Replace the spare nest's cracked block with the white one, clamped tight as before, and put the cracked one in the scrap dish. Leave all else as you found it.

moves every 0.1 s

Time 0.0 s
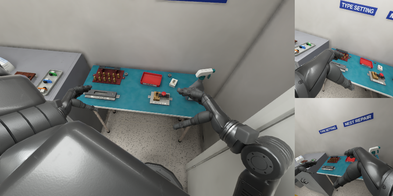C556 R526592305420553528520479596096t515488623i521606624m504606625r487607622l472604602e558631216 L442624337567563540542513410096t515512623i521394624m504394625r487393622l472396602e399532322

R501500500 L501499500
hold
Li501500500r500511501l500502501
R502499501 Li502500500m501500500r500542494l502524507
Li502500500m502500500r502563467l506554496
Lr503549448l507560468
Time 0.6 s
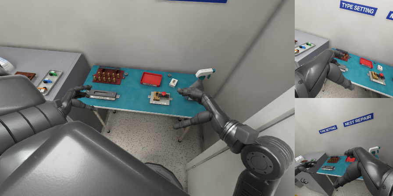C556 R526592305420553528520479596096t515488623i521606624m504606625r487607622l472604602e558631216 L442624336567563540542513410096t515512623i523395624m505394625r488439612l474425609e399532322

Ll505537455
Lr501503481l501510466
Ll500500486
Lr500500498l500498495
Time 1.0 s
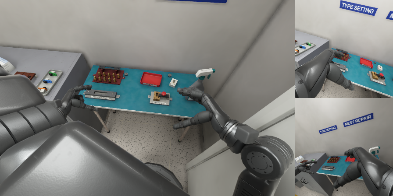C556 R526592305420553528520479596096t515488623i521606624m504606625r487607622l472604602e558631216 L442624336567563540542513410096t515512623i523394624m506394625r490460570l478462563e399532322

L503500500r500499496l500499497
L507502499499502500500
L514505497498504499500r500500498
L522509495497508498500r500500499
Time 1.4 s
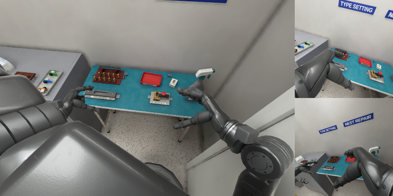C556 R526592305420553528520479596096t515488623i521606624m504606625r487607622l472604602e558631216 L444625336568563537539511409096t515512623i523394624m506394625r490460567l478461560e398533321

L531511492497511498500
L540512489497514498500
L547512487498517497500
L553510485499521497500
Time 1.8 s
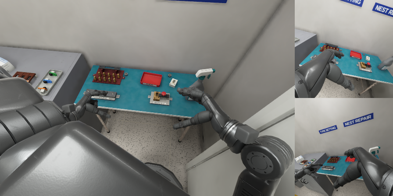C556 R526592305420553528520479596096t515488623i521606624m504606625r487607622l472604602e558631216 L457630332574562524526507404096t515512623i523394624m506394625r490460566l478461560e394540319

L556507483501524497500
L558503482504526498500
L557500482508527498500
L554496483512528500500
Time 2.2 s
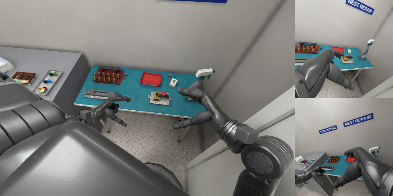C556 R526592305420553528520479596096t515488623i521606624m504606625r487607622l472604602e558631216 L481632323581558498489512401096t515512623i523394624m506394625r490460566l478461560e390552313

L550493485517529501500e491534480
L543492489521527503500e491535476
L534494494525526506500e491536470
L526495501528524508500e493534470
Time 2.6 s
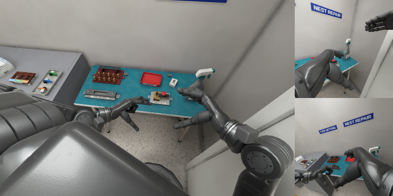C556 R526592305420553528520479596096t515488623i521606624m504606625r487607622l472604602e558631216 L498630318575564485454535418096t515512623i523394624m506394625r490460566l478461560e386566304

L516498507528521511500e495531470
L506502513529517513500e497531468
L497505518528514515500e499529467
L489508523527511517500e500527467
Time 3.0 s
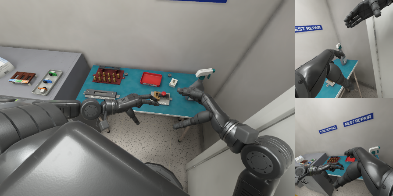C556 R526592305420553528520479596096t515488623i521606624m504606625r487607622l472604602e558631216 L501631321563578493432551447096t515512623i523394624m506394625r490460566l478461560e385579292

L481509525525509519500e502524468
L474511526522507520500e503521469
L468511525519505521500e504519470
L465511523515503520500e504516473
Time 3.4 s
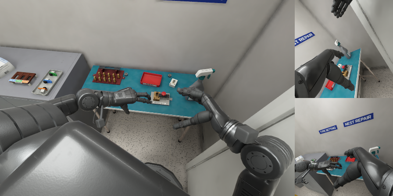C556 R526592305420553528520479596096t515488623i521606624m504606625r487607622l472604602e558631216 L490636334538591518413542474096t515512623i523394624m506394625r490460566l478461560e386588280

L465510520512502519500e505515475
L466509516509501517500e505512478
L470507512507500515500e504509481
L475505509505500512500e503506486
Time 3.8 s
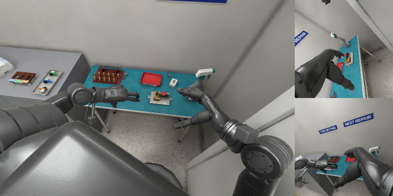C556 R526592305420553528520479596096t515488623i521606624m504606625r487607622l472604602e558631216 L476640340519594529405526480096t515512623i523394624m506394625r490460566l478461560e388592271

L482503506503500508500e503505490
L490502503501500505500e502503494
Le500501497
hold
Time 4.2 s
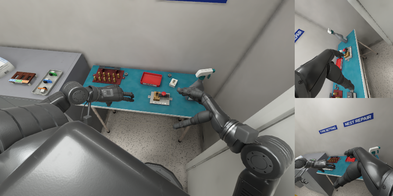C556 R526592305420553528520479596096t515488623i521606624m504606625r487607622l472604602e558631216 L469641342510594533403517481096t515512623i523394624m506394625r490460566l478461560e389594268

hold
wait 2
L503499501
L503498501
hold
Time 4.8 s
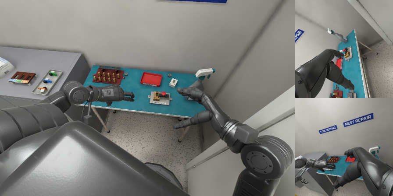C556 R526592305420553528520479596096t515488623i521606624m504606625r487607622l472604602e558631216 L470641343510594533403516481096t515512623i523394624m506394625r490460566l478461560e389594269

hold
hold
B500500499
L501500500 B501503492
B502509480
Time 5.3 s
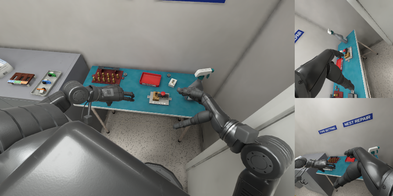C555 R526592306420553528520479596096t515488623i521606624m504606625r487607622l472604602e558631217 L469640343509594533403516481096t515512623i523394624m506394625r490460566l478461560e388594268

B504516465
R499500502 B505522452
B507526441
B508529433
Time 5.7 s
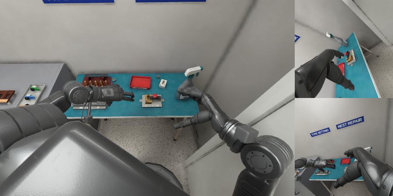C555 R526592306420553528520479596096t515488623i521606624m504606625r487607622l472604602e558631217 L469641343510594533403516481096t515512623i523394624m506394625r490460566l478461560e389594269

B509531428
B509532428
B508531430
B507528436
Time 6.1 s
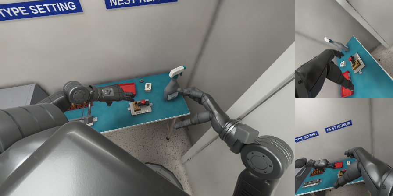C556 R526592305420553528520480596096t515488623i521606624m504606625r487607622l472604602e558631216 L470641343510594532403516481096t515512623i523394624m506394625r490460566l478461560e389594269

B507525442
B506520453
B504514467
B502509480
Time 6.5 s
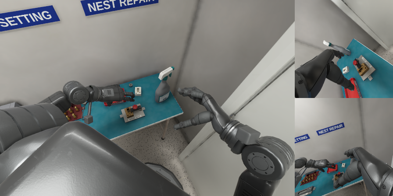C556 R527592305420553528520480596096t515488623i521606624m504606625r487607622l472604602e559631215 L470641342510594532403516481096t515512623i523394624m506394625r490460566l478461560e390594268

hold
hold
hold
hold
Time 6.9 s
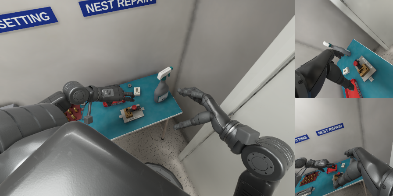C556 R526592305420553528520479596096t515488623i521606624m504606625r487607622l472604602e558631216 L470641342510594533403516481096t515512623i523394624m506394625r490460566l478461560e389594269

hold
hold
hold
hold
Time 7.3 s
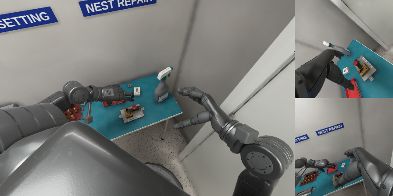C556 R526592305420553528520479596096t515488623i521606624m504606625r487607622l472604602e558631216 L470641342510594533403516481096t515512623i523394624m506394625r490460566l478461560e389594269

L506503503497499501500t500498500i500505501m500502500
L512509506493498502500t500493501i500510501m500507500
L521518512486497503500t500488501i500514501m500512500
L528526516481495504500t500486501i501512500m500512500
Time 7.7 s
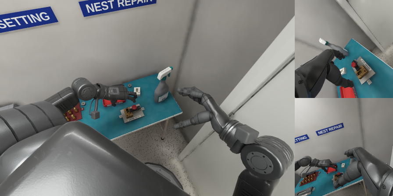C556 R526592305420553528520479596096t515488623i521606624m504606625r487607622l472604602e558631216 L475646345506598521403511476082t515502624i523408626m506404625r490460566l478461560e392597276

L529529518481495505500t500488500i501511500m500512500
L526528515484496505500t500488500i500511500m500512500
L517523509489497503500t500488500i500510500m500512500
L509518504494498501500t500495500i500505500m500506500
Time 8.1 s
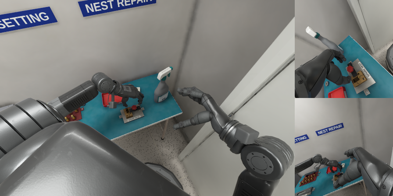C556 R526592305420553528520479596096t515488623i521606624m504606625r487607622l472604602e557631215 L483657349500600501405500470052t515487624i524421626m506419625r490460566l478461560e402604292

L504512501t500497500i500503500m500505500
L502507500t500502500i500501500m501500500
Lt500491499i499506499m500505499r500500499l501500499
Lt500499500i500501500m500502500r499500500l501500500
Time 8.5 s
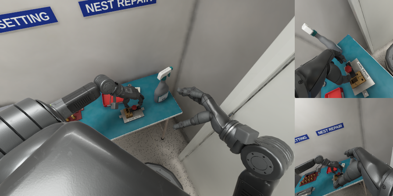C556 R526592305420553528520479596096t515488623i521606624m504606625r487607622l472604602e558631216 L483660349500600500405500470044t515483624i523425625m506422625r490460566l479461560e404606292

Lt500493499i500503499m500504499r500500499l500500499
Lt500501500i500497500m500500501r500500501l500501500
Lm500499500r501500500l501500500
Ll501500500
hold
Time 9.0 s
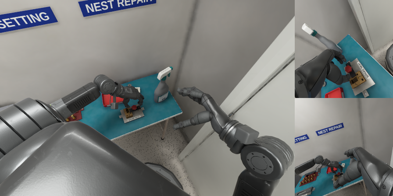C556 R526592305420553528520479596096t515488623i521606624m504606625r487607622l472604602e557631216 L483660349500600500405500470045t515483624i523423625m506422625r491460566l479461559e404606292

L501500500500504500500t500498500i500501500m500501500r499500500
L501502500500511500500t501487499i500506500m500506499r499500498l500500499
L501504500500523500500t500498500i500501500m500501500r499500500l499500500e503495518
L501506500500537500500t501488498i500506499m500506499r500500499l500500499e510495527
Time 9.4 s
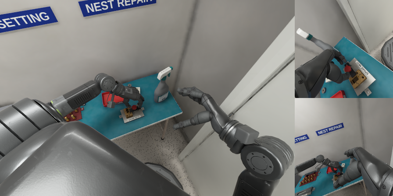C556 R526592305420553528520479596096t515488623i521606624m504606625r487607622l472604602e558631216 L483661349500600500401500484035t516476624i523426625m506426624r490460565l479461559e404604295

L501508500500547500500t499505501i500499501m500499501r500500501l500500501e518497534
L501508500500551500500i500499501e525499536
L501507499500545500500
L501504499500534500500
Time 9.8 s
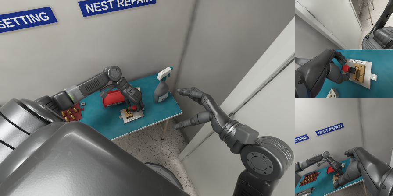C556 R526592305420553528520479596096t515488623i521606624m504606625r487607622l472604602e557631215 L483664349500600500414500551040t515480625i523426626m506425625r490460566l478461560e412604308

L501502499500520500500
hold
hold
hold
hold
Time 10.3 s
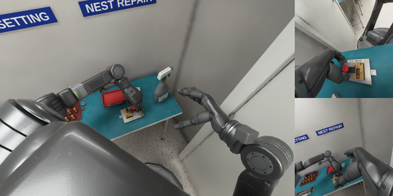C556 R526592305420553528520479596096t515488623i521606624m504606625r487607622l472604602e557631216 L483665349500600500421500561040t515481625i523426626m506425625r490460566l478461560e415604311

hold
hold
hold
L500500500
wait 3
L501500500t500494500i500507500m500505500
L501501501
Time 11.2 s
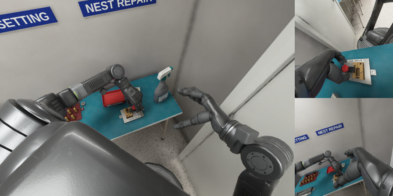C556 R526592305420553528520479596096t515488623i521606624m504606625r487607622l472604602e557631216 L483665349500600500421500561038t515479625i523427626m506426625r490460566l478461560e415604311

L502502501t500494500i500507500m500505500
L502502501t500495500i500507500m500505500
Lt500495500i500507500m500505500
L501500500t500500499i500502500m500505500
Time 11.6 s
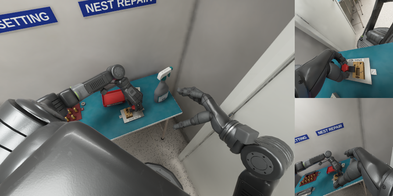C556 R526592305420553528520479596096t515488623i521606624m504606625r487607622l472604602e557631216 L483666349500600500421500561024t515473625i524435626m506433626r490460566l478461560e416605311

Lm500505500
L501500500500498500500t501493498i499507498m500503499
L500500500500492500500t502479494i499513496m500507496r500500498l501499498
L500499500500485500500t503468489i498518494m499512494r500500497
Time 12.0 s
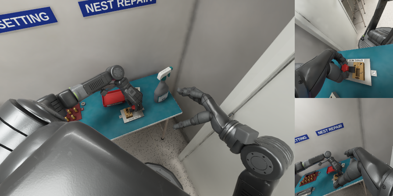C556 R526592305420553528520479596096t515488623i521606624m504606625r487607622l472604602e557631216 L483666349500600500417500555021t514472624i525437626m506436625r490460565l479461559e415605310

L500499500500478500500t503474492i498515495m500510496r500500497l501500497
L501499500500474500500r500500497l501500497
L501499500500474500500t505476492r500500497
L501499500500478500500r500500497l500500498
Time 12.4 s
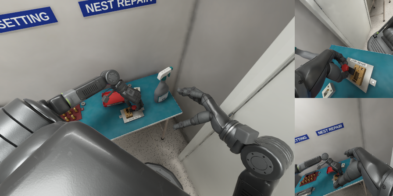C556 R526592305420553528520479596096t515488623i521606624m504606625r487607622l472604602e557631216 L483666349500600500403500525020t513472624i525437626m507435625r490460561l479460555e410605304

L501500500500483500500m499511495r500500497l500500498
L501500500500488501500
L501499500500493501500t506475492r500499497l500499498
hold
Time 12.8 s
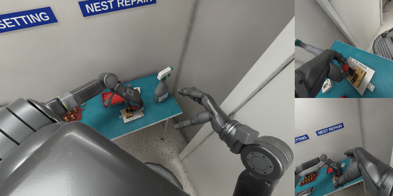C556 R526592305420553528520479596096t515488623i521606624m504606625r487607622l472604602e557631216 L483666349499600500401499510020t514472624i525437626m507436625r490460558l479460553e407605301

hold
Li496515495r500499499l500499499
hold
L501500500500495500500t505478493i497514495m499509496r500499499l500499499
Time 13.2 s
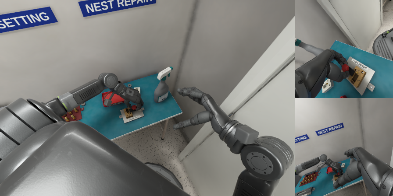C556 R526592305420553528520479596096t515488623i521606624m504606625r487607622l472604602e557631216 L483666349499600500400499510020t515472624i524436626m506436625r490459557l478459552e407605301

L500500500500486500500t504480494i498513496m499508497r499499499
L500500500500473500500t504481494m500507497r499499499
L501500500500458500500r500499499e495513464
L501500499501448500500t504480494m500508497e507526450
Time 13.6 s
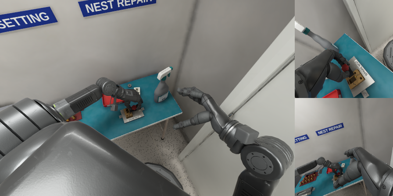C556 R526592305420553528520479596096t515488623i521606624m504606625r487607622l472604602e557631216 L483666349500600499406499467021t516472624i525436626m506436625r490458556l478458551e405606293

L501500499501444500500t503478493i497515495
L501500499500443500500m499509497e545543437
L501500500500443501500
L500500500500443501500e572536449
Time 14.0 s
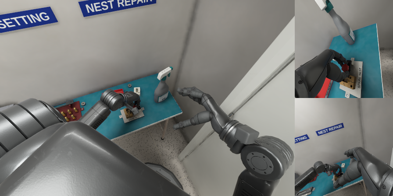C556 R526592305420553528520479596096t515488623i521606624m504606625r487607622l472604602e558631216 L483666349500600500455500411020t515472624i524436626m506436625r490457556l478458551e420622270

L500500499499443501500e559524471
L501500499499443501500e541514496
L501501500499443501500t504480494e529508516
L501500500500450501500e523506524
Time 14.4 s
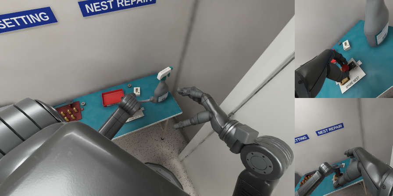C556 R526592305420553528520479596096t515488623i521606624m504606625r487607622l472604602e557631216 L483666349501600499522499402020t515471624i524436626m505436625r490457556l478458551e438629265

L501500500500464501500e516503522
L501500500500479501500e510502515
hold
hold
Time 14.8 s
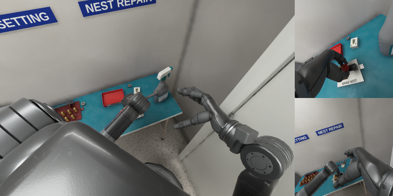C556 R526592305420553528520479596096t515488623i521606624m504606625r487607622l472604602e557631216 L483666349500600500554500416020t516472624i524436626m505436625r490457556l478458551e442630271

hold
Lt501489497i499507498m500504498e497499504
L501500500500499500500t499500500i500501500m500501500
Lt500501500i500499500m500499500e496499505
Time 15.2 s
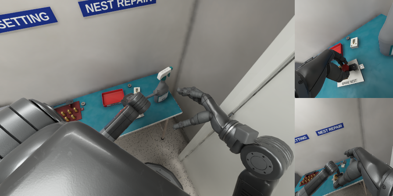C556 R526592305420553528520479596096t515488623i521606624m504606625r487607622l472604602e557631216 L483666349500600500554500416023t516473625i524435626m505436625r490457556l478458551e442630272

L501500501499502500500t500501500i500498500m500498500
L502500506499514500500t500502500i500498500m500498500
L505499512500528500500t500502500i500497500m500497500
L508499516501536500500t500506500i499493499m500494500r500500503l501502502
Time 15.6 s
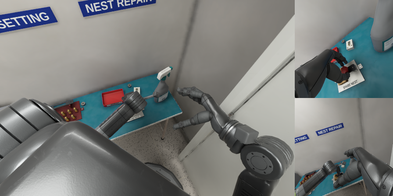C556 R526592305420553528520479596096t515488623i521606624m504606625r487607622l472604602e557631216 L484666351500600499539499408030t515478625i524433626m505433625r490457556l478458551e436628275

L510500517501537500500i499495499r500501503l500501503
L508500518500538500500t500500499m501497500r500502507l500502506e462480527
L503499517500537500500t499496499r500501504e459475530
L496499512500537500500t497493499l500500503
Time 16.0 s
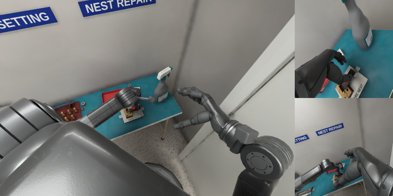C556 R526592305420553528520479596096t515488623i521606624m504606625r487607622l472604602e557631216 L487666358500600499483499402041t523484625i524428625m506428625r490459562l478461557e421621285

L491499506501537500500t493492499r500500502l501500502
L488499497501538500500
L488500488500538500500t485502500i500501500r500500502
L496502478499538500500t488510501r500500502l500500501
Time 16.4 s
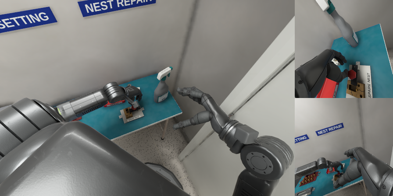C556 R526592305420553528520479596096t515488623i521606624m504606625r487607622l472604602e557631215 L484665356499600500437500422024t512467621i524428625m506428625r490459564l479461559e405606294

L505502474499538500500t494515503
L514500477500538500500t499513502
L519500482500538499500t505508502r500501501
L521500490499537499500t508503501
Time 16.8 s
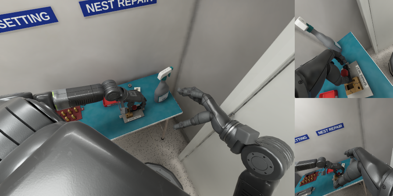C556 R526592305420553528520479596096t515488623i521606624m504606625r487607622l472604602e558631216 L489665348499600500407499464045t507489624i524429625m506428625r490460566l478461559e400593306

L520500498499537499500t509496501
L514500505500537499500t507490501e520503522
L508500511500537499500t502485500
L500500518500538499500t494481500
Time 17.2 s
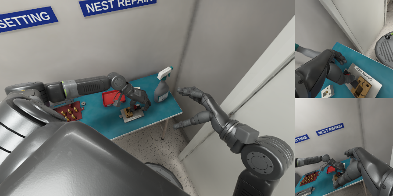C555 R526592305420553528520479596096t515488623i521606624m504606625r487607622l472604602e558631217 L492665348498600499400498506048t528492625i524429625m506428625r490460566l478461559e407592316

L493500523501538498500t488481499
L483499513501539497500t479483499
L479499499501536497500t474482499
L484500488499525499500t486486497
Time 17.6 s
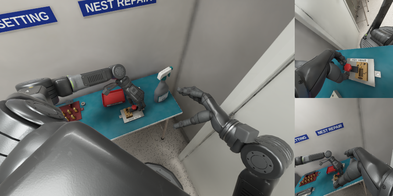C556 R526592305420553528520480596096t515488623i521606624m504606625r487607622l472604602e558631216 L485665351499600500415500553031t515475624i524429625m506428625r490460566l478461559e412593320

L492498493t493493498
L499498496500503500500t497498499
Lt501500500
Lt503502501
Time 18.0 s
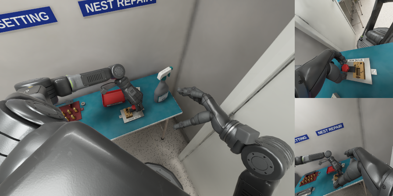C556 R526592305420553528520479596096t515488623i521606624m504606625r487607622l472604602e558631216 L483665349500600500421500561028t507472623i524429625m506428625r490460566l478461559e412592320

L501499500t505502501
Lt506503501
L501499501t506505501i500498500m500498500
L503498502t506505500
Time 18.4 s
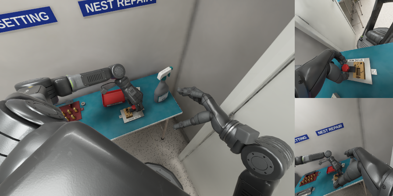C556 R526592305420553528520479596096t515488623i521606624m504606625r487607622l472604602e557631216 L483665349500600500421500561032t513476624i524428625m506428625r490460566l478461559e412592320

L505496503t502504500
L505490503
L503487502
L499488498
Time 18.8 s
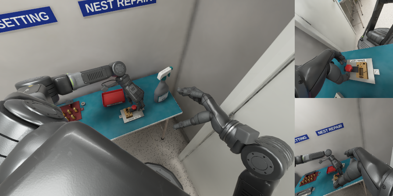C556 R526592305420553528520479596096t515488623i521606624m504606625r487607622l472604602e557631216 L485662350500600500421500561038t515479624i524427625m506427625r490460566l478461559e412592321

L496494496
L496504496
L498510498
L500512499
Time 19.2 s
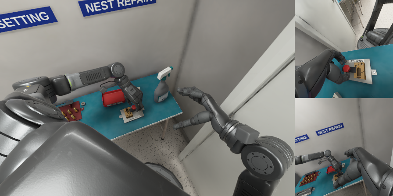C556 R526592305420553528520479596096t515488623i521606624m504606625r487607622l472604602e558631216 L483663349500600500421500561038t515479624i524427625m506427625r490460566l478461559e411591320

L501508500
L501504500
hold
hold
L504500495t500499500i500502500m500502500
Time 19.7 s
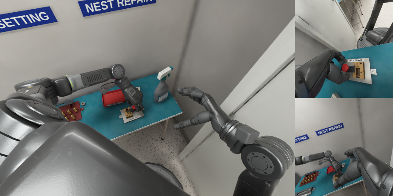C556 R526592305420553528520479596096t515488623i521606624m504606625r487607622l472604602e557631216 L483665349500600500421500561038t515479624i524427625m506427625r490460566l478461559e412592320

L506500491t500496500i500503500
L505500487t500499500i500501500
L504499485t500498500
L508499483
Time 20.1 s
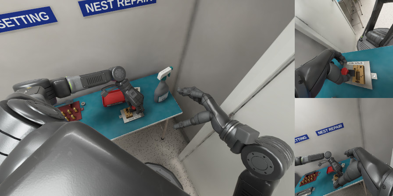C556 R526592305420553528520479596096t515488623i521606624m504606625r487607622l472604602e558631216 L484665345500600500421499561040t515483625i524429625m506428625r490460566l478461559e410592319

L514499486t501493500
L519499493t499491499
L520500502t496490499
L516500512t493493499
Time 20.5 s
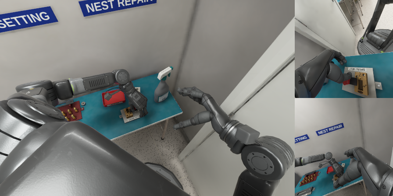C556 R526592305420553528520479596096t515488623i521606624m504606625r487607622l472604602e558631216 L489665341499600500421499561036t522479625i524428625m506428625r490460566l478461559e413594319

L510499519t491497500
L498499520t492503500
L489500518t494507501
L484500516t498509501
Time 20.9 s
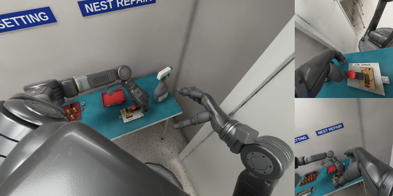C556 R526592305420553528520480596096t515488623i521606624m504606625r487607622l472604602e557631216 L490665348500600500421500561026t511470623i524428625m506428625r490460566l478461559e415595321

L482500514t501510502
L484499504t502509501
L488499493t503503501
L493499491t503500500
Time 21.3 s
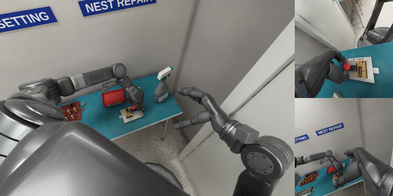C556 R526592305420553528520479596096t515488623i521606624m504606625r487607622l472604602e558631216 L484665350500600500421500561036t512480624i524428625m506428625r490460566l478461559e413593320

Lt503498500
hold
hold
L501499500500505500500
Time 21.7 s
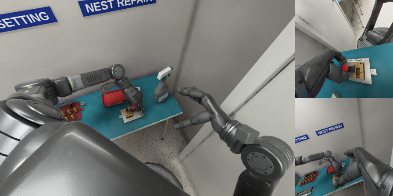C556 R526592305420553528520479596096t515488623i521606624m504606625r487607622l472604602e557631216 L483665349500600500421500561035t515478625i524428625m506428625r490460566l478461559e412593319

L501499500500511500500
L501499500500513500500
L501499500500511500500
L501499500500507500500
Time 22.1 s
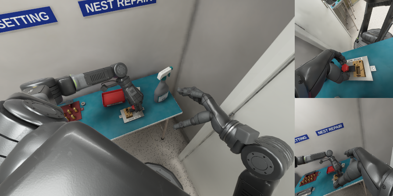C556 R526592305420553528520479596096t515488623i521606624m504606625r487607622l472604602e557631216 L483665349500600500430500571035t515478625i524428625m506428625r490460566l478461559e415594321

hold
hold
hold
Lt500495500i500505500m500505500
hold
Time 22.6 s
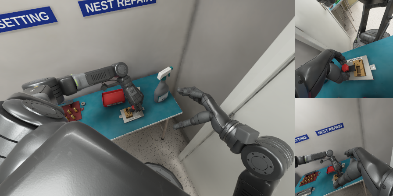C556 R526592305420553528520479596096t515488623i521606624m504606625r487607622l472604602e557631216 L483665349500600500433500574032t515477625i524429626m506430625r490460566l478461559e415594322

L501499499500499501500t500495500i500505500m500505500
L501499499500498501500t500495500i500506500m500505500
L500499499500491500500t500500499i500505500m500505500
L500499500500481500500t500498500i500501500m500501500e485493493
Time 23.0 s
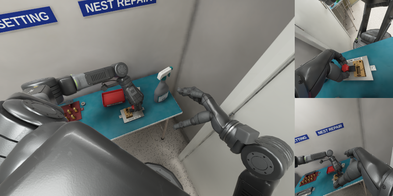C556 R526592305420553528520479596096t515488623i521606624m504606625r487607622l472604602e557631216 L483665349500600500429500571024t515474625i524435626m507435626r490460566l478461559e414594321

L500500500500467500500t501490498i499503499m500503499r500500499
L500500500500455500500t502482496i499506498m499506497r500500497l500500497
L500499500500451500500t503479494i499510497m499509496l501500497
L500499500500452500500m499510496r500500497
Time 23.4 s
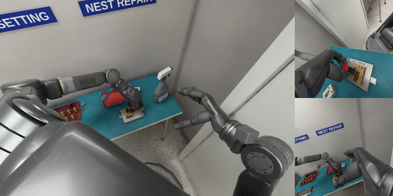C556 R526592305420553528520479596096t515488623i521606624m504606625r487607622l472604602e558631216 L483665349499600500403499525021t514471624i524435626m506435625r490460564l479461557e404589315

L501499500500455500500t503480494i498511497m500511496r500500497l501499498e480488485
L502499499500457500500r500500497l500500498e484504475
L502499499500458499500r500500497l500500498e492527461
L502499499501456500500r500500497l500500498e500543449
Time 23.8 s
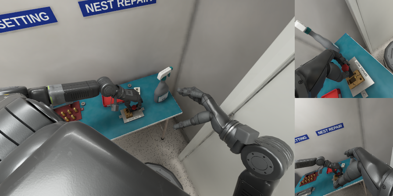C556 R526592305420553528520479596096t515488623i521606624m504606625r487607622l472604602e558631215 L483665349500600499406499466021t514472625i524436626m506436625r491460560l479460555e398590306

L501499499501453500500
L501499500501448501500r500499498l500499498
L500499500500446500500
L500499500500445501500
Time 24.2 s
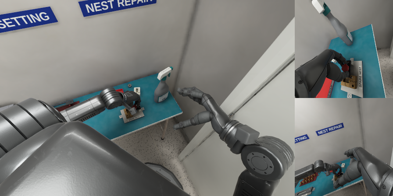C556 R526592305420553528520479596096t515488623i521606624m504606625r487607622l472604602e558631216 L484665349500600500440500420021t514472624i524436626m506436625r491460558l479459552e407611283

L500500500500445501500t504480494r499499499l500499499
L500500500500445501500
L500500500500446501500e570529479
L501500499499456501500r500499499e550517497
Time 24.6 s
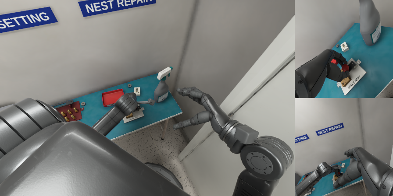C556 R526592305420553528520479596096t515488623i521606624m504606625r487607622l472604602e557631216 L483665349501600500509500400021t515472625i524436626m506436625r490459557l478458551e432627269

L501499499499470501500e526507509
L501499500500480501500
L501498500500484501500e511502509
L501497500500490501500e504500511
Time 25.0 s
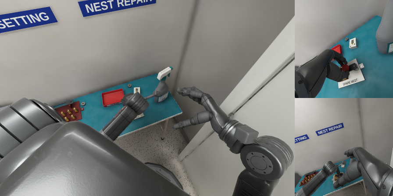C556 R526592305420553528520479596096t515488623i521606624m504606625r487607622l472604602e557631216 L483665349500600500551500414021t516472625i524435626m506436625r490458556l478458551e441630271

L501497500e496499511
Le495499506
hold
hold
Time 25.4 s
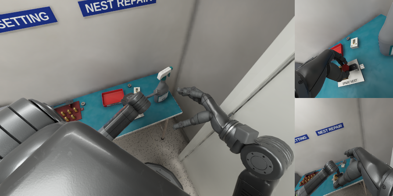C556 R526592305420553528520480596096t515488623i521606624m504606625r487607622l472604602e557631216 L483665349500600500554500416021t516472625i524435626m506436626r490458556l478458551e440629274

Lt501488497i499507498m500506498r500499500
Lt500498500i500501500m500501500r500499500
L500498500t500501500i500499500m500499500r500501500
L501500500500502500500t500501500i500499500m500499500r500501500
L501501500500509500500t500501499i500498499m500498499
L501501500500519500500t500502500i500497500m500498500
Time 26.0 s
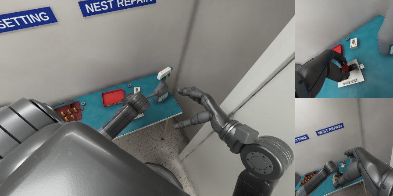C556 R526592305420553528520479596096t515488623i521606624m504606625r487607622l472604602e557631216 L483665349500600500550500413025t516474625i524433626m506434626r490458556l478458551e438629274

L500500500499533500500t500506500i500494500m500494500r500501502l500501501
L500500500499545500500t500505500m500495500r500501504l501503503e440475513
L501499500500552500500t500502500l500502505
L501499499500554499500r500500506l500501503
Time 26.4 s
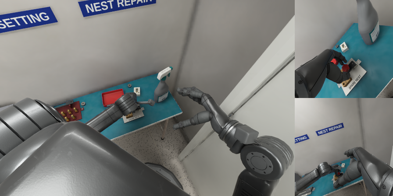C556 R526592305420553528520479596096t515488623i521606624m504606625r487607622l472604602e557631216 L483665350499600500497500400036t516479625i524428626m506428626r490460560l479461554e418620279

L501499499500554499500i500501500l500500502
L502499500499554499500r500500504l501500502
L502499500499552499500t499500500
L502499501500550499500r500500502l500500502
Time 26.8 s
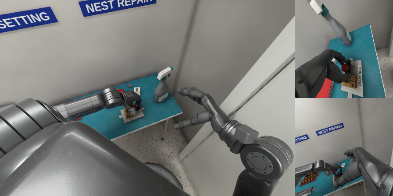C556 R526592305420553528520479596096t515488623i521606624m504606625r487607622l472604602e558631216 L484665349499600500431499428035t515478625i524429626m506428626r490460565l479461557e400600296

L500499501500545499500l500500502
L499499502500538499500
L499499502500533500500
L500499501500529500500
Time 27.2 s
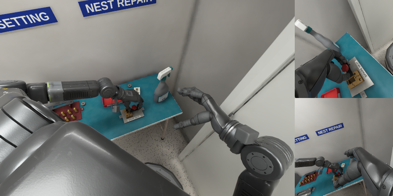C556 R526592305420553528520479596096t515488623i521606624m504606625r487607622l472604602e558631215 L483665349499600500403499475035t515478625i524429626m506428626r490460566l479461559e398583312

L501498501500524500500
L501498500499516499500
hold
L501500499500502500500
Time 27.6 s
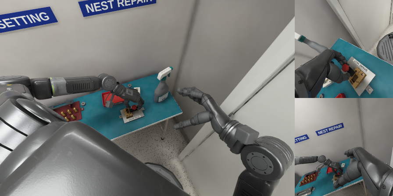C556 R526592305420553528520479596096t515488623i521606624m504606625r487607622l472604602e558631215 L483665349500600500400500498035t515478625i524429626m506428626r490460566l479461559e400583315

hold
hold
Lt500495500i500505500m500504500
L502499500500498500500t500494500i500507500m500506500
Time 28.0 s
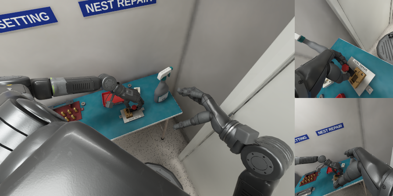C556 R526592305420553528520479596096t515488623i521606624m504606625r487607622l472604602e558631216 L483665349500600500400500498033t515477625i524430626m506429626r490460566l479461559e400584315

L502499500500492500500t500494500i500507500m500506500
L501499500500484500500t500494500i500507500m500506500
L501499499500475500500t500499499i500503499m500506499e492500490
L501499499500469500500t501497499i499504499m500502499e492514478
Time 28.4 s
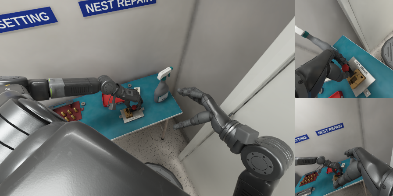C556 R526592305420553528520479596096t515488623i521606624m504606625r487607622l472604602e558631215 L483665349500600500402500479023t514474625i525436626m506435626r490460566l479461559e398583313

L502500499500465500500t502489497i499507498m500504498r500500499l500500499e495532464
L501500499500459500500t503481495i498509497m500507497r500500497l501500497e503550448
L500499500500453500500t504476493i498511497m499509496
L499499500500449500500t505477493i498510497r500500497l501499497
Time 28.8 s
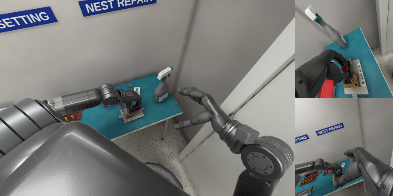C556 R526592305420553528520479596096t515488623i521606624m504606625r487607622l472604602e558631216 L484665349500600500421500438021t513473624i524438626m507436625r490460564l479461557e399599295

L500499500500448501500m499510496r500500497
L500499500500448501500t504479494i498512496m500510496l500500498
L500499500500452501500t503480494r500500497l500500498
L500499500500464501500
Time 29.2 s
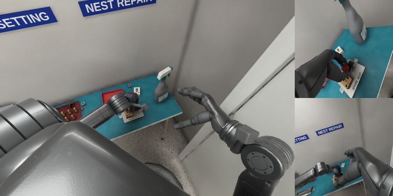C556 R526592305420553528520479596096t515488623i521606624m504606625r487607622l472604602e557631216 L483665349501600500487500401020t514472624i524437626m506436625r491460561l479460554e417620276

L500499500499475501500r499500497l500499498
L500498500499482501500
L500497499499485501500t502482494i498511496m500509496r500499498l500499498
L500497499500491501500t502480494i498512496m500510496
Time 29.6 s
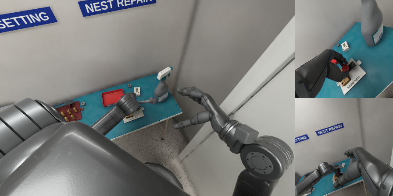C556 R526592305420553528520479596096t515488623i521606624m504606625r487607622l472604602e557631216 L483665349501600500514500401021t515472624i524437626m506436625r490460558l479459552e428626272

Lr500499499l500499499
L501496500r500499499
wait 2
Lt501486496i498509497m499507497r500499499
Lt500496499i499503499m500502499r499500500
L500498500500501500500t500501500i500499500m500499500r500501500
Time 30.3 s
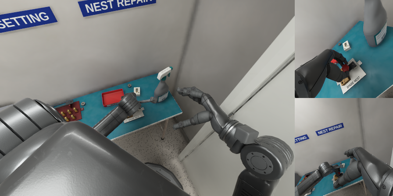C556 R526592305420553528520479596096t515488623i521606624m504606625r487607622l472604602e557631216 L483665349500600500519500402022t515472625i525436626m506435626r490458556l478458551e430626271

L500500500500503500500t500501500i500499500m500499500
L501500499500510500500t500501500i500498500m500498500
L501500500500520500500t500502500i500498500m500498500
L501500500499535500500t500506500i500492500m500494500r500500502l500501501e453475519
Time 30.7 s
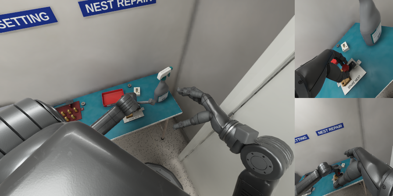C556 R526592305420553528520479596096t515488623i521606624m504606625r487607622l472604602e557631216 L483665349500600500506500400026t515474625i525433626m507433626r490459556l478458551e425624273

L501500500499548500500t500504500i499494500r500501505l500502504
L501499500500555500500m500497500l500501503
R501500501 L502500500500556499500l501501505
L502499500499552499500i500501499r500500502l500500503
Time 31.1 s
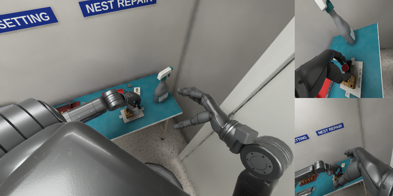C556 R526592305420553528520479596096t515488623i521606624m504606625r487607622l472604602e558631216 L483665349499600500448500414035t515478625i524427626m507428626r491460561l478460554e403607289

L501499500499548499500i500501499r500500502l500500503
L501498500500543499500r500500502l500500502
L499499502500539500500r500500502
L499499502500537500500r500500502
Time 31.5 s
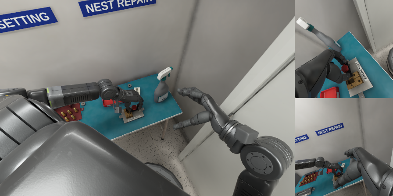C556 R526592305420553528520479596096t515488623i521606624m504606625r487607622l472604602e557631215 L483665349499600500405499468035t515478625i524429625m507428626r491460564l478460558e398587309

L500499502500538500500r500500502l500500501
L501499500499542499500
L502499500499544499500l501501501
L503498499500536499500
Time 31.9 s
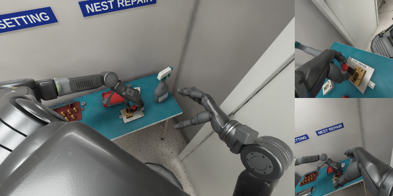C556 R526592305420553528520479596096t515488623i521606624m504606625r487607622l472604602e558631215 L483665349499600500403499523035t515478625i524428625m507428626r491460566l478461559e404588315

L502498499500525499500
L501499500500513500500
hold
hold
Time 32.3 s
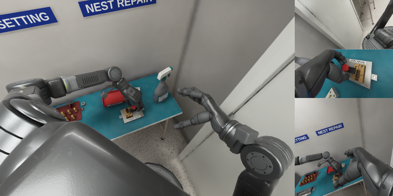C556 R526592305420553528520479596096t515488623i521606624m504606625r487607622l472604602e557631215 L483665349500600500411500545035t515478625i524428625m507428626r491460566l479461560e408591318

L501499499500500500500
hold
Lt500494499i500504500m500506499
hold
Lt500495500i500505500m500506500
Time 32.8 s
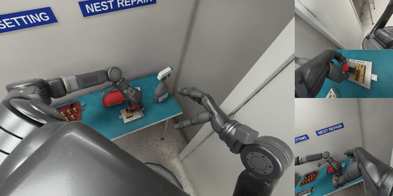C556 R526592305420553528520479596096t515488623i521606624m504606625r487607622l472604602e557631215 L483665349500600500411500545028t515475624i524431625m507433625r491460566l479461560e408591318

L501500500500499500500t500502500i500505500m500505500
L501500500500495500500t500502500i500505500m500505500
L501499500500487500500i500505500m499500500
L500499501500476501500i500505500m500499500
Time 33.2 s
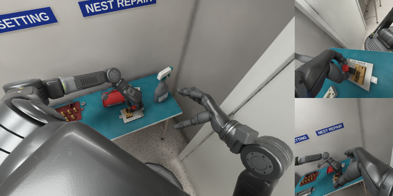C556 R526592305420553528520479596096t515488623i521606624m504606625r487607622l472604602e557631215 L483665349500600500406500534025t515476624i524437626m506436626r491460566l479461560e406590317

L499500501500464501500t500495499i499502499m500503499
L500500500500458501500t501489498i498504498m500507498r499499498l500500498
L500500500500457500500t501485496i498507497m499509496r500500497e482493484
L501499499500459499500t501484496i498509497m499511496r500500497l501500497e487512472
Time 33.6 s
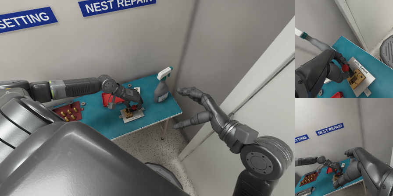C556 R526592305420553528520479596096t515488623i521606624m504606625r487607622l472604602e557631216 L483665349499600499401499487021t515473624i524437625m506436625r490459564l479461558e399585312

L502499499500458499500t501483495i499510497r500500497e494535455
L501499499500455500500r500500497l501499497e504549445
L500499500501452501500r500500497
L500499500501451501500i498508498r500500497l500500498
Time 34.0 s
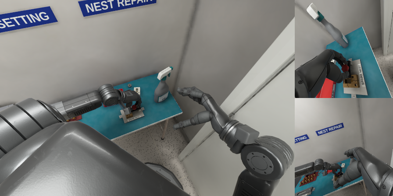C556 R526592305420553528520479596096t515488623i521606624m504606625r487607622l472604602e558631216 L484665349500600500431500428020t514472624i524438625m506436626r490460560l479460554e400602293

L500499500500459501500r500499497l500500498
L500499500500470501500
L500499500500480501500
L500498500500484501500t501484496i498510497r499499498l500499499
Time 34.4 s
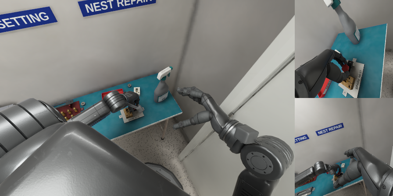C556 R526592305420553528520479596096t515488623i521606624m504606625r487607622l472604602e557631216 L483665349500600500462500408021t515472624i524437626m506436626r491459558l479460553e411616279

L500497500499489501500
hold
L501497500m500511495r500498499l500499499
hold
hold
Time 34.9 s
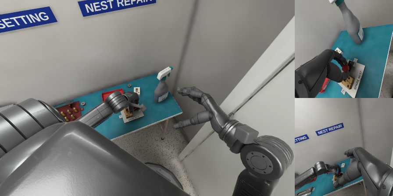C556 R526592305420553528520479596096t515488623i521606624m504606625r487607622l472604602e557631216 L483664349500600499471500404021t516472624i524436626m506436626r490457556l478459551e414618277

Lt499490497i499507498m500507497
L501497499500501500500t500498499i500502499m500502499r500501500
L501499499t500501500i500499500m500499500
L501500499500503500500t500501500i500499500m500499500
L501500499500510501500t500502500i499498500m500498500
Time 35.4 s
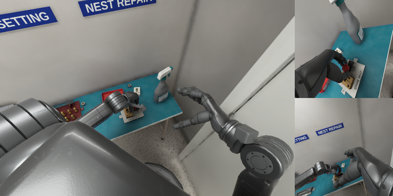C556 R526592305420553528520479596096t515488623i521606624m504606625r487607622l472604602e557631216 L483664349500600500470500405024t517474624i524434626m506434626r490458556l478459551e414618277

L501500500500520501500t500502500i499498500m500498500
L502500500500534500500t499505500i499493499m500493499r500501502l500501502
L503500500499546500500t499503500m500493499r500501504l501503503
L502499500499550500500i500496500m500496500l501502505
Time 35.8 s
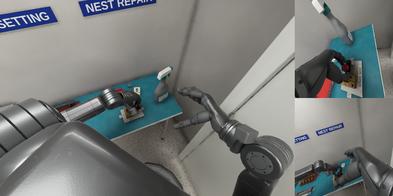C556 R526592305420553528520479596096t515488623i521606624m504606625r487607622l472604602e557631216 L484665349499600500434499425034t516477624i523428625m506428625r490459558l478460553e403606289

L501499501499548500500i501500500r500501506l500501503
L501499501500544499500m500501500l500500502
L500499502500541499500r500501504l500500502
L500499501500540499500t499500500
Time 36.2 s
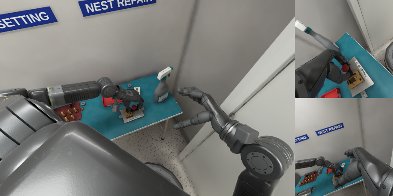C556 R526592305420553528520479596096t515488623i521606624m504606625r487607622l472604602e557631216 L483665349499600500403499477035t516478624i524428625m506428625r490460564l478461557e398588309

L501498500500544499500r500500502l501500502
L502498500499550499500
L502498500499554500500l500500502
L503499500500554500500
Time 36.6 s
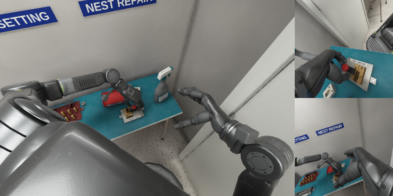C556 R526592305420553528520479596096t515488623i521606624m504606625r487607622l472604602e558631216 L483665349499600500409499541035t515478624i524428625m506428625r490460566l479461559e407592316

L502499500500544500500
L502499499500530500500
L501499499500516500500
hold
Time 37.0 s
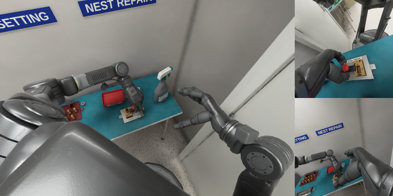C556 R526592305420553528520479596096t515488623i521606624m504606625r487607622l472604602e557631216 L483665349500600501436500577035t515478624i524428625m506428625r490460566l478461560e416595321

hold
hold
hold
Lt500497500i500504500m500505500
L500499500500499501500t500496500
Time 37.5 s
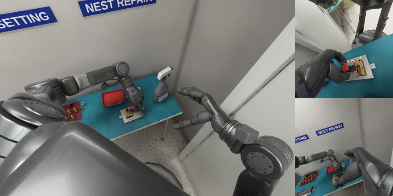C556 R526592305420553528520479596096t515488623i521606624m504606625r487607622l472604602e557631216 L483665349500600500437500578031t515476624i524430625m506431625r490460566l478461560e417595321

Li500504500m500505500
L500499500500498500500t500497500i500504500m500505500
L501499500500492500500t500497500i500504500m500505500
L501499500500482500500t500497500i500504500m500505500
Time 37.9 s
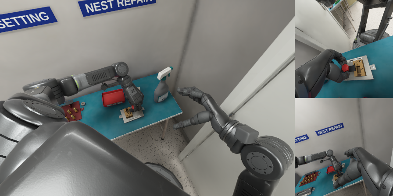C556 R526592305420553528520479596096t515488623i521606624m504606625r487607622l472604602e557631216 L483665349500600500431500572024t515474624i524435625m506435626r490460566l478461560e416595321

L501500500500469500500t500501500i499500500m500501499
L500500500500458500500t501493498i499503499m500504498r500500499l501500499
L500499500500452500500t502485496i499506498m499507497r500500497l501500497
L500499500500450500500t502480494i499509497m499510496
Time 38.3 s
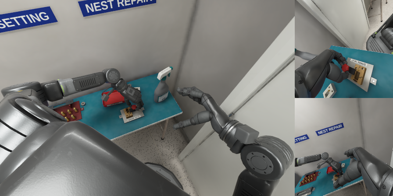C556 R526592305420553528520479596096t515488623i521606624m504606625r487607622l472604602e557631216 L483665349499600500403499523021t515472624i524435625m506436625r490460564l479461558e405591315

L501499499500452500500t502482495r500500497l501500497e476488481
L502499499500454500500m500510496r500500497l501500497e483505471
L502499499500455500500e493529456
L502499499501454500500r500500497l500500498e503543446
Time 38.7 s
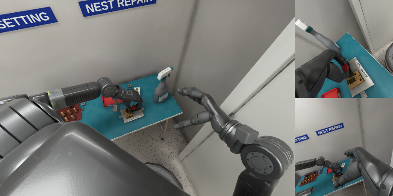C556 R526592305420553528520479596096t515488623i521606624m504606625r487607622l472604602e558631215 L483665349499600499405499469021t514472624i524436625m506436625r491460561l480461555e399593304

L501499499501460500500l500500498
L500499500501471500500t503482495r499499497l500499498
L500498500500480500500
L501497500500483501500
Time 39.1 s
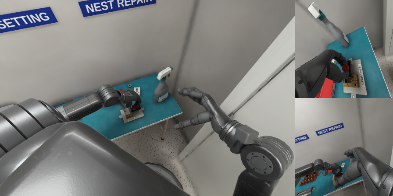C556 R526592305420553528520479596096t515488623i521606624m504606625r487607622l472604602e557631216 L483665349500600500429500429021t514471624i524435625m506436625r490460558l479460552e402606288

L501497500500489501500r500499499l500499499
L501496500
L501496500500499500500
Li498509498r500499499l500499499
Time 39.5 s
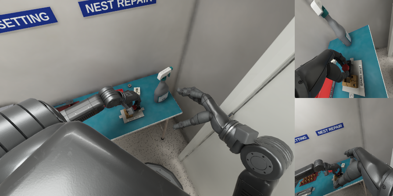C556 R526592305420553528520480596096t515488623i521606624m504606625r487607622l472604602e557631215 L483665349500600500434500424021t515471624i524435625m506436625r490459557l479459551e404609285

hold
hold
L501498500500494500500
L501500500500488500500
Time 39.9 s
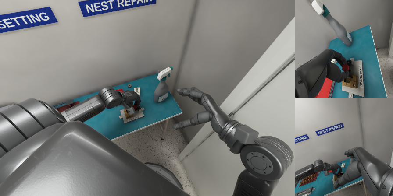C556 R526592305420553528520479596096t515488623i521606624m504606625r487607622l472604602e558631215 L483665349500600499438500421021t515472624i523435625m506436625r490458556l478458551e405610284

L501500500500482501500
L501500499500476501500
L501500500500464501500
L501500500500452500500
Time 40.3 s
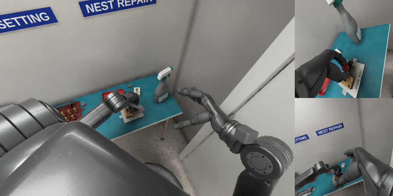C556 R526592305420553528520479596096t515488623i521606624m504606625r487607622l472604602e558631216 L483665349500600500473500404021t515472624i523435625m506436625r490458556l478458551e416620274

L501500499500445501500e572534470
L501500499499445501500e559522492
L501500499499457501500e535511509
L501500500500471501500e516504515
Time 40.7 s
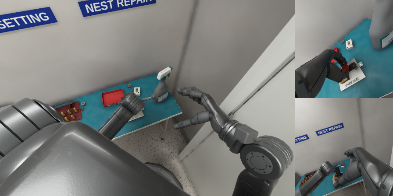C556 R526592305420553528520479596096t515488623i521606624m504606625r487607622l472604602e557631216 L483665349501600500538499407021t515471624i523435625m506436625r490458556l478458551e437629269

L501499500500480501500e509502514
L501498500500485501500
L501497500500491501500
hold
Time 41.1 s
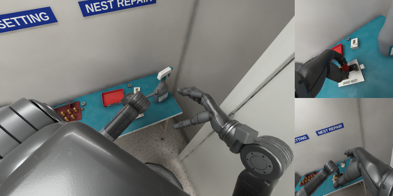C556 R526592305420553528520479596096t515488623i521606624m504606625r487607622l472604602e557631216 L483664349500600500554500416021t515472624i523435625m506436625r490458556l478458551e442630272

hold
L500499500499500500500
hold
hold
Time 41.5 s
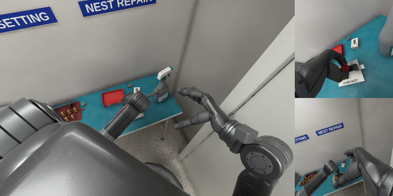C556 R526592305420553528520479596096t515488623i521606624m504606625r487607622l472604602e557631216 L483664349500600499554499416021t515472624i523435625m506436625r490458556l478458551e442630272

hold
L501497500
L500495500
L496491498500501500500
L489490495500502500500t500483495r499499500
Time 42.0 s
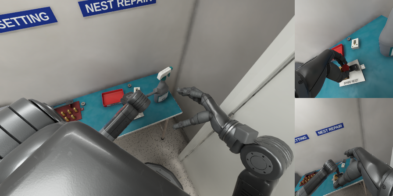C556 R526592305420553528520479596096t515488623i521606624m504606625r487607622l472604602e557631216 L482662349500600499554499416021t515472624i523435625m506436625r490458556l478458551e441630272

L478491491500504500500
L467494487500505500500e462490483
L459497484500506500500e453484478
L455499481500507500500e450479473
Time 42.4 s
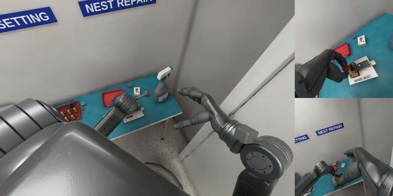C556 R526592305420553528520479596096t515488623i521606624m504606625r487607622l472604602e557631216 L473660345500600500549499413020t514471624i523435625m506437625r489457556l478458551e428626266

L455502481500507500500e451474470
L457506482500507500500e455471469
L464513485500506501500e464473473
L472520488500504501500e475479478
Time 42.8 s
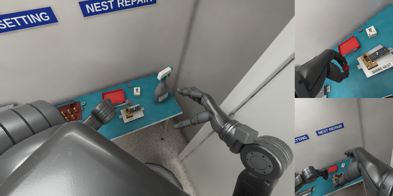C556 R526592305420553528520479596096t515488623i521606624m504606625r487607622l472604602e558631216 L454663337500600500540499408020t514471624i523435625m506437625r489457556l478458551e411616255

L483524493500502500500
L491525496500501500500
L498521498
L501516499
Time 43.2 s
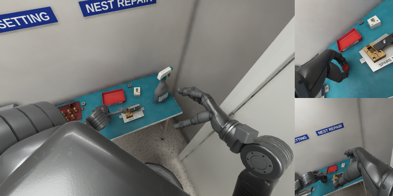C556 R526592305420553528520479596096t515488623i521606624m504606625r487607622l472604602e558631216 L448671335500600500538499407020t514471624i523435625m506437625r489457556l478458551e409613251

L501509501
L501505501i499510497m500508497
hold
hold
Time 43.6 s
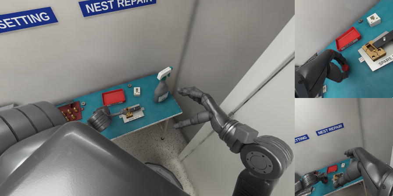C555 R526592306420553528520479596096t515488623i521606624m504606625r487607622l472604602e557631217 L448674336500600500538500407020t514472624i524436625m506437625r489457556l478458551e409613251

hold
Lt501491498i499504499m500504499
Lt501500500i500499500m500501500
L501502500500499500500t500501500m500499500
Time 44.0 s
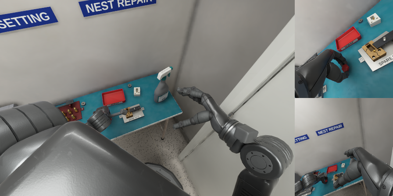C556 R526592306420553528520479596096t515488623i521606624m504606625r487607622l472604602e557631217 L448674336500600500538500407022t514473624i524436625m506437625r489457556l478458551e409613251

L501501500t500501500i500498500m500498500
L501498500t500501500i500498500m500497500
L501494500499501500500t500502500i500497500m500497500
L503486501t500504500i500496500m500495500
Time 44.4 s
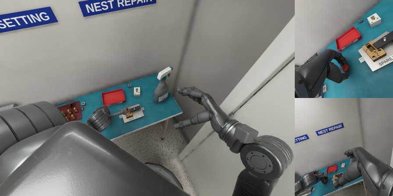C556 R526592305420553528520479596096t515488623i521606624m504606625r487607622l472604602e557631216 L448674335500600500538500407026t513475624i524433625m506434625r489457556l478458551e409613251

L506479502t501502500r500501502l500501501
L514476506r500501504l501503503
L523477510i500499500l501502505e509510517
L535482514t501500500r500501506e519518525
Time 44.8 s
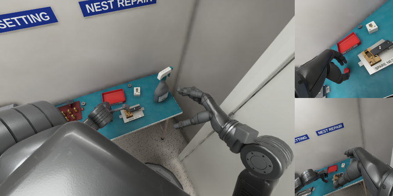C556 R526592305420553528520479596096t515488623i521606624m504606625r487607622l472604602e558631216 L452667337500600499538499407032t514477624i524430625m506430625r490458559l478460553e411615254

L543487517l500500502e529523529
L549493520r500501504l500499503e537525530
L549497520r500500502e540522530
L547501519r500500502l500500502e539518527
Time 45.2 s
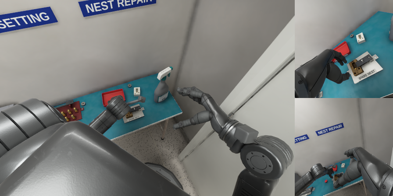C556 R526592305420553528520479596096t515488623i521606624m504606625r487607622l472604602e557631216 L468662343500600499538499407032t515477624i524430625m506430625r490460565l478460557e424624266

L542504517
L532508513l501500501
L521512508l501500501
L510514504
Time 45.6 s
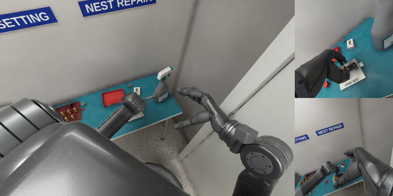C556 R526592305420553528520479596096t515488623i521606624m504606625r487607622l472604602e557631216 L483664349500600499538499407032t515477624i524430625m506430625r490459566l479460559e436628273

L504514501l500501501
L501511500
L501508500
hold
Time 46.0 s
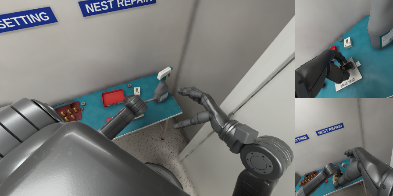C556 R526592305420553528520479596096t515488623i521606624m504606625r487607622l472604602e557631216 L485670350500600499537499407032t515477624i524430625m506430625r490459566l478461560e437629272

hold
hold
Lt500498500i500502500m500502500
Lt500496500i500504500m500504500
Lt500496500i500504500
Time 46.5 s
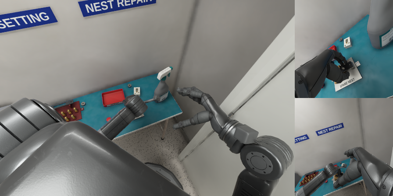C556 R526592305420553528520479596096t515488623i521606624m504606625r487607622l472604602e557631216 L485670350500600499537499407027t515474624i524433625m506433625r490459566l478461560e437629272

Lt500496500i500504500m500504500
L500500501500499500500t500496500i500504500m500504500
Li500504500m500504500
Lt500496500i500504500m500504500
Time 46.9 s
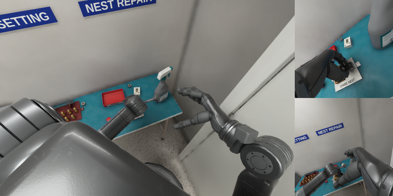C556 R526592305420553528520479596096t515488623i521606624m504606625r487607622l472604602e557631216 L484670350500600499538499408020t515471624i524437625m506436625r490459566l478461560e437629272

L501499500t500501500i499500500m500499500
Lt501490497i499504498m500504498r500500499l501499499
L501499500500499500500t502479493i498509497m500509496r500500497l501500497
L501497500t503473490i498513496m499513495l501500497
L501494500i498513496m499512495r500500497l501500497
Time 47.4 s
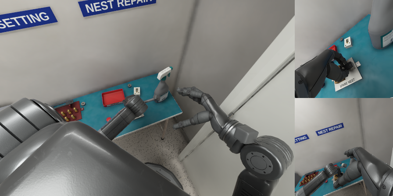C556 R526592305420553528520479596096t515488623i521606624m504606625r487607622l472604602e557631216 L484670350500600499539499408016t515468624i523437625m506437625r490460564l479461557e437629272

L501490500500501500500i498514495m499513494r500500497l501499497
L501487500500503500500t502475490
L502485500500508500500i499514495r500500497l500500498
L503486501500514501500l500500498
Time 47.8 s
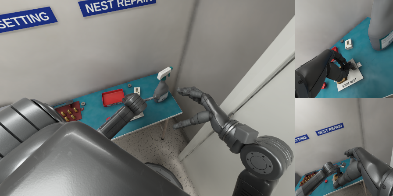C556 R526592305420553528520479596096t515488623i521606624m504606625r487607622l472604602e557631216 L485666350501600499535499406015t515468624i523438625m506438625r490460561l479460554e436628273

L505490501500525501500r500499497l500500498e469489512
L507495501500535500500e457482517
L508498501500543500500r500499498l500499498
L509499502500547499500
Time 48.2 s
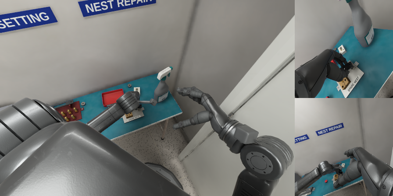C556 R526592305420553528520479596096t515488623i521606624m504606625r487607622l472604602e557631216 L487663350499600500492500400015t515468624i524438625m506438625r490459558l479460552e422622279

L509501501500548499500
L508501502500545499500r500499499l500499499
L507502502500537499500
L506503502500528500500
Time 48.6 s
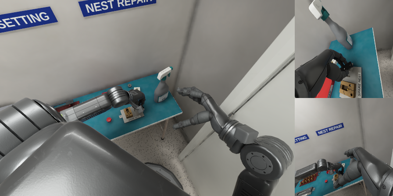C556 R526592305420553528520479596096t515488623i521606624m504606625r487607622l472604602e557631216 L490664351499600500441500419015t515468624i524438625m506438625r490458557l478459551e407609293

L504505501500517500500
L502504501500508500500
hold
hold
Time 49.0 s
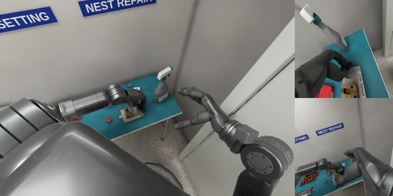C556 R526592305420553528520479596096t515488623i521606624m504606625r487607622l472604602e557631216 L491666351499600500426500433015t515468624i524438625m506438625r490458556l478458550e405605298

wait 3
L501500499
L501501499
L501504499
L501506500
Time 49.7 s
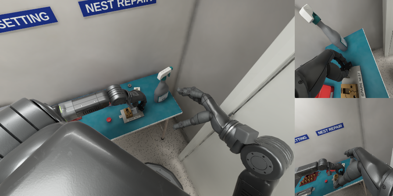C556 R526592305420553528520479596096t515488623i521606624m504606625r487607622l472604602e557631216 L491666351500600500426500433015t515468624i524438625m506438625r490458556l478458550e405605297

L501507500
L501507500
L501506500
L501504500
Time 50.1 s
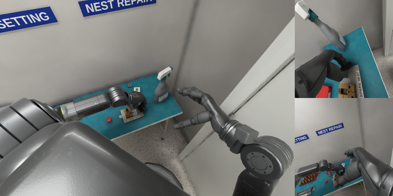C556 R526592305420553528520479596096t515488623i521606624m504606625r487607622l472604602e557631216 L491670350499600500426500433015t515468624i524438625m506438625r490458556l478458550e406606296

L501502500
hold
hold
Lt501487496i499507498m500506498
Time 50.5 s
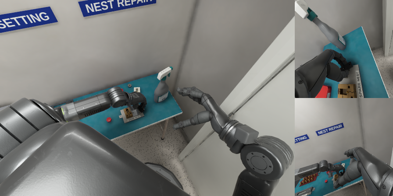C556 R526592305420553528520479596096t515488623i521606624m504606625r487607622l472604602e557631216 L491670351500600500426500433016t515468624i524438625m506438625r490458556l478458550e406606296

Lt500499500i500501500m500501500
Lt500501500i500499500m500499500
L501500500500499500500t500501500i500498500m500498500
L501497500500500500500t500501500i500498500m500498500
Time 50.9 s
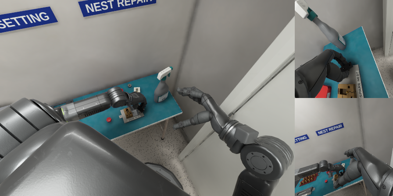C556 R526592305420553528520479596096t515488623i521606624m504606625r487607622l472604602e557631216 L491670350500600500426500433020t515471624i524436625m506436625r490458556l478458550e406606296

L501492500500501500500t500502500i500497500m500497500
L499485499501503501500t500509500i500492500m500492500r500500503l500501503
L494481496504505502500t500513500i500487500m500487500r500501504
L485481489510510505500m500490500r500503504l501502506
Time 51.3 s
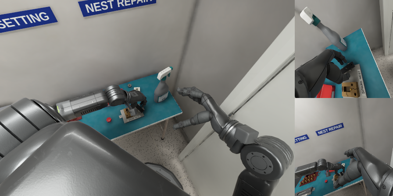C556 R526592305420553528520479596096t515488623i521606624m504606625r487607622l472604602e557631216 L489666350499600502424500435036t515479624i524428625m506427625r490458559l478459553e404603297

L477485482515516508500r500501505l501501503
L473495479517520510500r500500504
L474505479516520511500r500499503l500500502
L481513485511514509500r500500502l500500503
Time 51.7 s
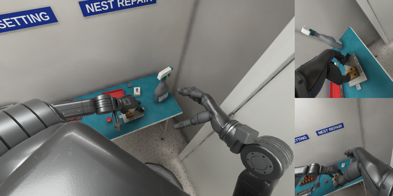C556 R526592305420553528520479596096t515488623i521606624m504606625r487607622l472604602e558631216 L478664343489596527409501458047t515485624i524422625m506422625r490459564l479460557e393593293

L489518491507508506500r500500502l500500502
L496520496l500500502
L500518499501501501500
L501513500
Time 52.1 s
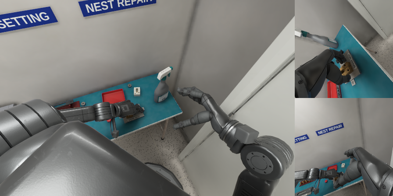C556 R526592305420553528520479596096t515488623i521606624m504606625r487607622l472604602e558631216 L476670341487594532407500462048t515485624i524422625m506422625r490460566l478461559e393595290

L501508500
L501504500
hold
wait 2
Lt500495500i500505500m500504500
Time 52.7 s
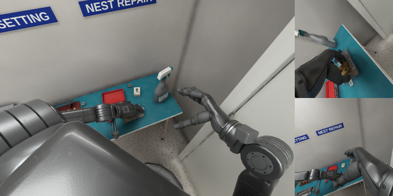C556 R526592305420553528520479596096t515488623i521606624m504606625r487607622l472604602e558631216 L476673341487594532407500462047t515485624i524422625m506422625r490459566l478461560e394596289

hold
Lt500495500i500505500m500504500
Lt500496500i500505500m500504500
Lt500496500i500505500m500504500
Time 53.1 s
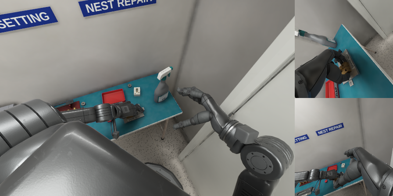C556 R526592305420553528520479596096t515488623i521606624m504606625r487607622l472604602e557631216 L476673341487594532407500462037t515479624i524427625m506427625r490459566l478461560e394596289

Lt500496500i499500500m500499500
Lt500493499i499504499m500503499
Lt502477493i498512497m500511496r500500498l501500498
Lt504463486i498520494m499519493r500500497
Lt505460483i498522493m499520492l501500497
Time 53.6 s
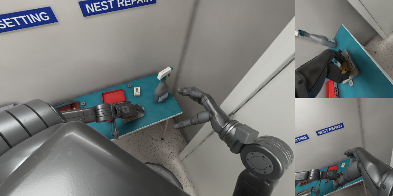C556 R526592305420553528520479596096t515488623i521606624m504606625r487607622l472604602e558631216 L476673341487594532407500462032t515476624i524429625m506429625r490460564l479460558e394596289

L501497501i498524493m499522492r500500497
L501495501t504460483r500500497l500500498
L501490500i497523493l500500498
L501485500r499500497l500500498
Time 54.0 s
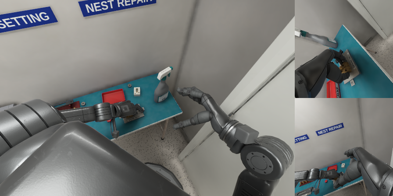C556 R526592305420553528520479596096t515488623i521606624m504606625r487607622l472604602e557631216 L476671341487594532407500462031t515476624i525430625m506429625r491460561l479460555e393595289

L501480501
L500478502t505459482m499520492r500499497l500499498
L495478506500501500500
L487480514500502500500
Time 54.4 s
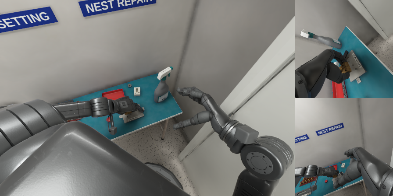C556 R526592305420553528520479596096t515488623i521606624m504606625r487607622l472604602e558631216 L475663342487594532407500463031t515476624i524430625m506429625r490459558l479459553e391589292

L476484525500503501500r500499498l500499498
L466490535500504501500
L460496541500505500500
L458500544500505500500r499498499
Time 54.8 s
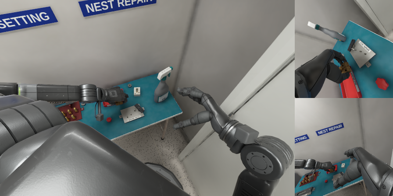C556 R526592305420553528520479596096t515488623i521606624m504606625r487607622l472604602e558631216 L461659356489594532405500469031t515476624i524430625m506429625r490458556l478459551e387571303

L464503538500504500500
L476504526
L485505516500502501500
L489505512
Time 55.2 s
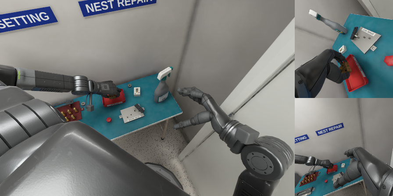C556 R526592305420553528520479596096t515488623i521606624m504606625r487607622l472604602e558631216 L451661366490594533404499472031t515476624i524430625m506429625r490457555l478458551e389560311

L490504511
L493506507500501500500
L496505505
L499502503
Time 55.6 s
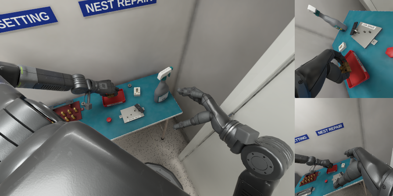C556 R526592305420553528520479596096t515488623i521606624m504606625r487607622l472604602e558631215 L448664369490594533404500473031t515476624i524430625m506429625r490457555l478458551e391560314

hold
hold
L501499499500500500500
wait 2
L502503500
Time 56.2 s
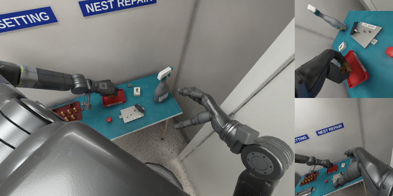C556 R526592305420553528520479596096t515488623i521606624m504606625r487607622l472604602e558631216 L448664369491594533404500473031t515476624i524430625m506429625r490457555l478458551e391560314

L502508500
L502516500
L502520500
L502520500
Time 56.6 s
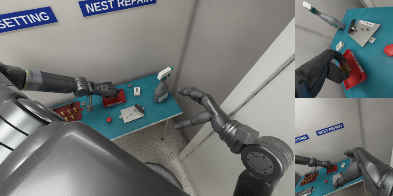C556 R526592305420553528520479596096t515488623i521606624m504606625r487607622l472604602e558631216 L448669370490594533404500473031t515476624i524430625m506429625r490457555l478458551e393565315

L502516500
L501511500
L501505500
hold
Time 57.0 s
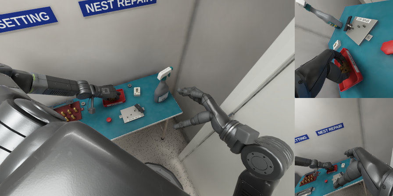C556 R526592305420553528520479596096t515488623i521606624m504606625r487607622l472604602e558631216 L448674370491594533404500473031t515476624i524430625m506429625r490457555l478458551e394568315

L501501499
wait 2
Lt501478493i499512497m500511496
Lt500501500i500501500m500501500
L501501499500499500500i500499500m500499500
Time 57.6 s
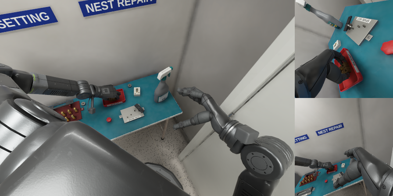C556 R526592305420553528520479596096t515488623i521606624m504606625r487607622l472604602e558631216 L448674370491594533404500473032t515477624i524430625m506429625r490457555l478458551e394569315

Lt501500500i500498500m500498500
L501497499t501500500i500497500m500497500
L501493500499501501500t501501500i500496500m500497500
L502485501t501508499i500491500m500492500r500502504l500501503
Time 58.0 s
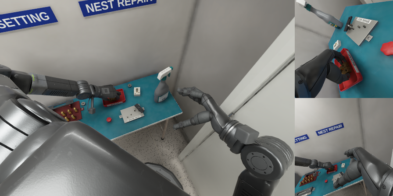C556 R526592305420553528520479596096t515488623i521606624m504606625r487607622l472604602e558631216 L448674370490594533404500473038t515480624i524427625m506426625r490457555l478458551e394568315

L505478502500501500500t500512500i500487500m500487500
L514475502500502500500t500512500i500487500m500487500r500502507l501502506
L525476505500504500500i500494500m500493500r500500504
L541480510500507500500t500503500m501499500r500500504l500500503
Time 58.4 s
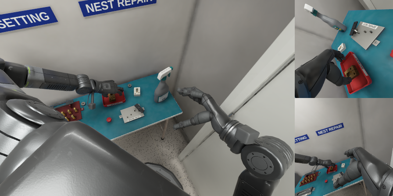C556 R526592305420553528520479596096t515488623i521606624m504606625r487607622l472604602e558631216 L453665371491594533403500476065t515493624i524413625m506412625r490459562l478461557e394562317

L553487514499509500500l500500502
L561495516499510500500r500500502
L560502516500510500500r500500502
L550508513501508500500l501500501
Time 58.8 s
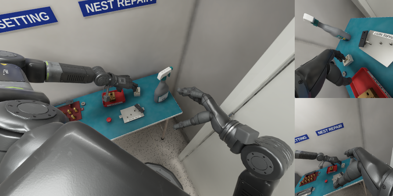C556 R526592305420553528520479596096t515488623i521606624m504606625r487607622l472604602e558631216 L472662376495594533401499487065t515494624i524413625m507413625r490459564l478461559e403570324

L538511510501506500500r500501501
L523511506500504500500
L510508503
L503504500
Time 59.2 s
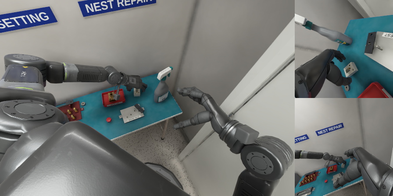C556 R526592305420553528520480596096t515488623i521606624m504606625r487607622l472604602e557631215 L485667380498594534400499495065t515493624i524413625m507413625r490460566l479461559e410576328

hold
hold
hold
hold
L501501500t500495500i500505500m500505500
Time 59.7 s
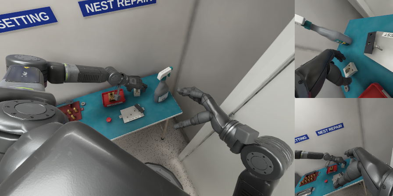C556 R526592305420553528520479596096t515488623i521606624m504606625r487607622l472604602e557631216 L485667380498594534400500495065t515493624i524413625m507413625r490460566l479461559e410577328

L501504500
L501508500500501500500t500499500i500501500m500501500
L501511499t500489499i500505500m500505499r500500499l500500499
L501513499501501500500t500498500i500502500m500501500r500500501l500500501
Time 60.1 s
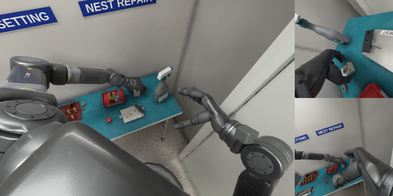C556 R526592305420553528520479596096t515488623i521606624m504606625r487607622l472604602e557631216 L485670380498594534400500495055t515488624i524417625m507418625r490460566l479461559e412578329

L501513499501501500500t500492500i500505500m500505500r500500499l500500499
L501510500t500503500i500499500m500499500r500500501l500500501
L501506500t500503500m500499500
L501503500
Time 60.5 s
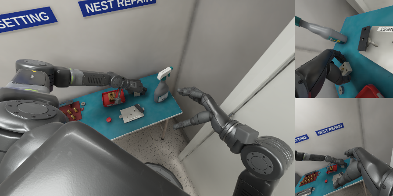C556 R526592305420553528520479596096t515488623i521606624m504606625r487607622l472604602e557631215 L485675380498594534400500496052t515486624i524419625m507419625r490460566l478461560e413581328

hold
hold
Lt500497500i500503500m500503500
Lt500495500i500505500m500505500
Lt500495500
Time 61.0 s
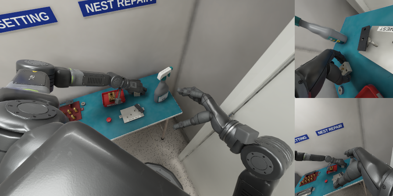C556 R526592305420553528520479596096t515488623i521606624m504606625r487607622l472604602e557631216 L486675380499594535400500496046t515484624i523422625m507423625r490460566l478461560e413581328

Lt500496500i500505500m500505500
Lt500496500i500505500m500505500
Li500505500m500505500
Lt500496500i500505500m500505500
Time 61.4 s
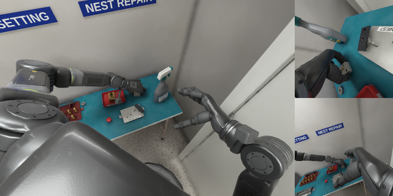C556 R526592305420553528520479596096t515488623i521606624m504606625r487607622l472604602e557631216 L486675380499594534400500496038t515480624i523427625m507428625r490460566l478461560e413581328

Lt500496500i500505500m500505500
Lt500501500i500505500m500499500
Li500506500m500499500
Lt501484496i500507498m499508497r500500498l501500499
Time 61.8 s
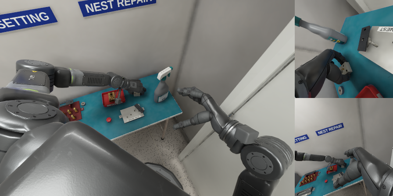C556 R526592305420553528520479596096t515488623i521606624m504606625r487607622l472604602e557631216 L486675380499594535400500496037t515481624i523430626m507428625r490460566l478461560e413581328

Lt503466490i499514496m499516495r500500497l501500497
L500499500t505456482i498520493m499521492r500500497
L501496500r500500497l501500497
L501493499i497522492m499522491r500500497
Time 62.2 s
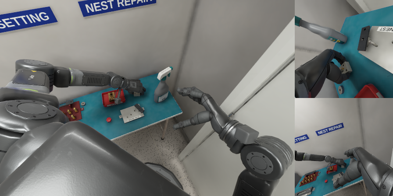C556 R526592305420553528520479596096t515488623i521606624m504606625r487607622l472604602e557631216 L485675380498594534400500496031t515477624i524431625m507430625r490460563l479461556e413581328

L501486499r500500497l501500498
L501479497r500500497l500500498
L500472491500498500500t503465487i498518495m499518493l500500498
L497471482499495500500t503466488r500499497l500500498
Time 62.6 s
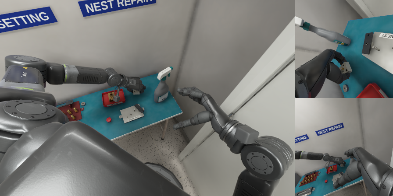C556 R526592305420553528520479596096t515488623i521606624m504606625r487607622l472604602e557631215 L485667378498594534400500495032t515477624i523431625m506431625r490460559l479461554e410577328

L494474471499493500500t503462485i498520494m499519492l500499498e475490482
L492479462499491500500t504458482i498522493m499521491r500499498l500499498e473496476
L490486455500489500500r500499498e474497475
L489492450500487500500l500499499
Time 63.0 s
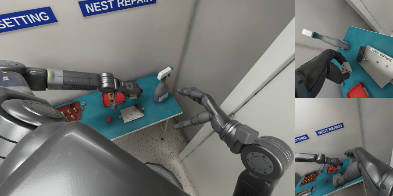C556 R526592305420553528520480596096t515488623i521606624m504606625r487607622l472604602e558631216 L481659362493594533402500482031t515477624i524431625m505431625r490459557l479460552e400573320

L489498447500486500500r499499499
L489502449500486500500
L491506458501488500500
L494511471501492500500
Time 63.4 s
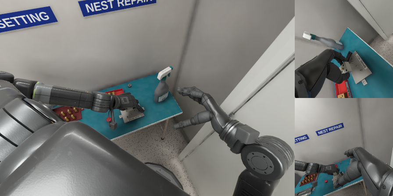C556 R526592305420553528520479596096t515488623i521606624m504606625r487607622l472604602e558631216 L477660345488594532406500466031t515477624i524431625m505431625r490458556l478459551e393573312

L498515484500496500500
L500517493
L501514498
L501510500500500501500
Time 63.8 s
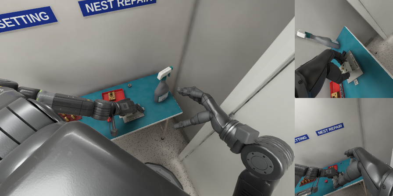C556 R526592305420553528520479596096t515488623i521606624m504606625r487607622l472604602e558631216 L476667341487594532407500463031t515477624i524431625m505431625r490458556l478459551e394578309

L501505500
hold
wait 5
L501500501
L501502502
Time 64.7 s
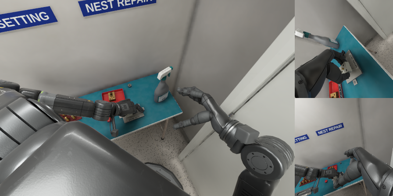C556 R526592305420553528520479596096t515488623i521606624m504606625r487607622l472604602e558631216 L476668341487594532407500463031t515477624i524431625m505431625r490458556l478459551e394580309

L502503502
L502505501t503459482i497522492r500499500l500499500
L501507500
L500509500
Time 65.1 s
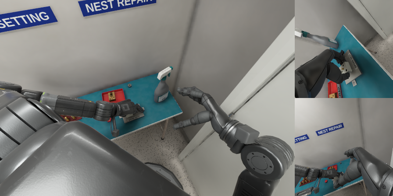C556 R526592305420553528520479596096t515488623i521606624m504606625r487607622l472604602e558631216 L476670342487594532407500463031t515477624i523431625m505431625r490458556l478458551e395582308

L500509501
L501507501
L501505501
L501503501
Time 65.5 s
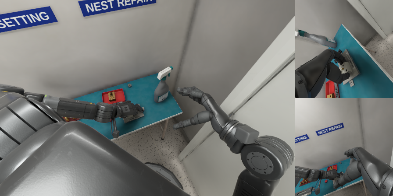C556 R526592305420553528520479596096t515488623i521606624m504606625r487607622l472604602e558631216 L476673342487594532407500463031t514477624i523431625m505431625r490457556l478458551e395584308

hold
hold
Lt502477494i499511497m501511496
L500502501499499500500t501500500i500500501m500501500
Lt500501500i500499500m500499500
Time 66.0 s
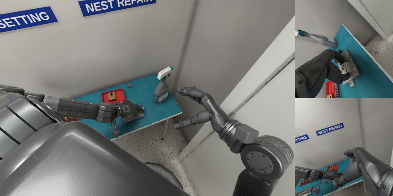C556 R526592305420553528520479596096t515488623i521606624m504606625r487607622l472604602e557631216 L476673342488594532407500463034t514480624i523431625m506430625r490457556l478458551e395584308

L500502500t500501500i500498500m499498500
L500499500t500500499i500497500m499498500
L500495500500500501500t500501499i500496500m500497500
L501488501t501506500i501491500m500492500r500501502l501502502
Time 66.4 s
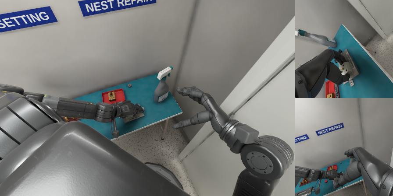C556 R526592305420553528520479596096t515488623i521606624m504606625r487607622l472604602e558631216 L476672342487594531407500463039t514481624i523427625m505427625r490458556l478458551e395583308

L502481501500500500500t501505500i501493500m501491500r500502506l500501503
L506477504498497498500t501502501i501497500m501492500l501502505
L511476508495493496500i500501500m501494500
L520480515489487492500r500500502l500500502
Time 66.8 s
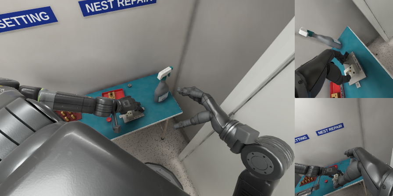C556 R526592305420553528520479596096t515488623i521606624m504606625r487607622l472604602e558631216 L479664343489596526410501457049t515485624i523422625m507418625r490460562l479460556e394579310

L526487519484482489500t500499500i500501500m500502500r500500502l500500502
L529495520483480489500m500505500r500500502
L527501518485482491500r500500502
L519504512489487495500r500500502l500500501
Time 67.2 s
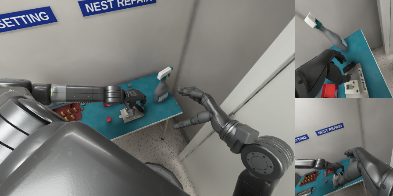C556 R526592305420553528520479596096t515488623i521606624m504606625r487607622l472604602e557631216 L489662350498600503424501436046t515484624i523423625m507422625r490460565l478460558e400585313

L511504507494493497500
L504502503498497499500l501500501
hold
hold
Ll500501501
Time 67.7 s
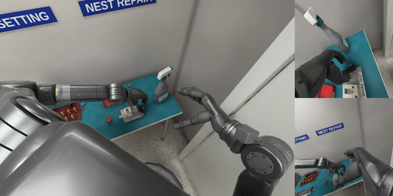C556 R526592305420553528520479596096t515488623i521606624m504606625r487607622l472604602e557631216 L491663351500600500426500432046t515484624i523423625m507423625r490460566l479461560e402587314

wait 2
L501502499t500495500i500505500m500504500
L501504499
L501507499500501500500t500495500i500505500m500504500
L500509499t500496500i500505500m500504500
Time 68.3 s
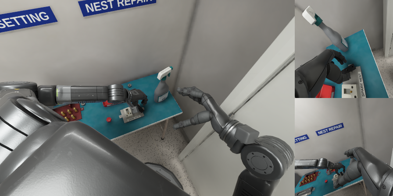C556 R526592305420553528520479596096t515488623i521606624m504606625r487607622l472604602e557631216 L491665351500600500426500433037t515479624i523428625m507427625r490460566l478461560e402588314

L501511499500501500500t500496500i500505500m500504500
L501511499t500496500i500505500m500504500
L501509500t500496500i500505500m500504500
L501506500500501500500t500496500i500505500m500504500
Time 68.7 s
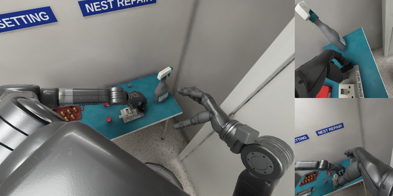C556 R526592305420553528520479596096t515488623i521606624m504606625r487607622l472604602e557631216 L491669350500600500425500433027t515475624i523434625m507432625r490460566l478461560e403591313

Lt500495500i500505500m500504500
L501500500500500500500t500495500i500505500m500504500
Lt500495500i501500500m500504500
Lt500501500i500499500m500504501
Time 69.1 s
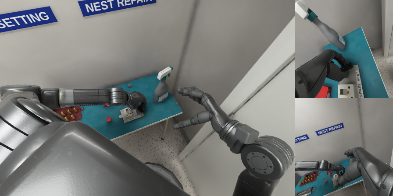C556 R526592305420553528520479596096t515488623i521606624m504606625r487607622l472604602e557631216 L491670350500600500425500434019t515471625i524438626m507436625r490460566l478461560e403591313

L501500500500499500500t500498499i500502499m499500500
L501499500t501487496i499508498m499504498r500500499l500499499
L501498499t502476492i498512496m499509495r500500497l501500497e500496503
L501494500t503470489i497515495m500513494l501499497e499494504
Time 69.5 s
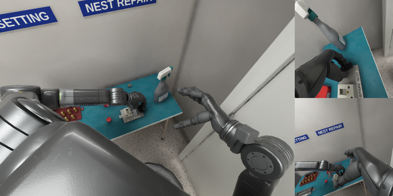C556 R526592305420553528520479596096t515488623i521606624m504606625r487607622l472604602e557631216 L491670350500600500426500433016t515469624i524438625m506437625r490460565l479461559e403591313

L501489500t504472489r500500497
L500486500r500500497l501500498
L500485500500494500500l500500498
L499486500500486501500r500500497l500500498
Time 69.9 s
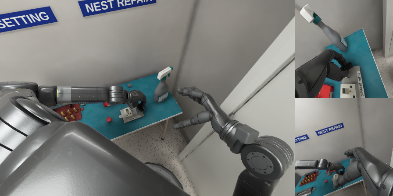C556 R526592305420553528520479596096t515488623i521606624m504606625r487607622l472604602e557631216 L490666350500600500427500431015t515468624i523438626m507437625r490460561l479461555e402588314

L497490499500475501500
L495494500500465500500i498516494m498513494r500499497l500499498
L493498499500456500500
L493499499500452500500
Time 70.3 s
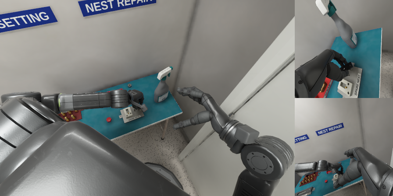C556 R526592305420553528520479596096t515488623i521606624m504606625r487607622l472604602e557631216 L488663350500600499464500407015t515468624i524438626m506437625r490459558l478459553e404597308

L493500499500452501500r500499498l500499498e529540482
L494501500500455501500e532536485
L495502500500463501500e530529488
L497504500500472501500r500499499e524521491
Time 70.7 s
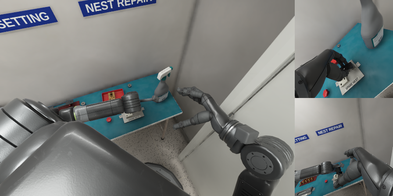C556 R526592305420553528520479596096t515488623i521606624m504606625r487607622l472604602e557631216 L486663350501600500518500402015t515468624i524438626m506437625r490458556l478459551e415611301

L498504500500484501500
L500503500500493501500
L501502500
hold
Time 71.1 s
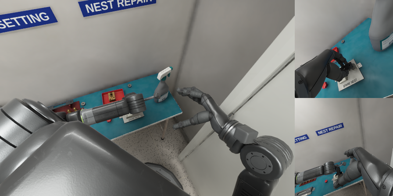C556 R526592305420553528520479596096t515488623i521606624m504606625r487607622l472604602e557631216 L484665350500600500537500407015t515468624i524438626m506437625r490457556l478458551e419614300

hold
hold
hold
L501499500500498500500
L501500500500497500500
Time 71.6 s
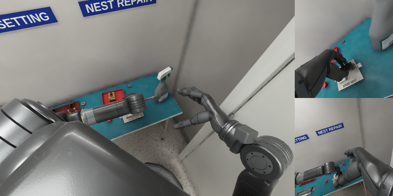C556 R526592305420553528520479596096t515488623i521606624m504606625r487607622l472604602e557631216 L485665350500600500539500408015t515468624i524438626m506437625r490457556l478458551e420615300

L501503500500497500500
L501506501500498500500
L501509500
L501510500500499500500
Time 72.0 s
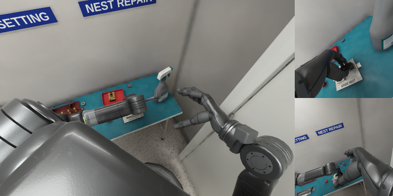C556 R526592305420553528520479596096t515488623i521606624m504606625r487607622l472604602e557631216 L485668350500600499541499409015t515468624i524438626m506437625r490457556l478458551e421616299

L501508500
L501506500
hold
hold
Lt502480493i498512496m500510496
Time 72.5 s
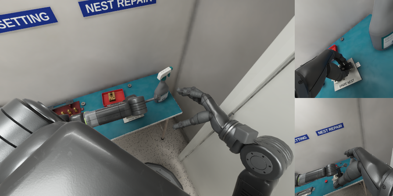C556 R526592305420553528520479596096t515488623i521606624m504606625r487607622l472604602e557631216 L485670350500600500541500409015t515468624i524438625m506437625r490457556l478458551e421616298

Lt501493498i499504499m500503499
L501501500500499500500t500501500i500499500m500499500
L501500500t500501500i500498500
L501497500t500501500i500498500m500498500
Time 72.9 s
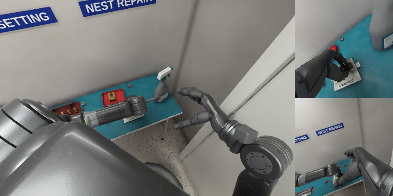C556 R526592305420553528520479596096t515488623i521606624m504606625r487607622l472604602e557631216 L485671350501600500542500409019t514471624i524438626m506436625r490457556l478458551e422616298

L501493499500501500500t500501500i500497500m500498500
L497487498t500505500i500494500m500494500r500501501l500501501
L492483496500502501500t501510500i500489500m500489500r500503503l501502503
L481485492500503501500t501512500i500489500m500489500r500502506l501502505
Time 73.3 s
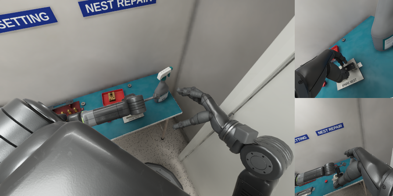C556 R526592305420553528520479596096t515488623i521606624m504606625r487607622l472604602e557631216 L484667350501600500541500409027t514474624i524432626m506431625r490458556l478459552e419615298

L469490487500504500500
L457496483500505500500t500504500r500500503e451467491
L452500480500506500500r500500502l500500502e448457491
L450502479500506500500r500500502e450449492
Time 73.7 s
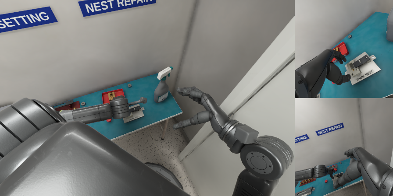C556 R526592305420553528520479596096t515488623i521606624m504606625r487607622l472604602e557631216 L470664344500600500536500407046t515484624i524423626m506422625r490460562l479461556e402603295

L452502479500506500500r500500502l500500502
L460504482499505500500r500500502
L469507486499504501500r500500502l500500502
L482507492
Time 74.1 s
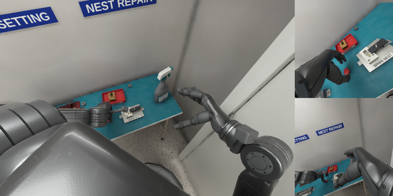C556 R526592305420553528520479596096t515488623i521606624m504606625r487607622l472604602e558631216 L451666336500600500528499404047t515484624i524423626m506422625r490460565l478461559e389585294

L492506497500501500500
L498503500
hold
hold
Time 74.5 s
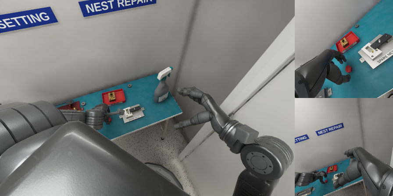C556 R526592305420553528520479596096t515488623i521606624m504606625r487607622l472604602e558631216 L448668335501600500527499404047t515484624i524423626m506422625r490460566l478461560e387583293

hold
L501502500t500495500i499505500m500504500
L501505500500501501500
L502510500t500495500i500506500m500504500
L502513500500502500500t500496500i500505500m500504500
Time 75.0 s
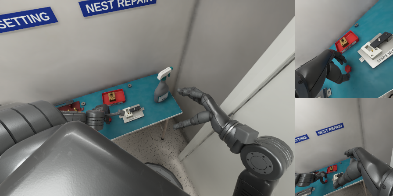C556 R526592305420553528520479596096t515488623i521606624m504606625r487607622l472604602e558631216 L448670335500600500526500403037t515480625i523428626m506426625r490460566l478461560e388585292

L501512500500502500500t500496500i500506500m500504501
L501508500t500496500i500506500m500504501
L501504500t500495500i500506500m500505500
Lt500495500i500506500m500506500
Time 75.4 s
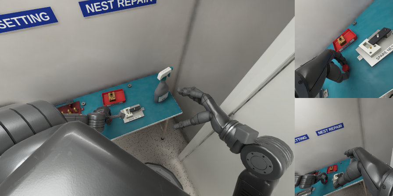C556 R526592305420553528520479596096t515488623i521606624m504606625r487607622l472604602e558631216 L448674335500600500524500403027t515475625i524435626m506431626r490460566l478461560e389587291

Lt500498500i500500499m500506500
Lt500501500m500505500
L501500500500499500500t500498499i500502499m500501499
Lt501490497i499506499m500503498l501500499
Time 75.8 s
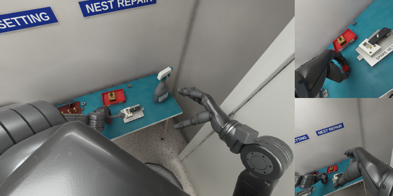C556 R526592305420553528520479596096t515488623i521606624m504606625r487607622l472604602e558631216 L448674335500600500525500403024t515475625i524436625m506436626r490460566l478461560e389587291

Lt501484496i499508499m500505498r500500497l501500497
Lt501484496i499508498m500506497
L501496501i499509498m500507498r500500497l501500497
L501492501r500500497l501500498
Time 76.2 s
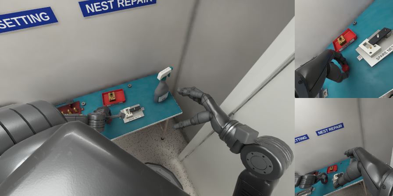C556 R526592305420553528520479596096t515488623i521606624m504606625r487607622l472604602e558631216 L448674335500600500525500403021t515473624i524437625m506436625r491460563l479461556e389587291

L503485501t502485496l500500498e497489509
L506479502500501500500t502484496i498509497m500507497r500500497l500500498
L513474505500502500500l500500498
L521473509500503500500t502483496r500499497l500499498
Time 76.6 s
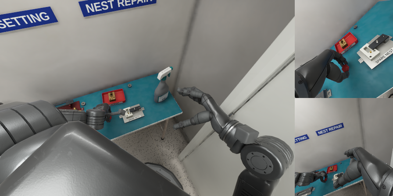C556 R526592305420553528520479596096t515488623i521606624m504606625r487607622l472604602e558631216 L451667336500600500524500403021t515473624i524437626m506437625r491460559l479461554e388583294

L531477513500503500500l500499498
L537483515500504500500t502482495r499499498
L542490517500504500500i498510497r499499499l500499499
L544496519500504500500t503482495m500507497
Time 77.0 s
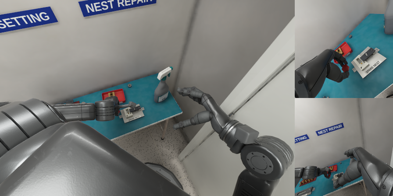C556 R526592305420553528520479596096t515488623i521606624m504606625r487607622l472604602e558631216 L464660341500600500519500402021t515473624i524437626m506437625r490459557l479459552e394592297

L545500518500504500500t503481495m500508497r500498499l500499499
L542501517500504500500
L534502514500504500500t502481494i499511496e528521511
L525504510t502480494e521513509
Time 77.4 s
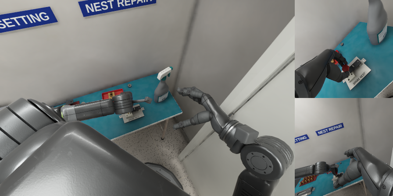C556 R526592305420553528520479596096t515488623i521606624m504606625r487607622l472604602e557631216 L480660348500600500514500401021t515473624i524437626m507437625r490457556l478458551e407605300

L514505506
L506504502
L502502501
hold
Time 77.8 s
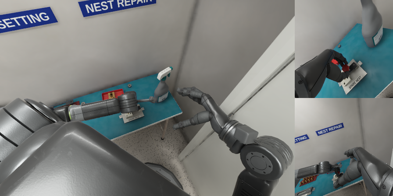C556 R526592305420553528520479596096t515488623i521606624m504606625r487607622l472604602e557631216 L483662349500600500513500401020t515472624i525437625m507437625r490457556l478458551e411608301

hold
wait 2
L501500500
L500502500
L500504500
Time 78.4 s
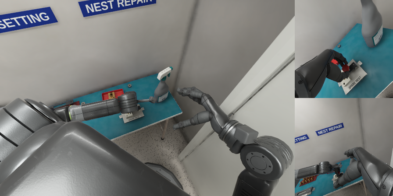C556 R526592305420553528520479596096t515488623i521606624m504606625r487607622l472604602e557631216 L483663349500600500513500401020t515472624i525437625m507437625r490457556l478458551e411608301

L501506500
L501506500t504480494i497512496m499508497
L501505500
hold
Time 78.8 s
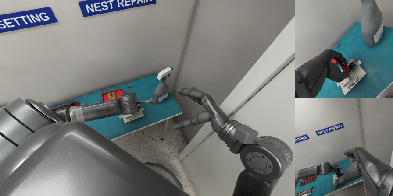C556 R526592305420553528520479596096t515488623i521606624m504606625r487607622l472604602e557631216 L483665350500600500513500401020t515472624i524437625m506437625r490457556l478458551e411608301

hold
L501501500500510500500
L501501500500521500500
L501501500500536500500
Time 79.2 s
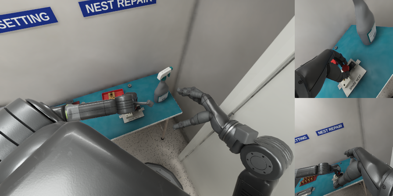C556 R526592305420553528520479596096t515488623i521606624m504606625r487607622l472604602e557631216 L483665350500600500500500400020t516473625i524437625m506437625r490457556l478458551e408605302

L502501500500548500500
L502501499499556500500
L502501499499556500500
L501501499500548500500t502480494m500507497
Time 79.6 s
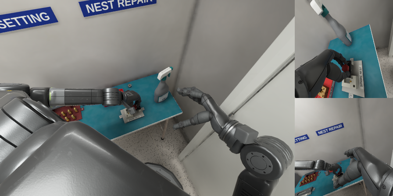C556 R526592305420553528520479596096t515488623i521606624m504606625r487607622l472604602e558631216 L484665350499600499436499423020t516473625i524437625m506437625r490457556l478458551e399586311

L501501499500538499500
L501501499500533500500
L501501499500531500500e507477522
L500501500500528500500
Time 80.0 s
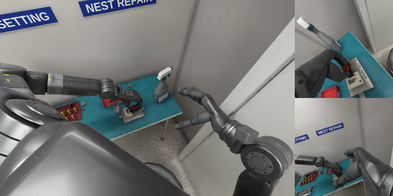C556 R526592305420553528520479596096t515488623i521606624m504606625r487607622l472604602e558631216 L484665349499600500406499466020t516473625i524437625m506437625r490457556l478458551e399575319

L500501500500525500500
L500501500500525500500
L500501500500525500500
L500501501499531500500t500480494
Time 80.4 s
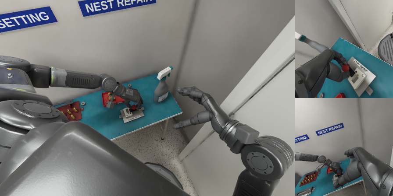C556 R526592305420553528520479596096t515488623i521606624m504606625r487607622l472604602e557631216 L483665349499600501400499495020t516473625i524437625m506437625r490457556l478458551e402573323

L501501500499539500500
L501501500500541500500
L501501500500534500500
L501500501500525500500
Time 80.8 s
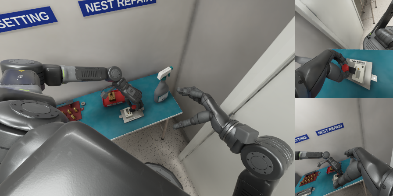C556 R526592305420553528520479596096t515488623i521606624m504606625r487607622l472604602e557631216 L483665349500600500412500547020t516472624i524437625m506437625r490457556l478458551e408578326

L501499501500519500500
L501498501500515500500
L501497501500509500500
L501496501
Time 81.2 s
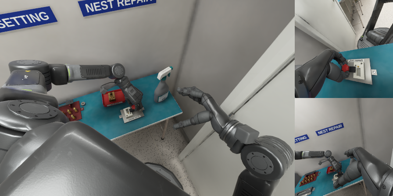C556 R526592305420553528520479596096t515488623i521606624m504606625r487607622l472604602e557631216 L483664349500600500421500561020t516472624i524437625m506437625r490457556l478458551e411580327

hold
hold
Lt500487497i499509498m500504499
Lt500497500i500502500m500501500
L501498500500501500500t500501500i500499500m500499500
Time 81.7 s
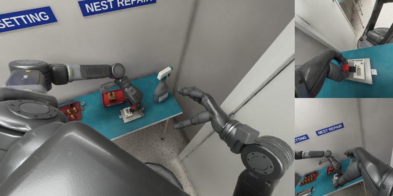C556 R526592305420553528520479596096t515488623i521606624m504606625r487607622l472604602e558631216 L483664349500600500421500561022t516473625i525436626m506436626r490457556l478458551e411580328

L502500500t500501499i499499499m500499499
L506501498t500502499i499499499m500498499
L511501497500499500500t500502500i500498500m500498500
L515500498t499505500i500494500m500494500r500501502l500501501
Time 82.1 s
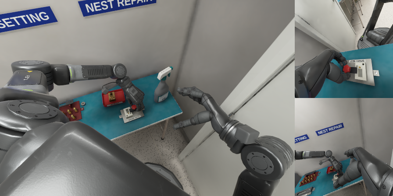C556 R526592305420553528520479596096t515488623i521606624m504606625r487607622l472604602e558631216 L486665349500600500421500561032t517480625i524433625m506433625r490457556l478459551e413581328

L517500499t498502500r500503503l501503503
L517500495t498498499r500502506l501502505
L516500490t499495499r500501504
L510500483t501493499l500500502
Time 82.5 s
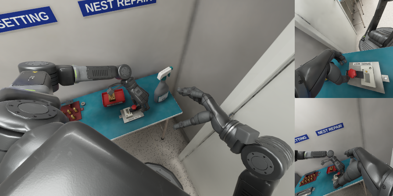C556 R526592305420553528520480596096t515488623i521606624m504606625r487607622l472604602e557631215 L491664348500600501421500561040t512484624i524429625m506429625r490460561l479461555e415583329

L502500480t503492499r500500502l500500502
L492501482t505492500
L484501487t507496500r500500502l500500502
L480501497t507502501r500500502l500500502
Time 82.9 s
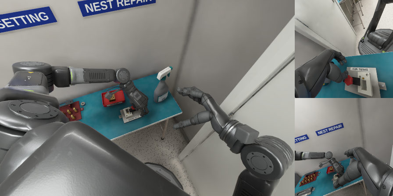C556 R526592305420553528520479596096t515488623i521606624m504606625r487607622l472604602e557631216 L489664342500600500421500561025t514469622i524429625m506429625r490460564l478461558e412582328

L481502506t506507502r500500502
L489502515t503511503r500500502
L497502519t498514503
L508501518t494513502
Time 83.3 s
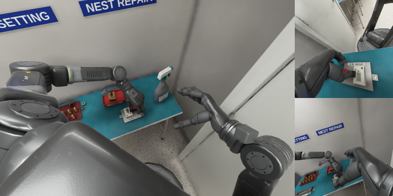C556 R526592305420553528520479596096t515488623i521606624m504606625r487607622l472604602e558631216 L485665347500600500421500561035t525479625i524429625m506429625r490460566l478461559e412581327

L516500512t491509501
L520501501t490502500
L518501491t492496499
L510501484t495493499
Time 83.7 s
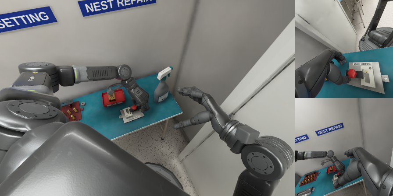C556 R526592305420553528520480596096t515488623i521606624m504606625r487607622l472604602e557631215 L491665348500600500421500561045t512488625i524429625m506429625r490460566l478461559e415583328

L502501481t499491499
L492501483t503491500
L485501487t507492500
L480501496t510497501
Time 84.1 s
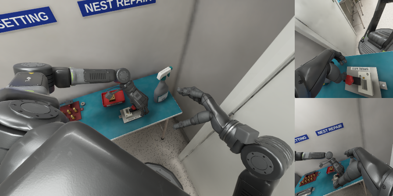C556 R526592305420553528520480596096t515488623i521606624m504606625r487607622l472604602e557631216 L490665342501600500421500561028t506472622i524429625m506429625r490460566l478461559e412583327

L480501505t512505502
L486502514t509511503
L495503519t504517503
L506502519t497521503
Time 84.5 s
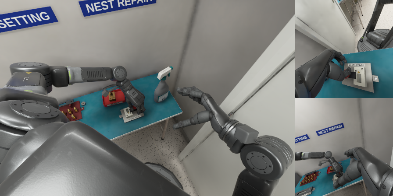C555 R526592305420553528520479596096t515488623i521606624m504606625r487607622l472604602e558631217 L486665347500600500421500561026t528470623i524429625m506429625r490460566l478461559e412582328

L514502515t493522503
L519501505t489514502
L520502495t490503501e510503505
L517502493t489495500
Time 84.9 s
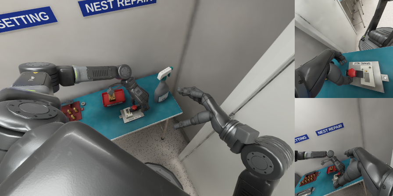C556 R526592305420553528520480596096t515488623i521606624m504606625r487607622l472604602e557631215 L492665348500600501421499561050t516494625i524429625m506429625r490460566l478461559e416584328

L513502498t492490500
L498502509t495488499
L484499516t501491499
L474499507t504494500
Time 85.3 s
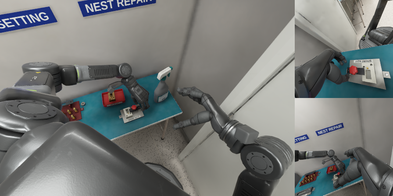C556 R526592305420553528520479596096t515488623i521606624m504606625r487607622l472604602e557631216 L491665351500600500421500561037t511481624i524429625m506429625r490460566l478461559e417584330

L473499494
L482499490
hold
L500499499
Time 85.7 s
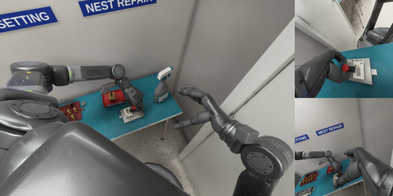C556 R526592305420553528520479596096t515488623i521606624m504606625r487607622l472604602e558631216 L484665349500600500421500561034t515478625i524429625m506429625r490460566l478461559e412581327

hold
hold
hold
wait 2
L501499500500499500500
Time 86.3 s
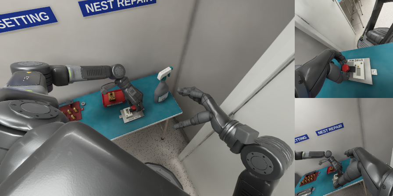C556 R526592305420553528520479596096t515488623i521606624m504606625r487607622l472604602e557631216 L483665349500600500421500561034t515478625i524429625m506429625r490460566l478461559e412581327

L501499500500497500500
L501500500500490500500
L500500499500481501500
L500499499500468501500
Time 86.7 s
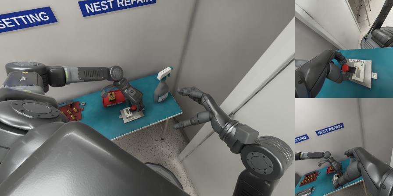C556 R526592305420553528520480596096t515488623i521606624m504606625r487607622l472604602e557631216 L483666349499600500411499546034t515478625i524429625m506429625r490460566l478461559e410580326

L500499500500458500500
L500499500500458500500
L500499499500465500500
L501499499500471500500
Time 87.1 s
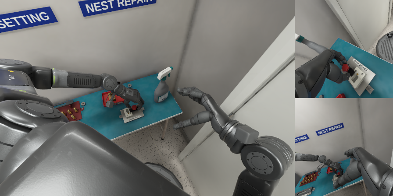C556 R526592305420553528520479596096t515488623i521606624m504606625r487607622l472604602e558631216 L483666349499600500400499500034t515478625i524429625m506429625r490460566l478461559e403575322

L502499499500474500500
L502499499500474500500e492503490
L502499499500472500500e490514482
L501500500500471500500e491522477
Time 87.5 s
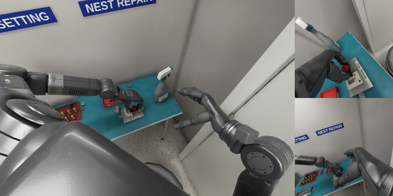C556 R526592305420553528520479596096t515488623i521606624m504606625r487607622l472604602e557631216 L483666349499600499407499464034t515478625i524429625m506429625r490460566l478461559e399576318

L501499501500470500500
L500499501501466500500
L501500501501457500500
L501500501501447500500
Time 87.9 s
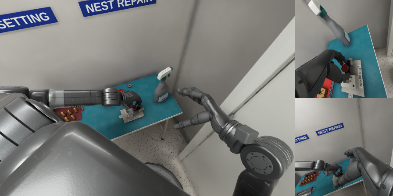C556 R526592305420553528520479596096t515488623i521606624m504606625r487607622l472604602e558631216 L484666349500600499440500420034t515478625i524429625m506429625r490460566l478461559e398587309

L501499501500442501500
L500499500500445501500
L501499500500459501500
L502500500500474501500
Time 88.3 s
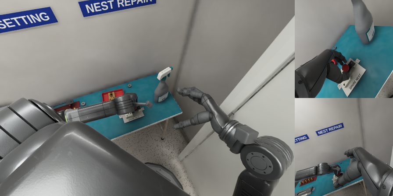C556 R526592305420553528520479596096t515488623i521606624m504606625r487607622l472604602e557631216 L483665349501600500502500400034t515478625i524429625m506429625r490460566l478461559e408608297

L502500500500488501500
hold
hold
L502499500500500500500
Lt500498500i500501500m501501500
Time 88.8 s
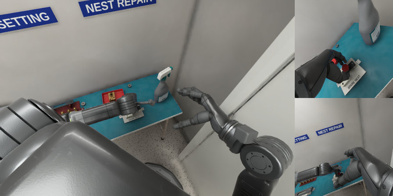C556 R526592305420553528520479596096t515488623i521606624m504606625r487607622l472604602e557631216 L483666349500600500509500400034t515478625i524429625m506429625r490460566l478461559e412611295

Lt500494500i500505500m501505500
hold
L501500501500501500500t500494500i500505500m500505500
Lt500495500i500505500m500505500
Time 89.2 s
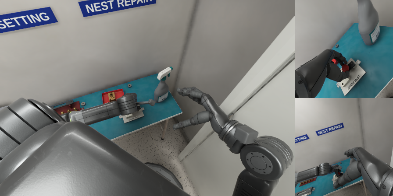C556 R526592305420553528520479596096t515488623i521606624m504606625r487607622l472604602e557631216 L483666349501600500508500400024t515473625i524434625m507434625r490460566l478461559e412611295

Lt501492498i499503499m499503499r500500499
L501500500500501501500t502481494i499507498m499507497r500500497l501499498
L501500500500507501500t503473490i498510496m499511495
L501499501500516500500t502480493i499508497m500508496r500500497l501499497e484483510
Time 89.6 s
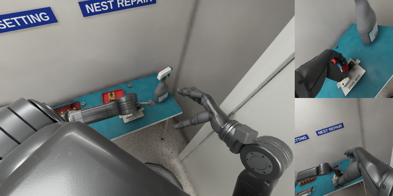C556 R526592305420553528520479596096t515488623i521606624m504606625r487607622l472604602e557631216 L483666349500600500502500400020t515471624i524436625m506435625r490460563l479460557e411611296

L501499501500531500500t502478492i498509497m500510496r500500497
L501499501500545500500t502474490i498511496m500512495r500500497l500500498
L501499501500554500500t503470488i498513496m500513495r500500497l500500498
L502499500500556499500t503469487m500513494r500500497l500500498
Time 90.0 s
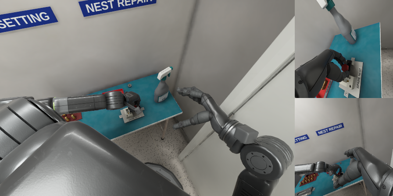C556 R526592305420553528520479596096t515488623i521606624m504606625r487607622l472604602e558631216 L484666349499600500444499417020t515471624i523436625m506435625r490460560l479460554e400595304

L502499501500549499500l500499498
L502499501500540499500t503470487r500499498l500499498
L502499501500535499500t503470488l500499498
L502499501500532499500
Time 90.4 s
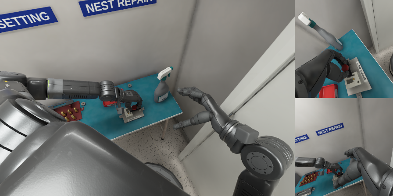C556 R526592305420553528520479596096t515488623i521606624m504606625r487607622l472604602e558631216 L483666349499600500409499459020t515471624i523436625m507435624r491459557l478459552e398579315

L501499501500529499500t502471488i498512496m499512495r499499499
L501499502500527500500t502472489i498511496
L502499502500526500500r499499499
L502499501500528500500t501473489r500499499
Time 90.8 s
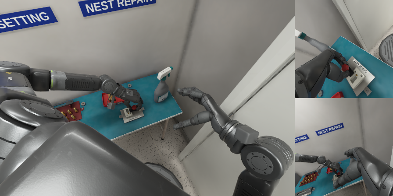C556 R526592305420553528520479596096t515488623i521606624m504606625r487607622l472604602e557631216 L483666349499600500400499495020t516471624i523435625m506435624r490458557l478459551e401575321

L502499501500534499500t501472489
L503499501500542499500i499513496r500499499e519514511
L503499501500550499500t501471488i499514496m500513495
L503499500500554500500
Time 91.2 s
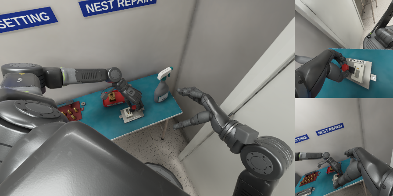C556 R526592305420553528520479596096t515488623i521606624m504606625r487607622l472604602e558631216 L483666349500600501414499551020t516470624i524435625m506435624r490457556l478459551e408580324

L503499500500548500500
L503499500499534500500
L503499500499520500500t498473489i498512496m500511495
hold
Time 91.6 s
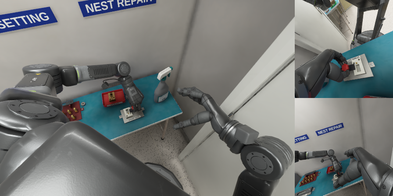C556 R526592305420553528520480596096t515488623i521606624m504606625r487607622l472604602e557631215 L483666349500600500440500580020t518470624i524435625m506436624r490457556l478459551e417585329

L502499499t496474490m500510496
hold
Lt495475490
L502499499500502500500t495473489
L502499499500508500500t496471488i497514495m500512495
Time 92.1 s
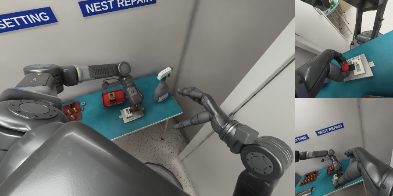C556 R526592305420553528520479596096t515488623i521606624m504606625r487607622l472604602e558631215 L483666349500600500442500581020t517470624i524435625m506436625r490457556l478459551e418586329

L502499499500514500500
L502499499500521500500t496470488
L502499499500524500500
L503499499500523500500e517501509
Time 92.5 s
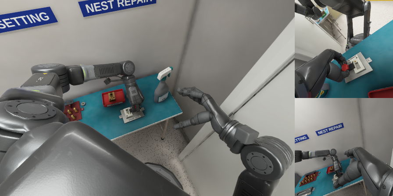C556 R526592305420553528520479596096t515488623i521606624m504606625r487607622l472604602e558631215 L483666349500600500459500591020t518470624i523435625m506436624r490457556l478459551e423587331

L502499499500520500500t495471488
L502499499500516500500
L502499499500512500500t493471487
L502499499500507500500
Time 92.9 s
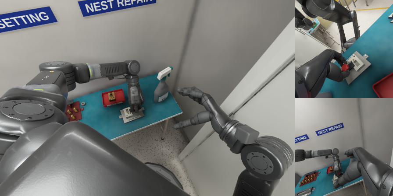C556 R526592305420553528520479596096t515488623i521606624m504606625r487607622l472604602e557631216 L483666349500600500484500599020t519470624i523435625m506436624r490457556l478459551e427587333

hold
Lt491471488i499515495
hold
Lt493472488i499514495m500511495
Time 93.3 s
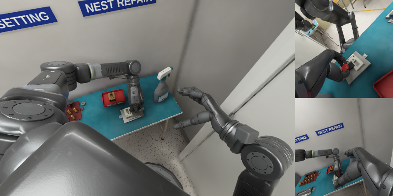C556 R526592305420553528520479596096t515488623i521606624m504606625r487607622l472604602e557631216 L483666349500600500486500599020t518470624i523435625m506436624r490457556l478459551e428587334

Lt495486496i499507498m500505498
Lt500500499i499500500m500500501
Lt500501500i499499500m500499500
L501499499500500500500t499501500i500498500m500498500
L501499500500494500500t498501500i500498500m500497500
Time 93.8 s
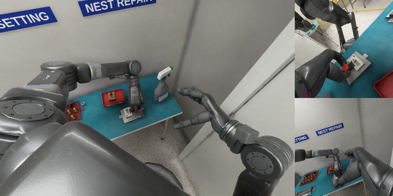C556 R526592305420553528520479596096t515488623i521606624m504606625r487607622l472604602e557631216 L483666349500600500486500599024t520473624i523433625m506435625r490457556l478459551e428587334

L501499500500486500500t498502500i500497500m500496500
L501499500500473500500t496505500i500496500m500496500r500502503l500501503
L500499499500460500500i500498500m500496500r500502506
L499499499500451500500i500499500r500501504l501503504
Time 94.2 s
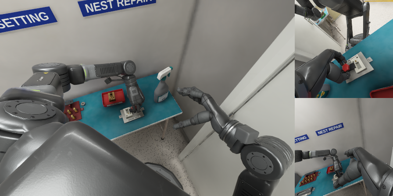C556 R526592305420553528520480596096t515488623i521606624m504606625r487607622l472604602e557631216 L484666349500600500461500592031t517476624i523430625m506431625r490459558l478459553e421586330

L499499500500449500500t499501500r500500502l501501504e463485483
L500499500500448500500t499500500m501499500r500500502l500501504
L501499500500447500500
L501499499500453500500r500500502l500500502
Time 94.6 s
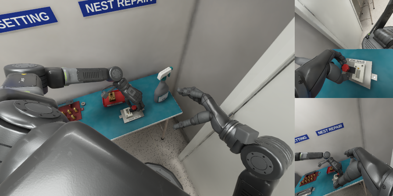C556 R526592305420553528520479596096t515488623i521606624m504606625r487607622l472604602e558631216 L483666349499600500411499545034t516478624i523429625m506428625r490459562l478461558e407580324

L501498500501462500500r500500502
L500499499501468500500r500500502l501500501
L501499499500471500500r500500502
L501500499500472499500
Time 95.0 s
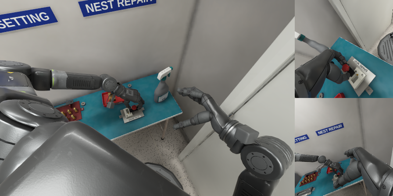C556 R526592305420553528520479596096t515488623i521606624m504606625r487607622l472604602e558631216 L483666349499600500400499490034t516478624i523429625m507428625r490459565l479461559e401575321

L502499499500473499500e492506488
L502499498500473500500e491516481
L501499499500472500500e492524476
L501500501500467500500r500501501
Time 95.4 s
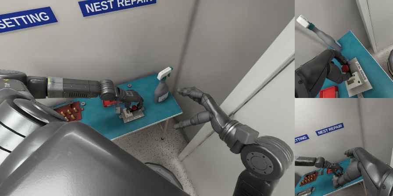C556 R526592305420553528520479596096t515488623i521606624m504606625r487607622l472604602e558631216 L484666349500600500409499459034t515478624i523429625m507428625r490459565l479461559e398580315

L500500501500462500500
L500499502500464500500
L500499502501472501500
L501499501501483501500
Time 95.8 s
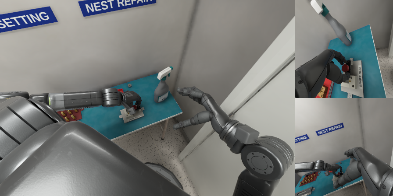C556 R526592305420553528520479596096t515488623i521606624m504606625r487607622l472604602e558631216 L483665349500600500440500420034t515478624i523429625m507428625r490460566l479461559e398592305

hold
L501500500500498500500
hold
hold
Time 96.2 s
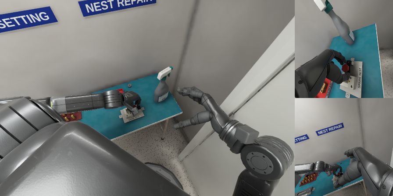C556 R526592305420553528520479596096t515488623i521606624m504606625r487607622l472604602e557631216 L483665349500600500446500416034t515478624i523429625m507428625r490460566l479461559e399594303

Lt500497500i500502500m500503500
L501499500500501500500t500496500i500504500m500504500
Lt499496500m500504500
L501499500500501501500t499496500i500504500m500504500
Li500504500m500504500
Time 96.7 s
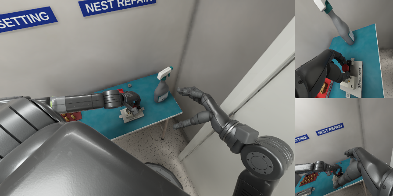C556 R526592305420553528520479596096t515488623i521606624m504606625r487607622l472604602e557631216 L483665349500600500445500417027t515474624i523433625m507432625r490460566l479461559e399594304

L501499501500502500500t500501500m500504500
L501500501500506500500t500499500i500499500m499500500
L501500500500511500500t501486497i500504499m499505498r500499498l500500499
L501499500500517500500t502474492i499510497m499510496r500500497l500500497
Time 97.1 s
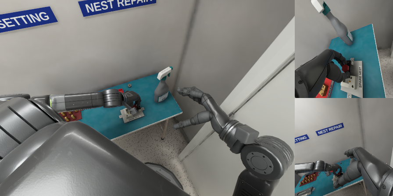C556 R526592305420553528520479596096t515488623i521606624m504606625r487607622l472604602e557631216 L483666349500600500439500421023t515473624i523435625m506435625r490460566l479461559e398591305

L501499500500521500500t503468487i498515495m500514494r500500497l501500497
L502499501500520500500r500500497
L502499501500517500500t500469488i498516495m500514494r500500497l501499497
L503499500500513500500r500500497
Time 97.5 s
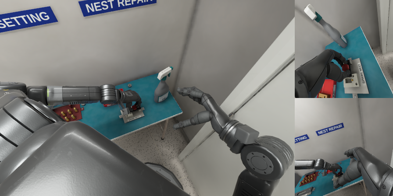C556 R526592305420553528520479596096t515488623i521606624m504606625r487607622l472604602e558631216 L483666349499600500422500438019t520470624i523435625m506437624r490460562l479461556e398584311

L503499500500510500500t496469487i498517494r500500497l500500498
L502499499499506499500m500512495r500499497l500500498
hold
L503499499500501500500t493469487r500499498l500499498
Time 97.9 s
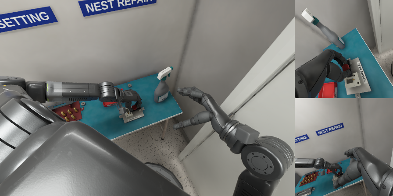C556 R526592305420553528520479596096t515488623i521606624m504606625r487607622l472604602e558631216 L483665349500600500415500447019t521471624i523436625m506438624r490460559l479460553e398581313

L503499499
hold
Lt492469487r499499499l500499499
Lt495484495i499508498m500506498r500499499
Lt501500500i500501500m500501500r500500501l500500501
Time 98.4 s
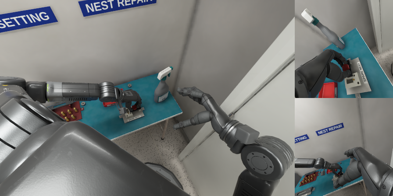C556 R526592305420553528520479596096t515488623i521606624m504606625r487607622l472604602e558631216 L483665349499600500415499447019t521471624i523436625m506438625r490458557l478459551e398582313

L502499499500500500500t500501500i500499500m500499500r500501501l500501501
Lt499501500i500498500m500498500
L502498498t499501500i500498500m500497500
L502495499t499502500i500497500m500497500
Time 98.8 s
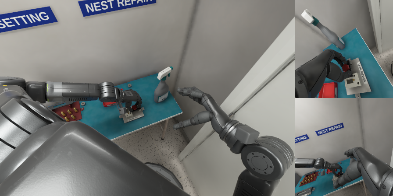C556 R526592305420553528520479596096t515488623i521606624m504606625r487607622l472604602e558631216 L483665349500600500415500447025t522474625i523433625m505435625r490459558l478460552e398582313

L502490499500501500500t497508500i500492500m501490500r500500502l501500502
L501484499t495512500i500488500m501486500r500501504l500500503
L499477496502503499500i500491500l500501503
L497472491505505498500t496505500r500502503l501502503
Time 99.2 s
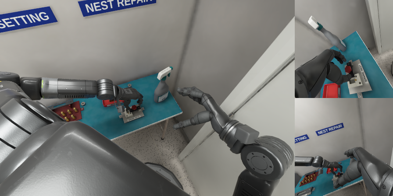C556 R526592305420553528520479596096t515488623i521606624m504606625r487607622l472604602e557631216 L483660349500600501414501448047t518484625i523422626m506422625r490460561l478460555e396577313

L495468484509508498500r500500502l501502503
L493466477513510498500r500500502
L493466474515512498500r500500502
L494470475514512498500r500500502l500499501
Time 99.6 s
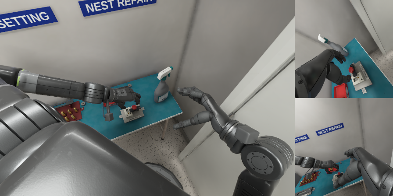C556 R526592305420553528520479596096t515488623i521606624m504606625r487607622l472604602e558631216 L480645340505598519408512463050t515486625i523421625m506421625r490461564l479462558e390561313

L496475478511511498500
L497481484508508499500r500499501l500499501
L499487490506505499500r500499501l500500501
L500493496
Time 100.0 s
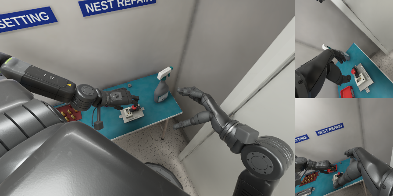C556 R526592305420553528520479596096t515488623i521606624m504606625r487607622l472604602e557631216 L479638335509595529405517474050t515486625i523421625m506421625r490460566l478461559e392546316

hold
hold
hold
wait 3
L502500501
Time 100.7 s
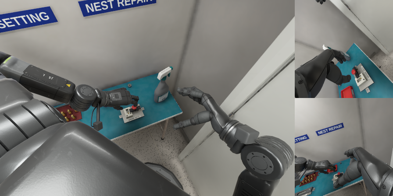C556 R526592305420553528520479596096t515488623i521606624m504606625r487607622l472604602e558631216 L479638335509595529405518474050t515486625i523421625m506421625r490460566l478461559e392545316

hold
hold
hold
hold
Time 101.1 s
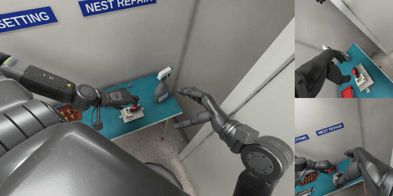C556 R526592305420553528520479596096t515488623i521606624m504606625r487607622l472604602e558631216 L479638335509595529405518474050t515486625i523421625m506421625r490460566l478461559e392545316

hold
hold
hold
hold
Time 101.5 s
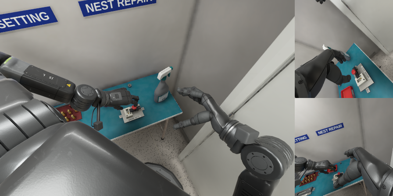C556 R526592305420553528520479596096t515488623i521606624m504606625r487607622l472604602e558631216 L479638335509595529405518474050t515486625i523421625m506421625r490460566l478461559e392545316

hold
hold
hold
hold
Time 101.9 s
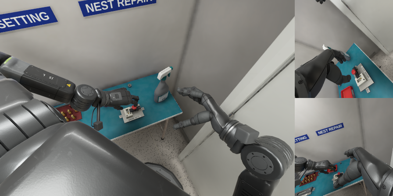C556 R526592305420553528520479596096t515488623i521606624m504606625r487607622l472604602e558631216 L479638335509595529405518474050t515486625i523421625m506421625r490460566l478461559e392545316

done
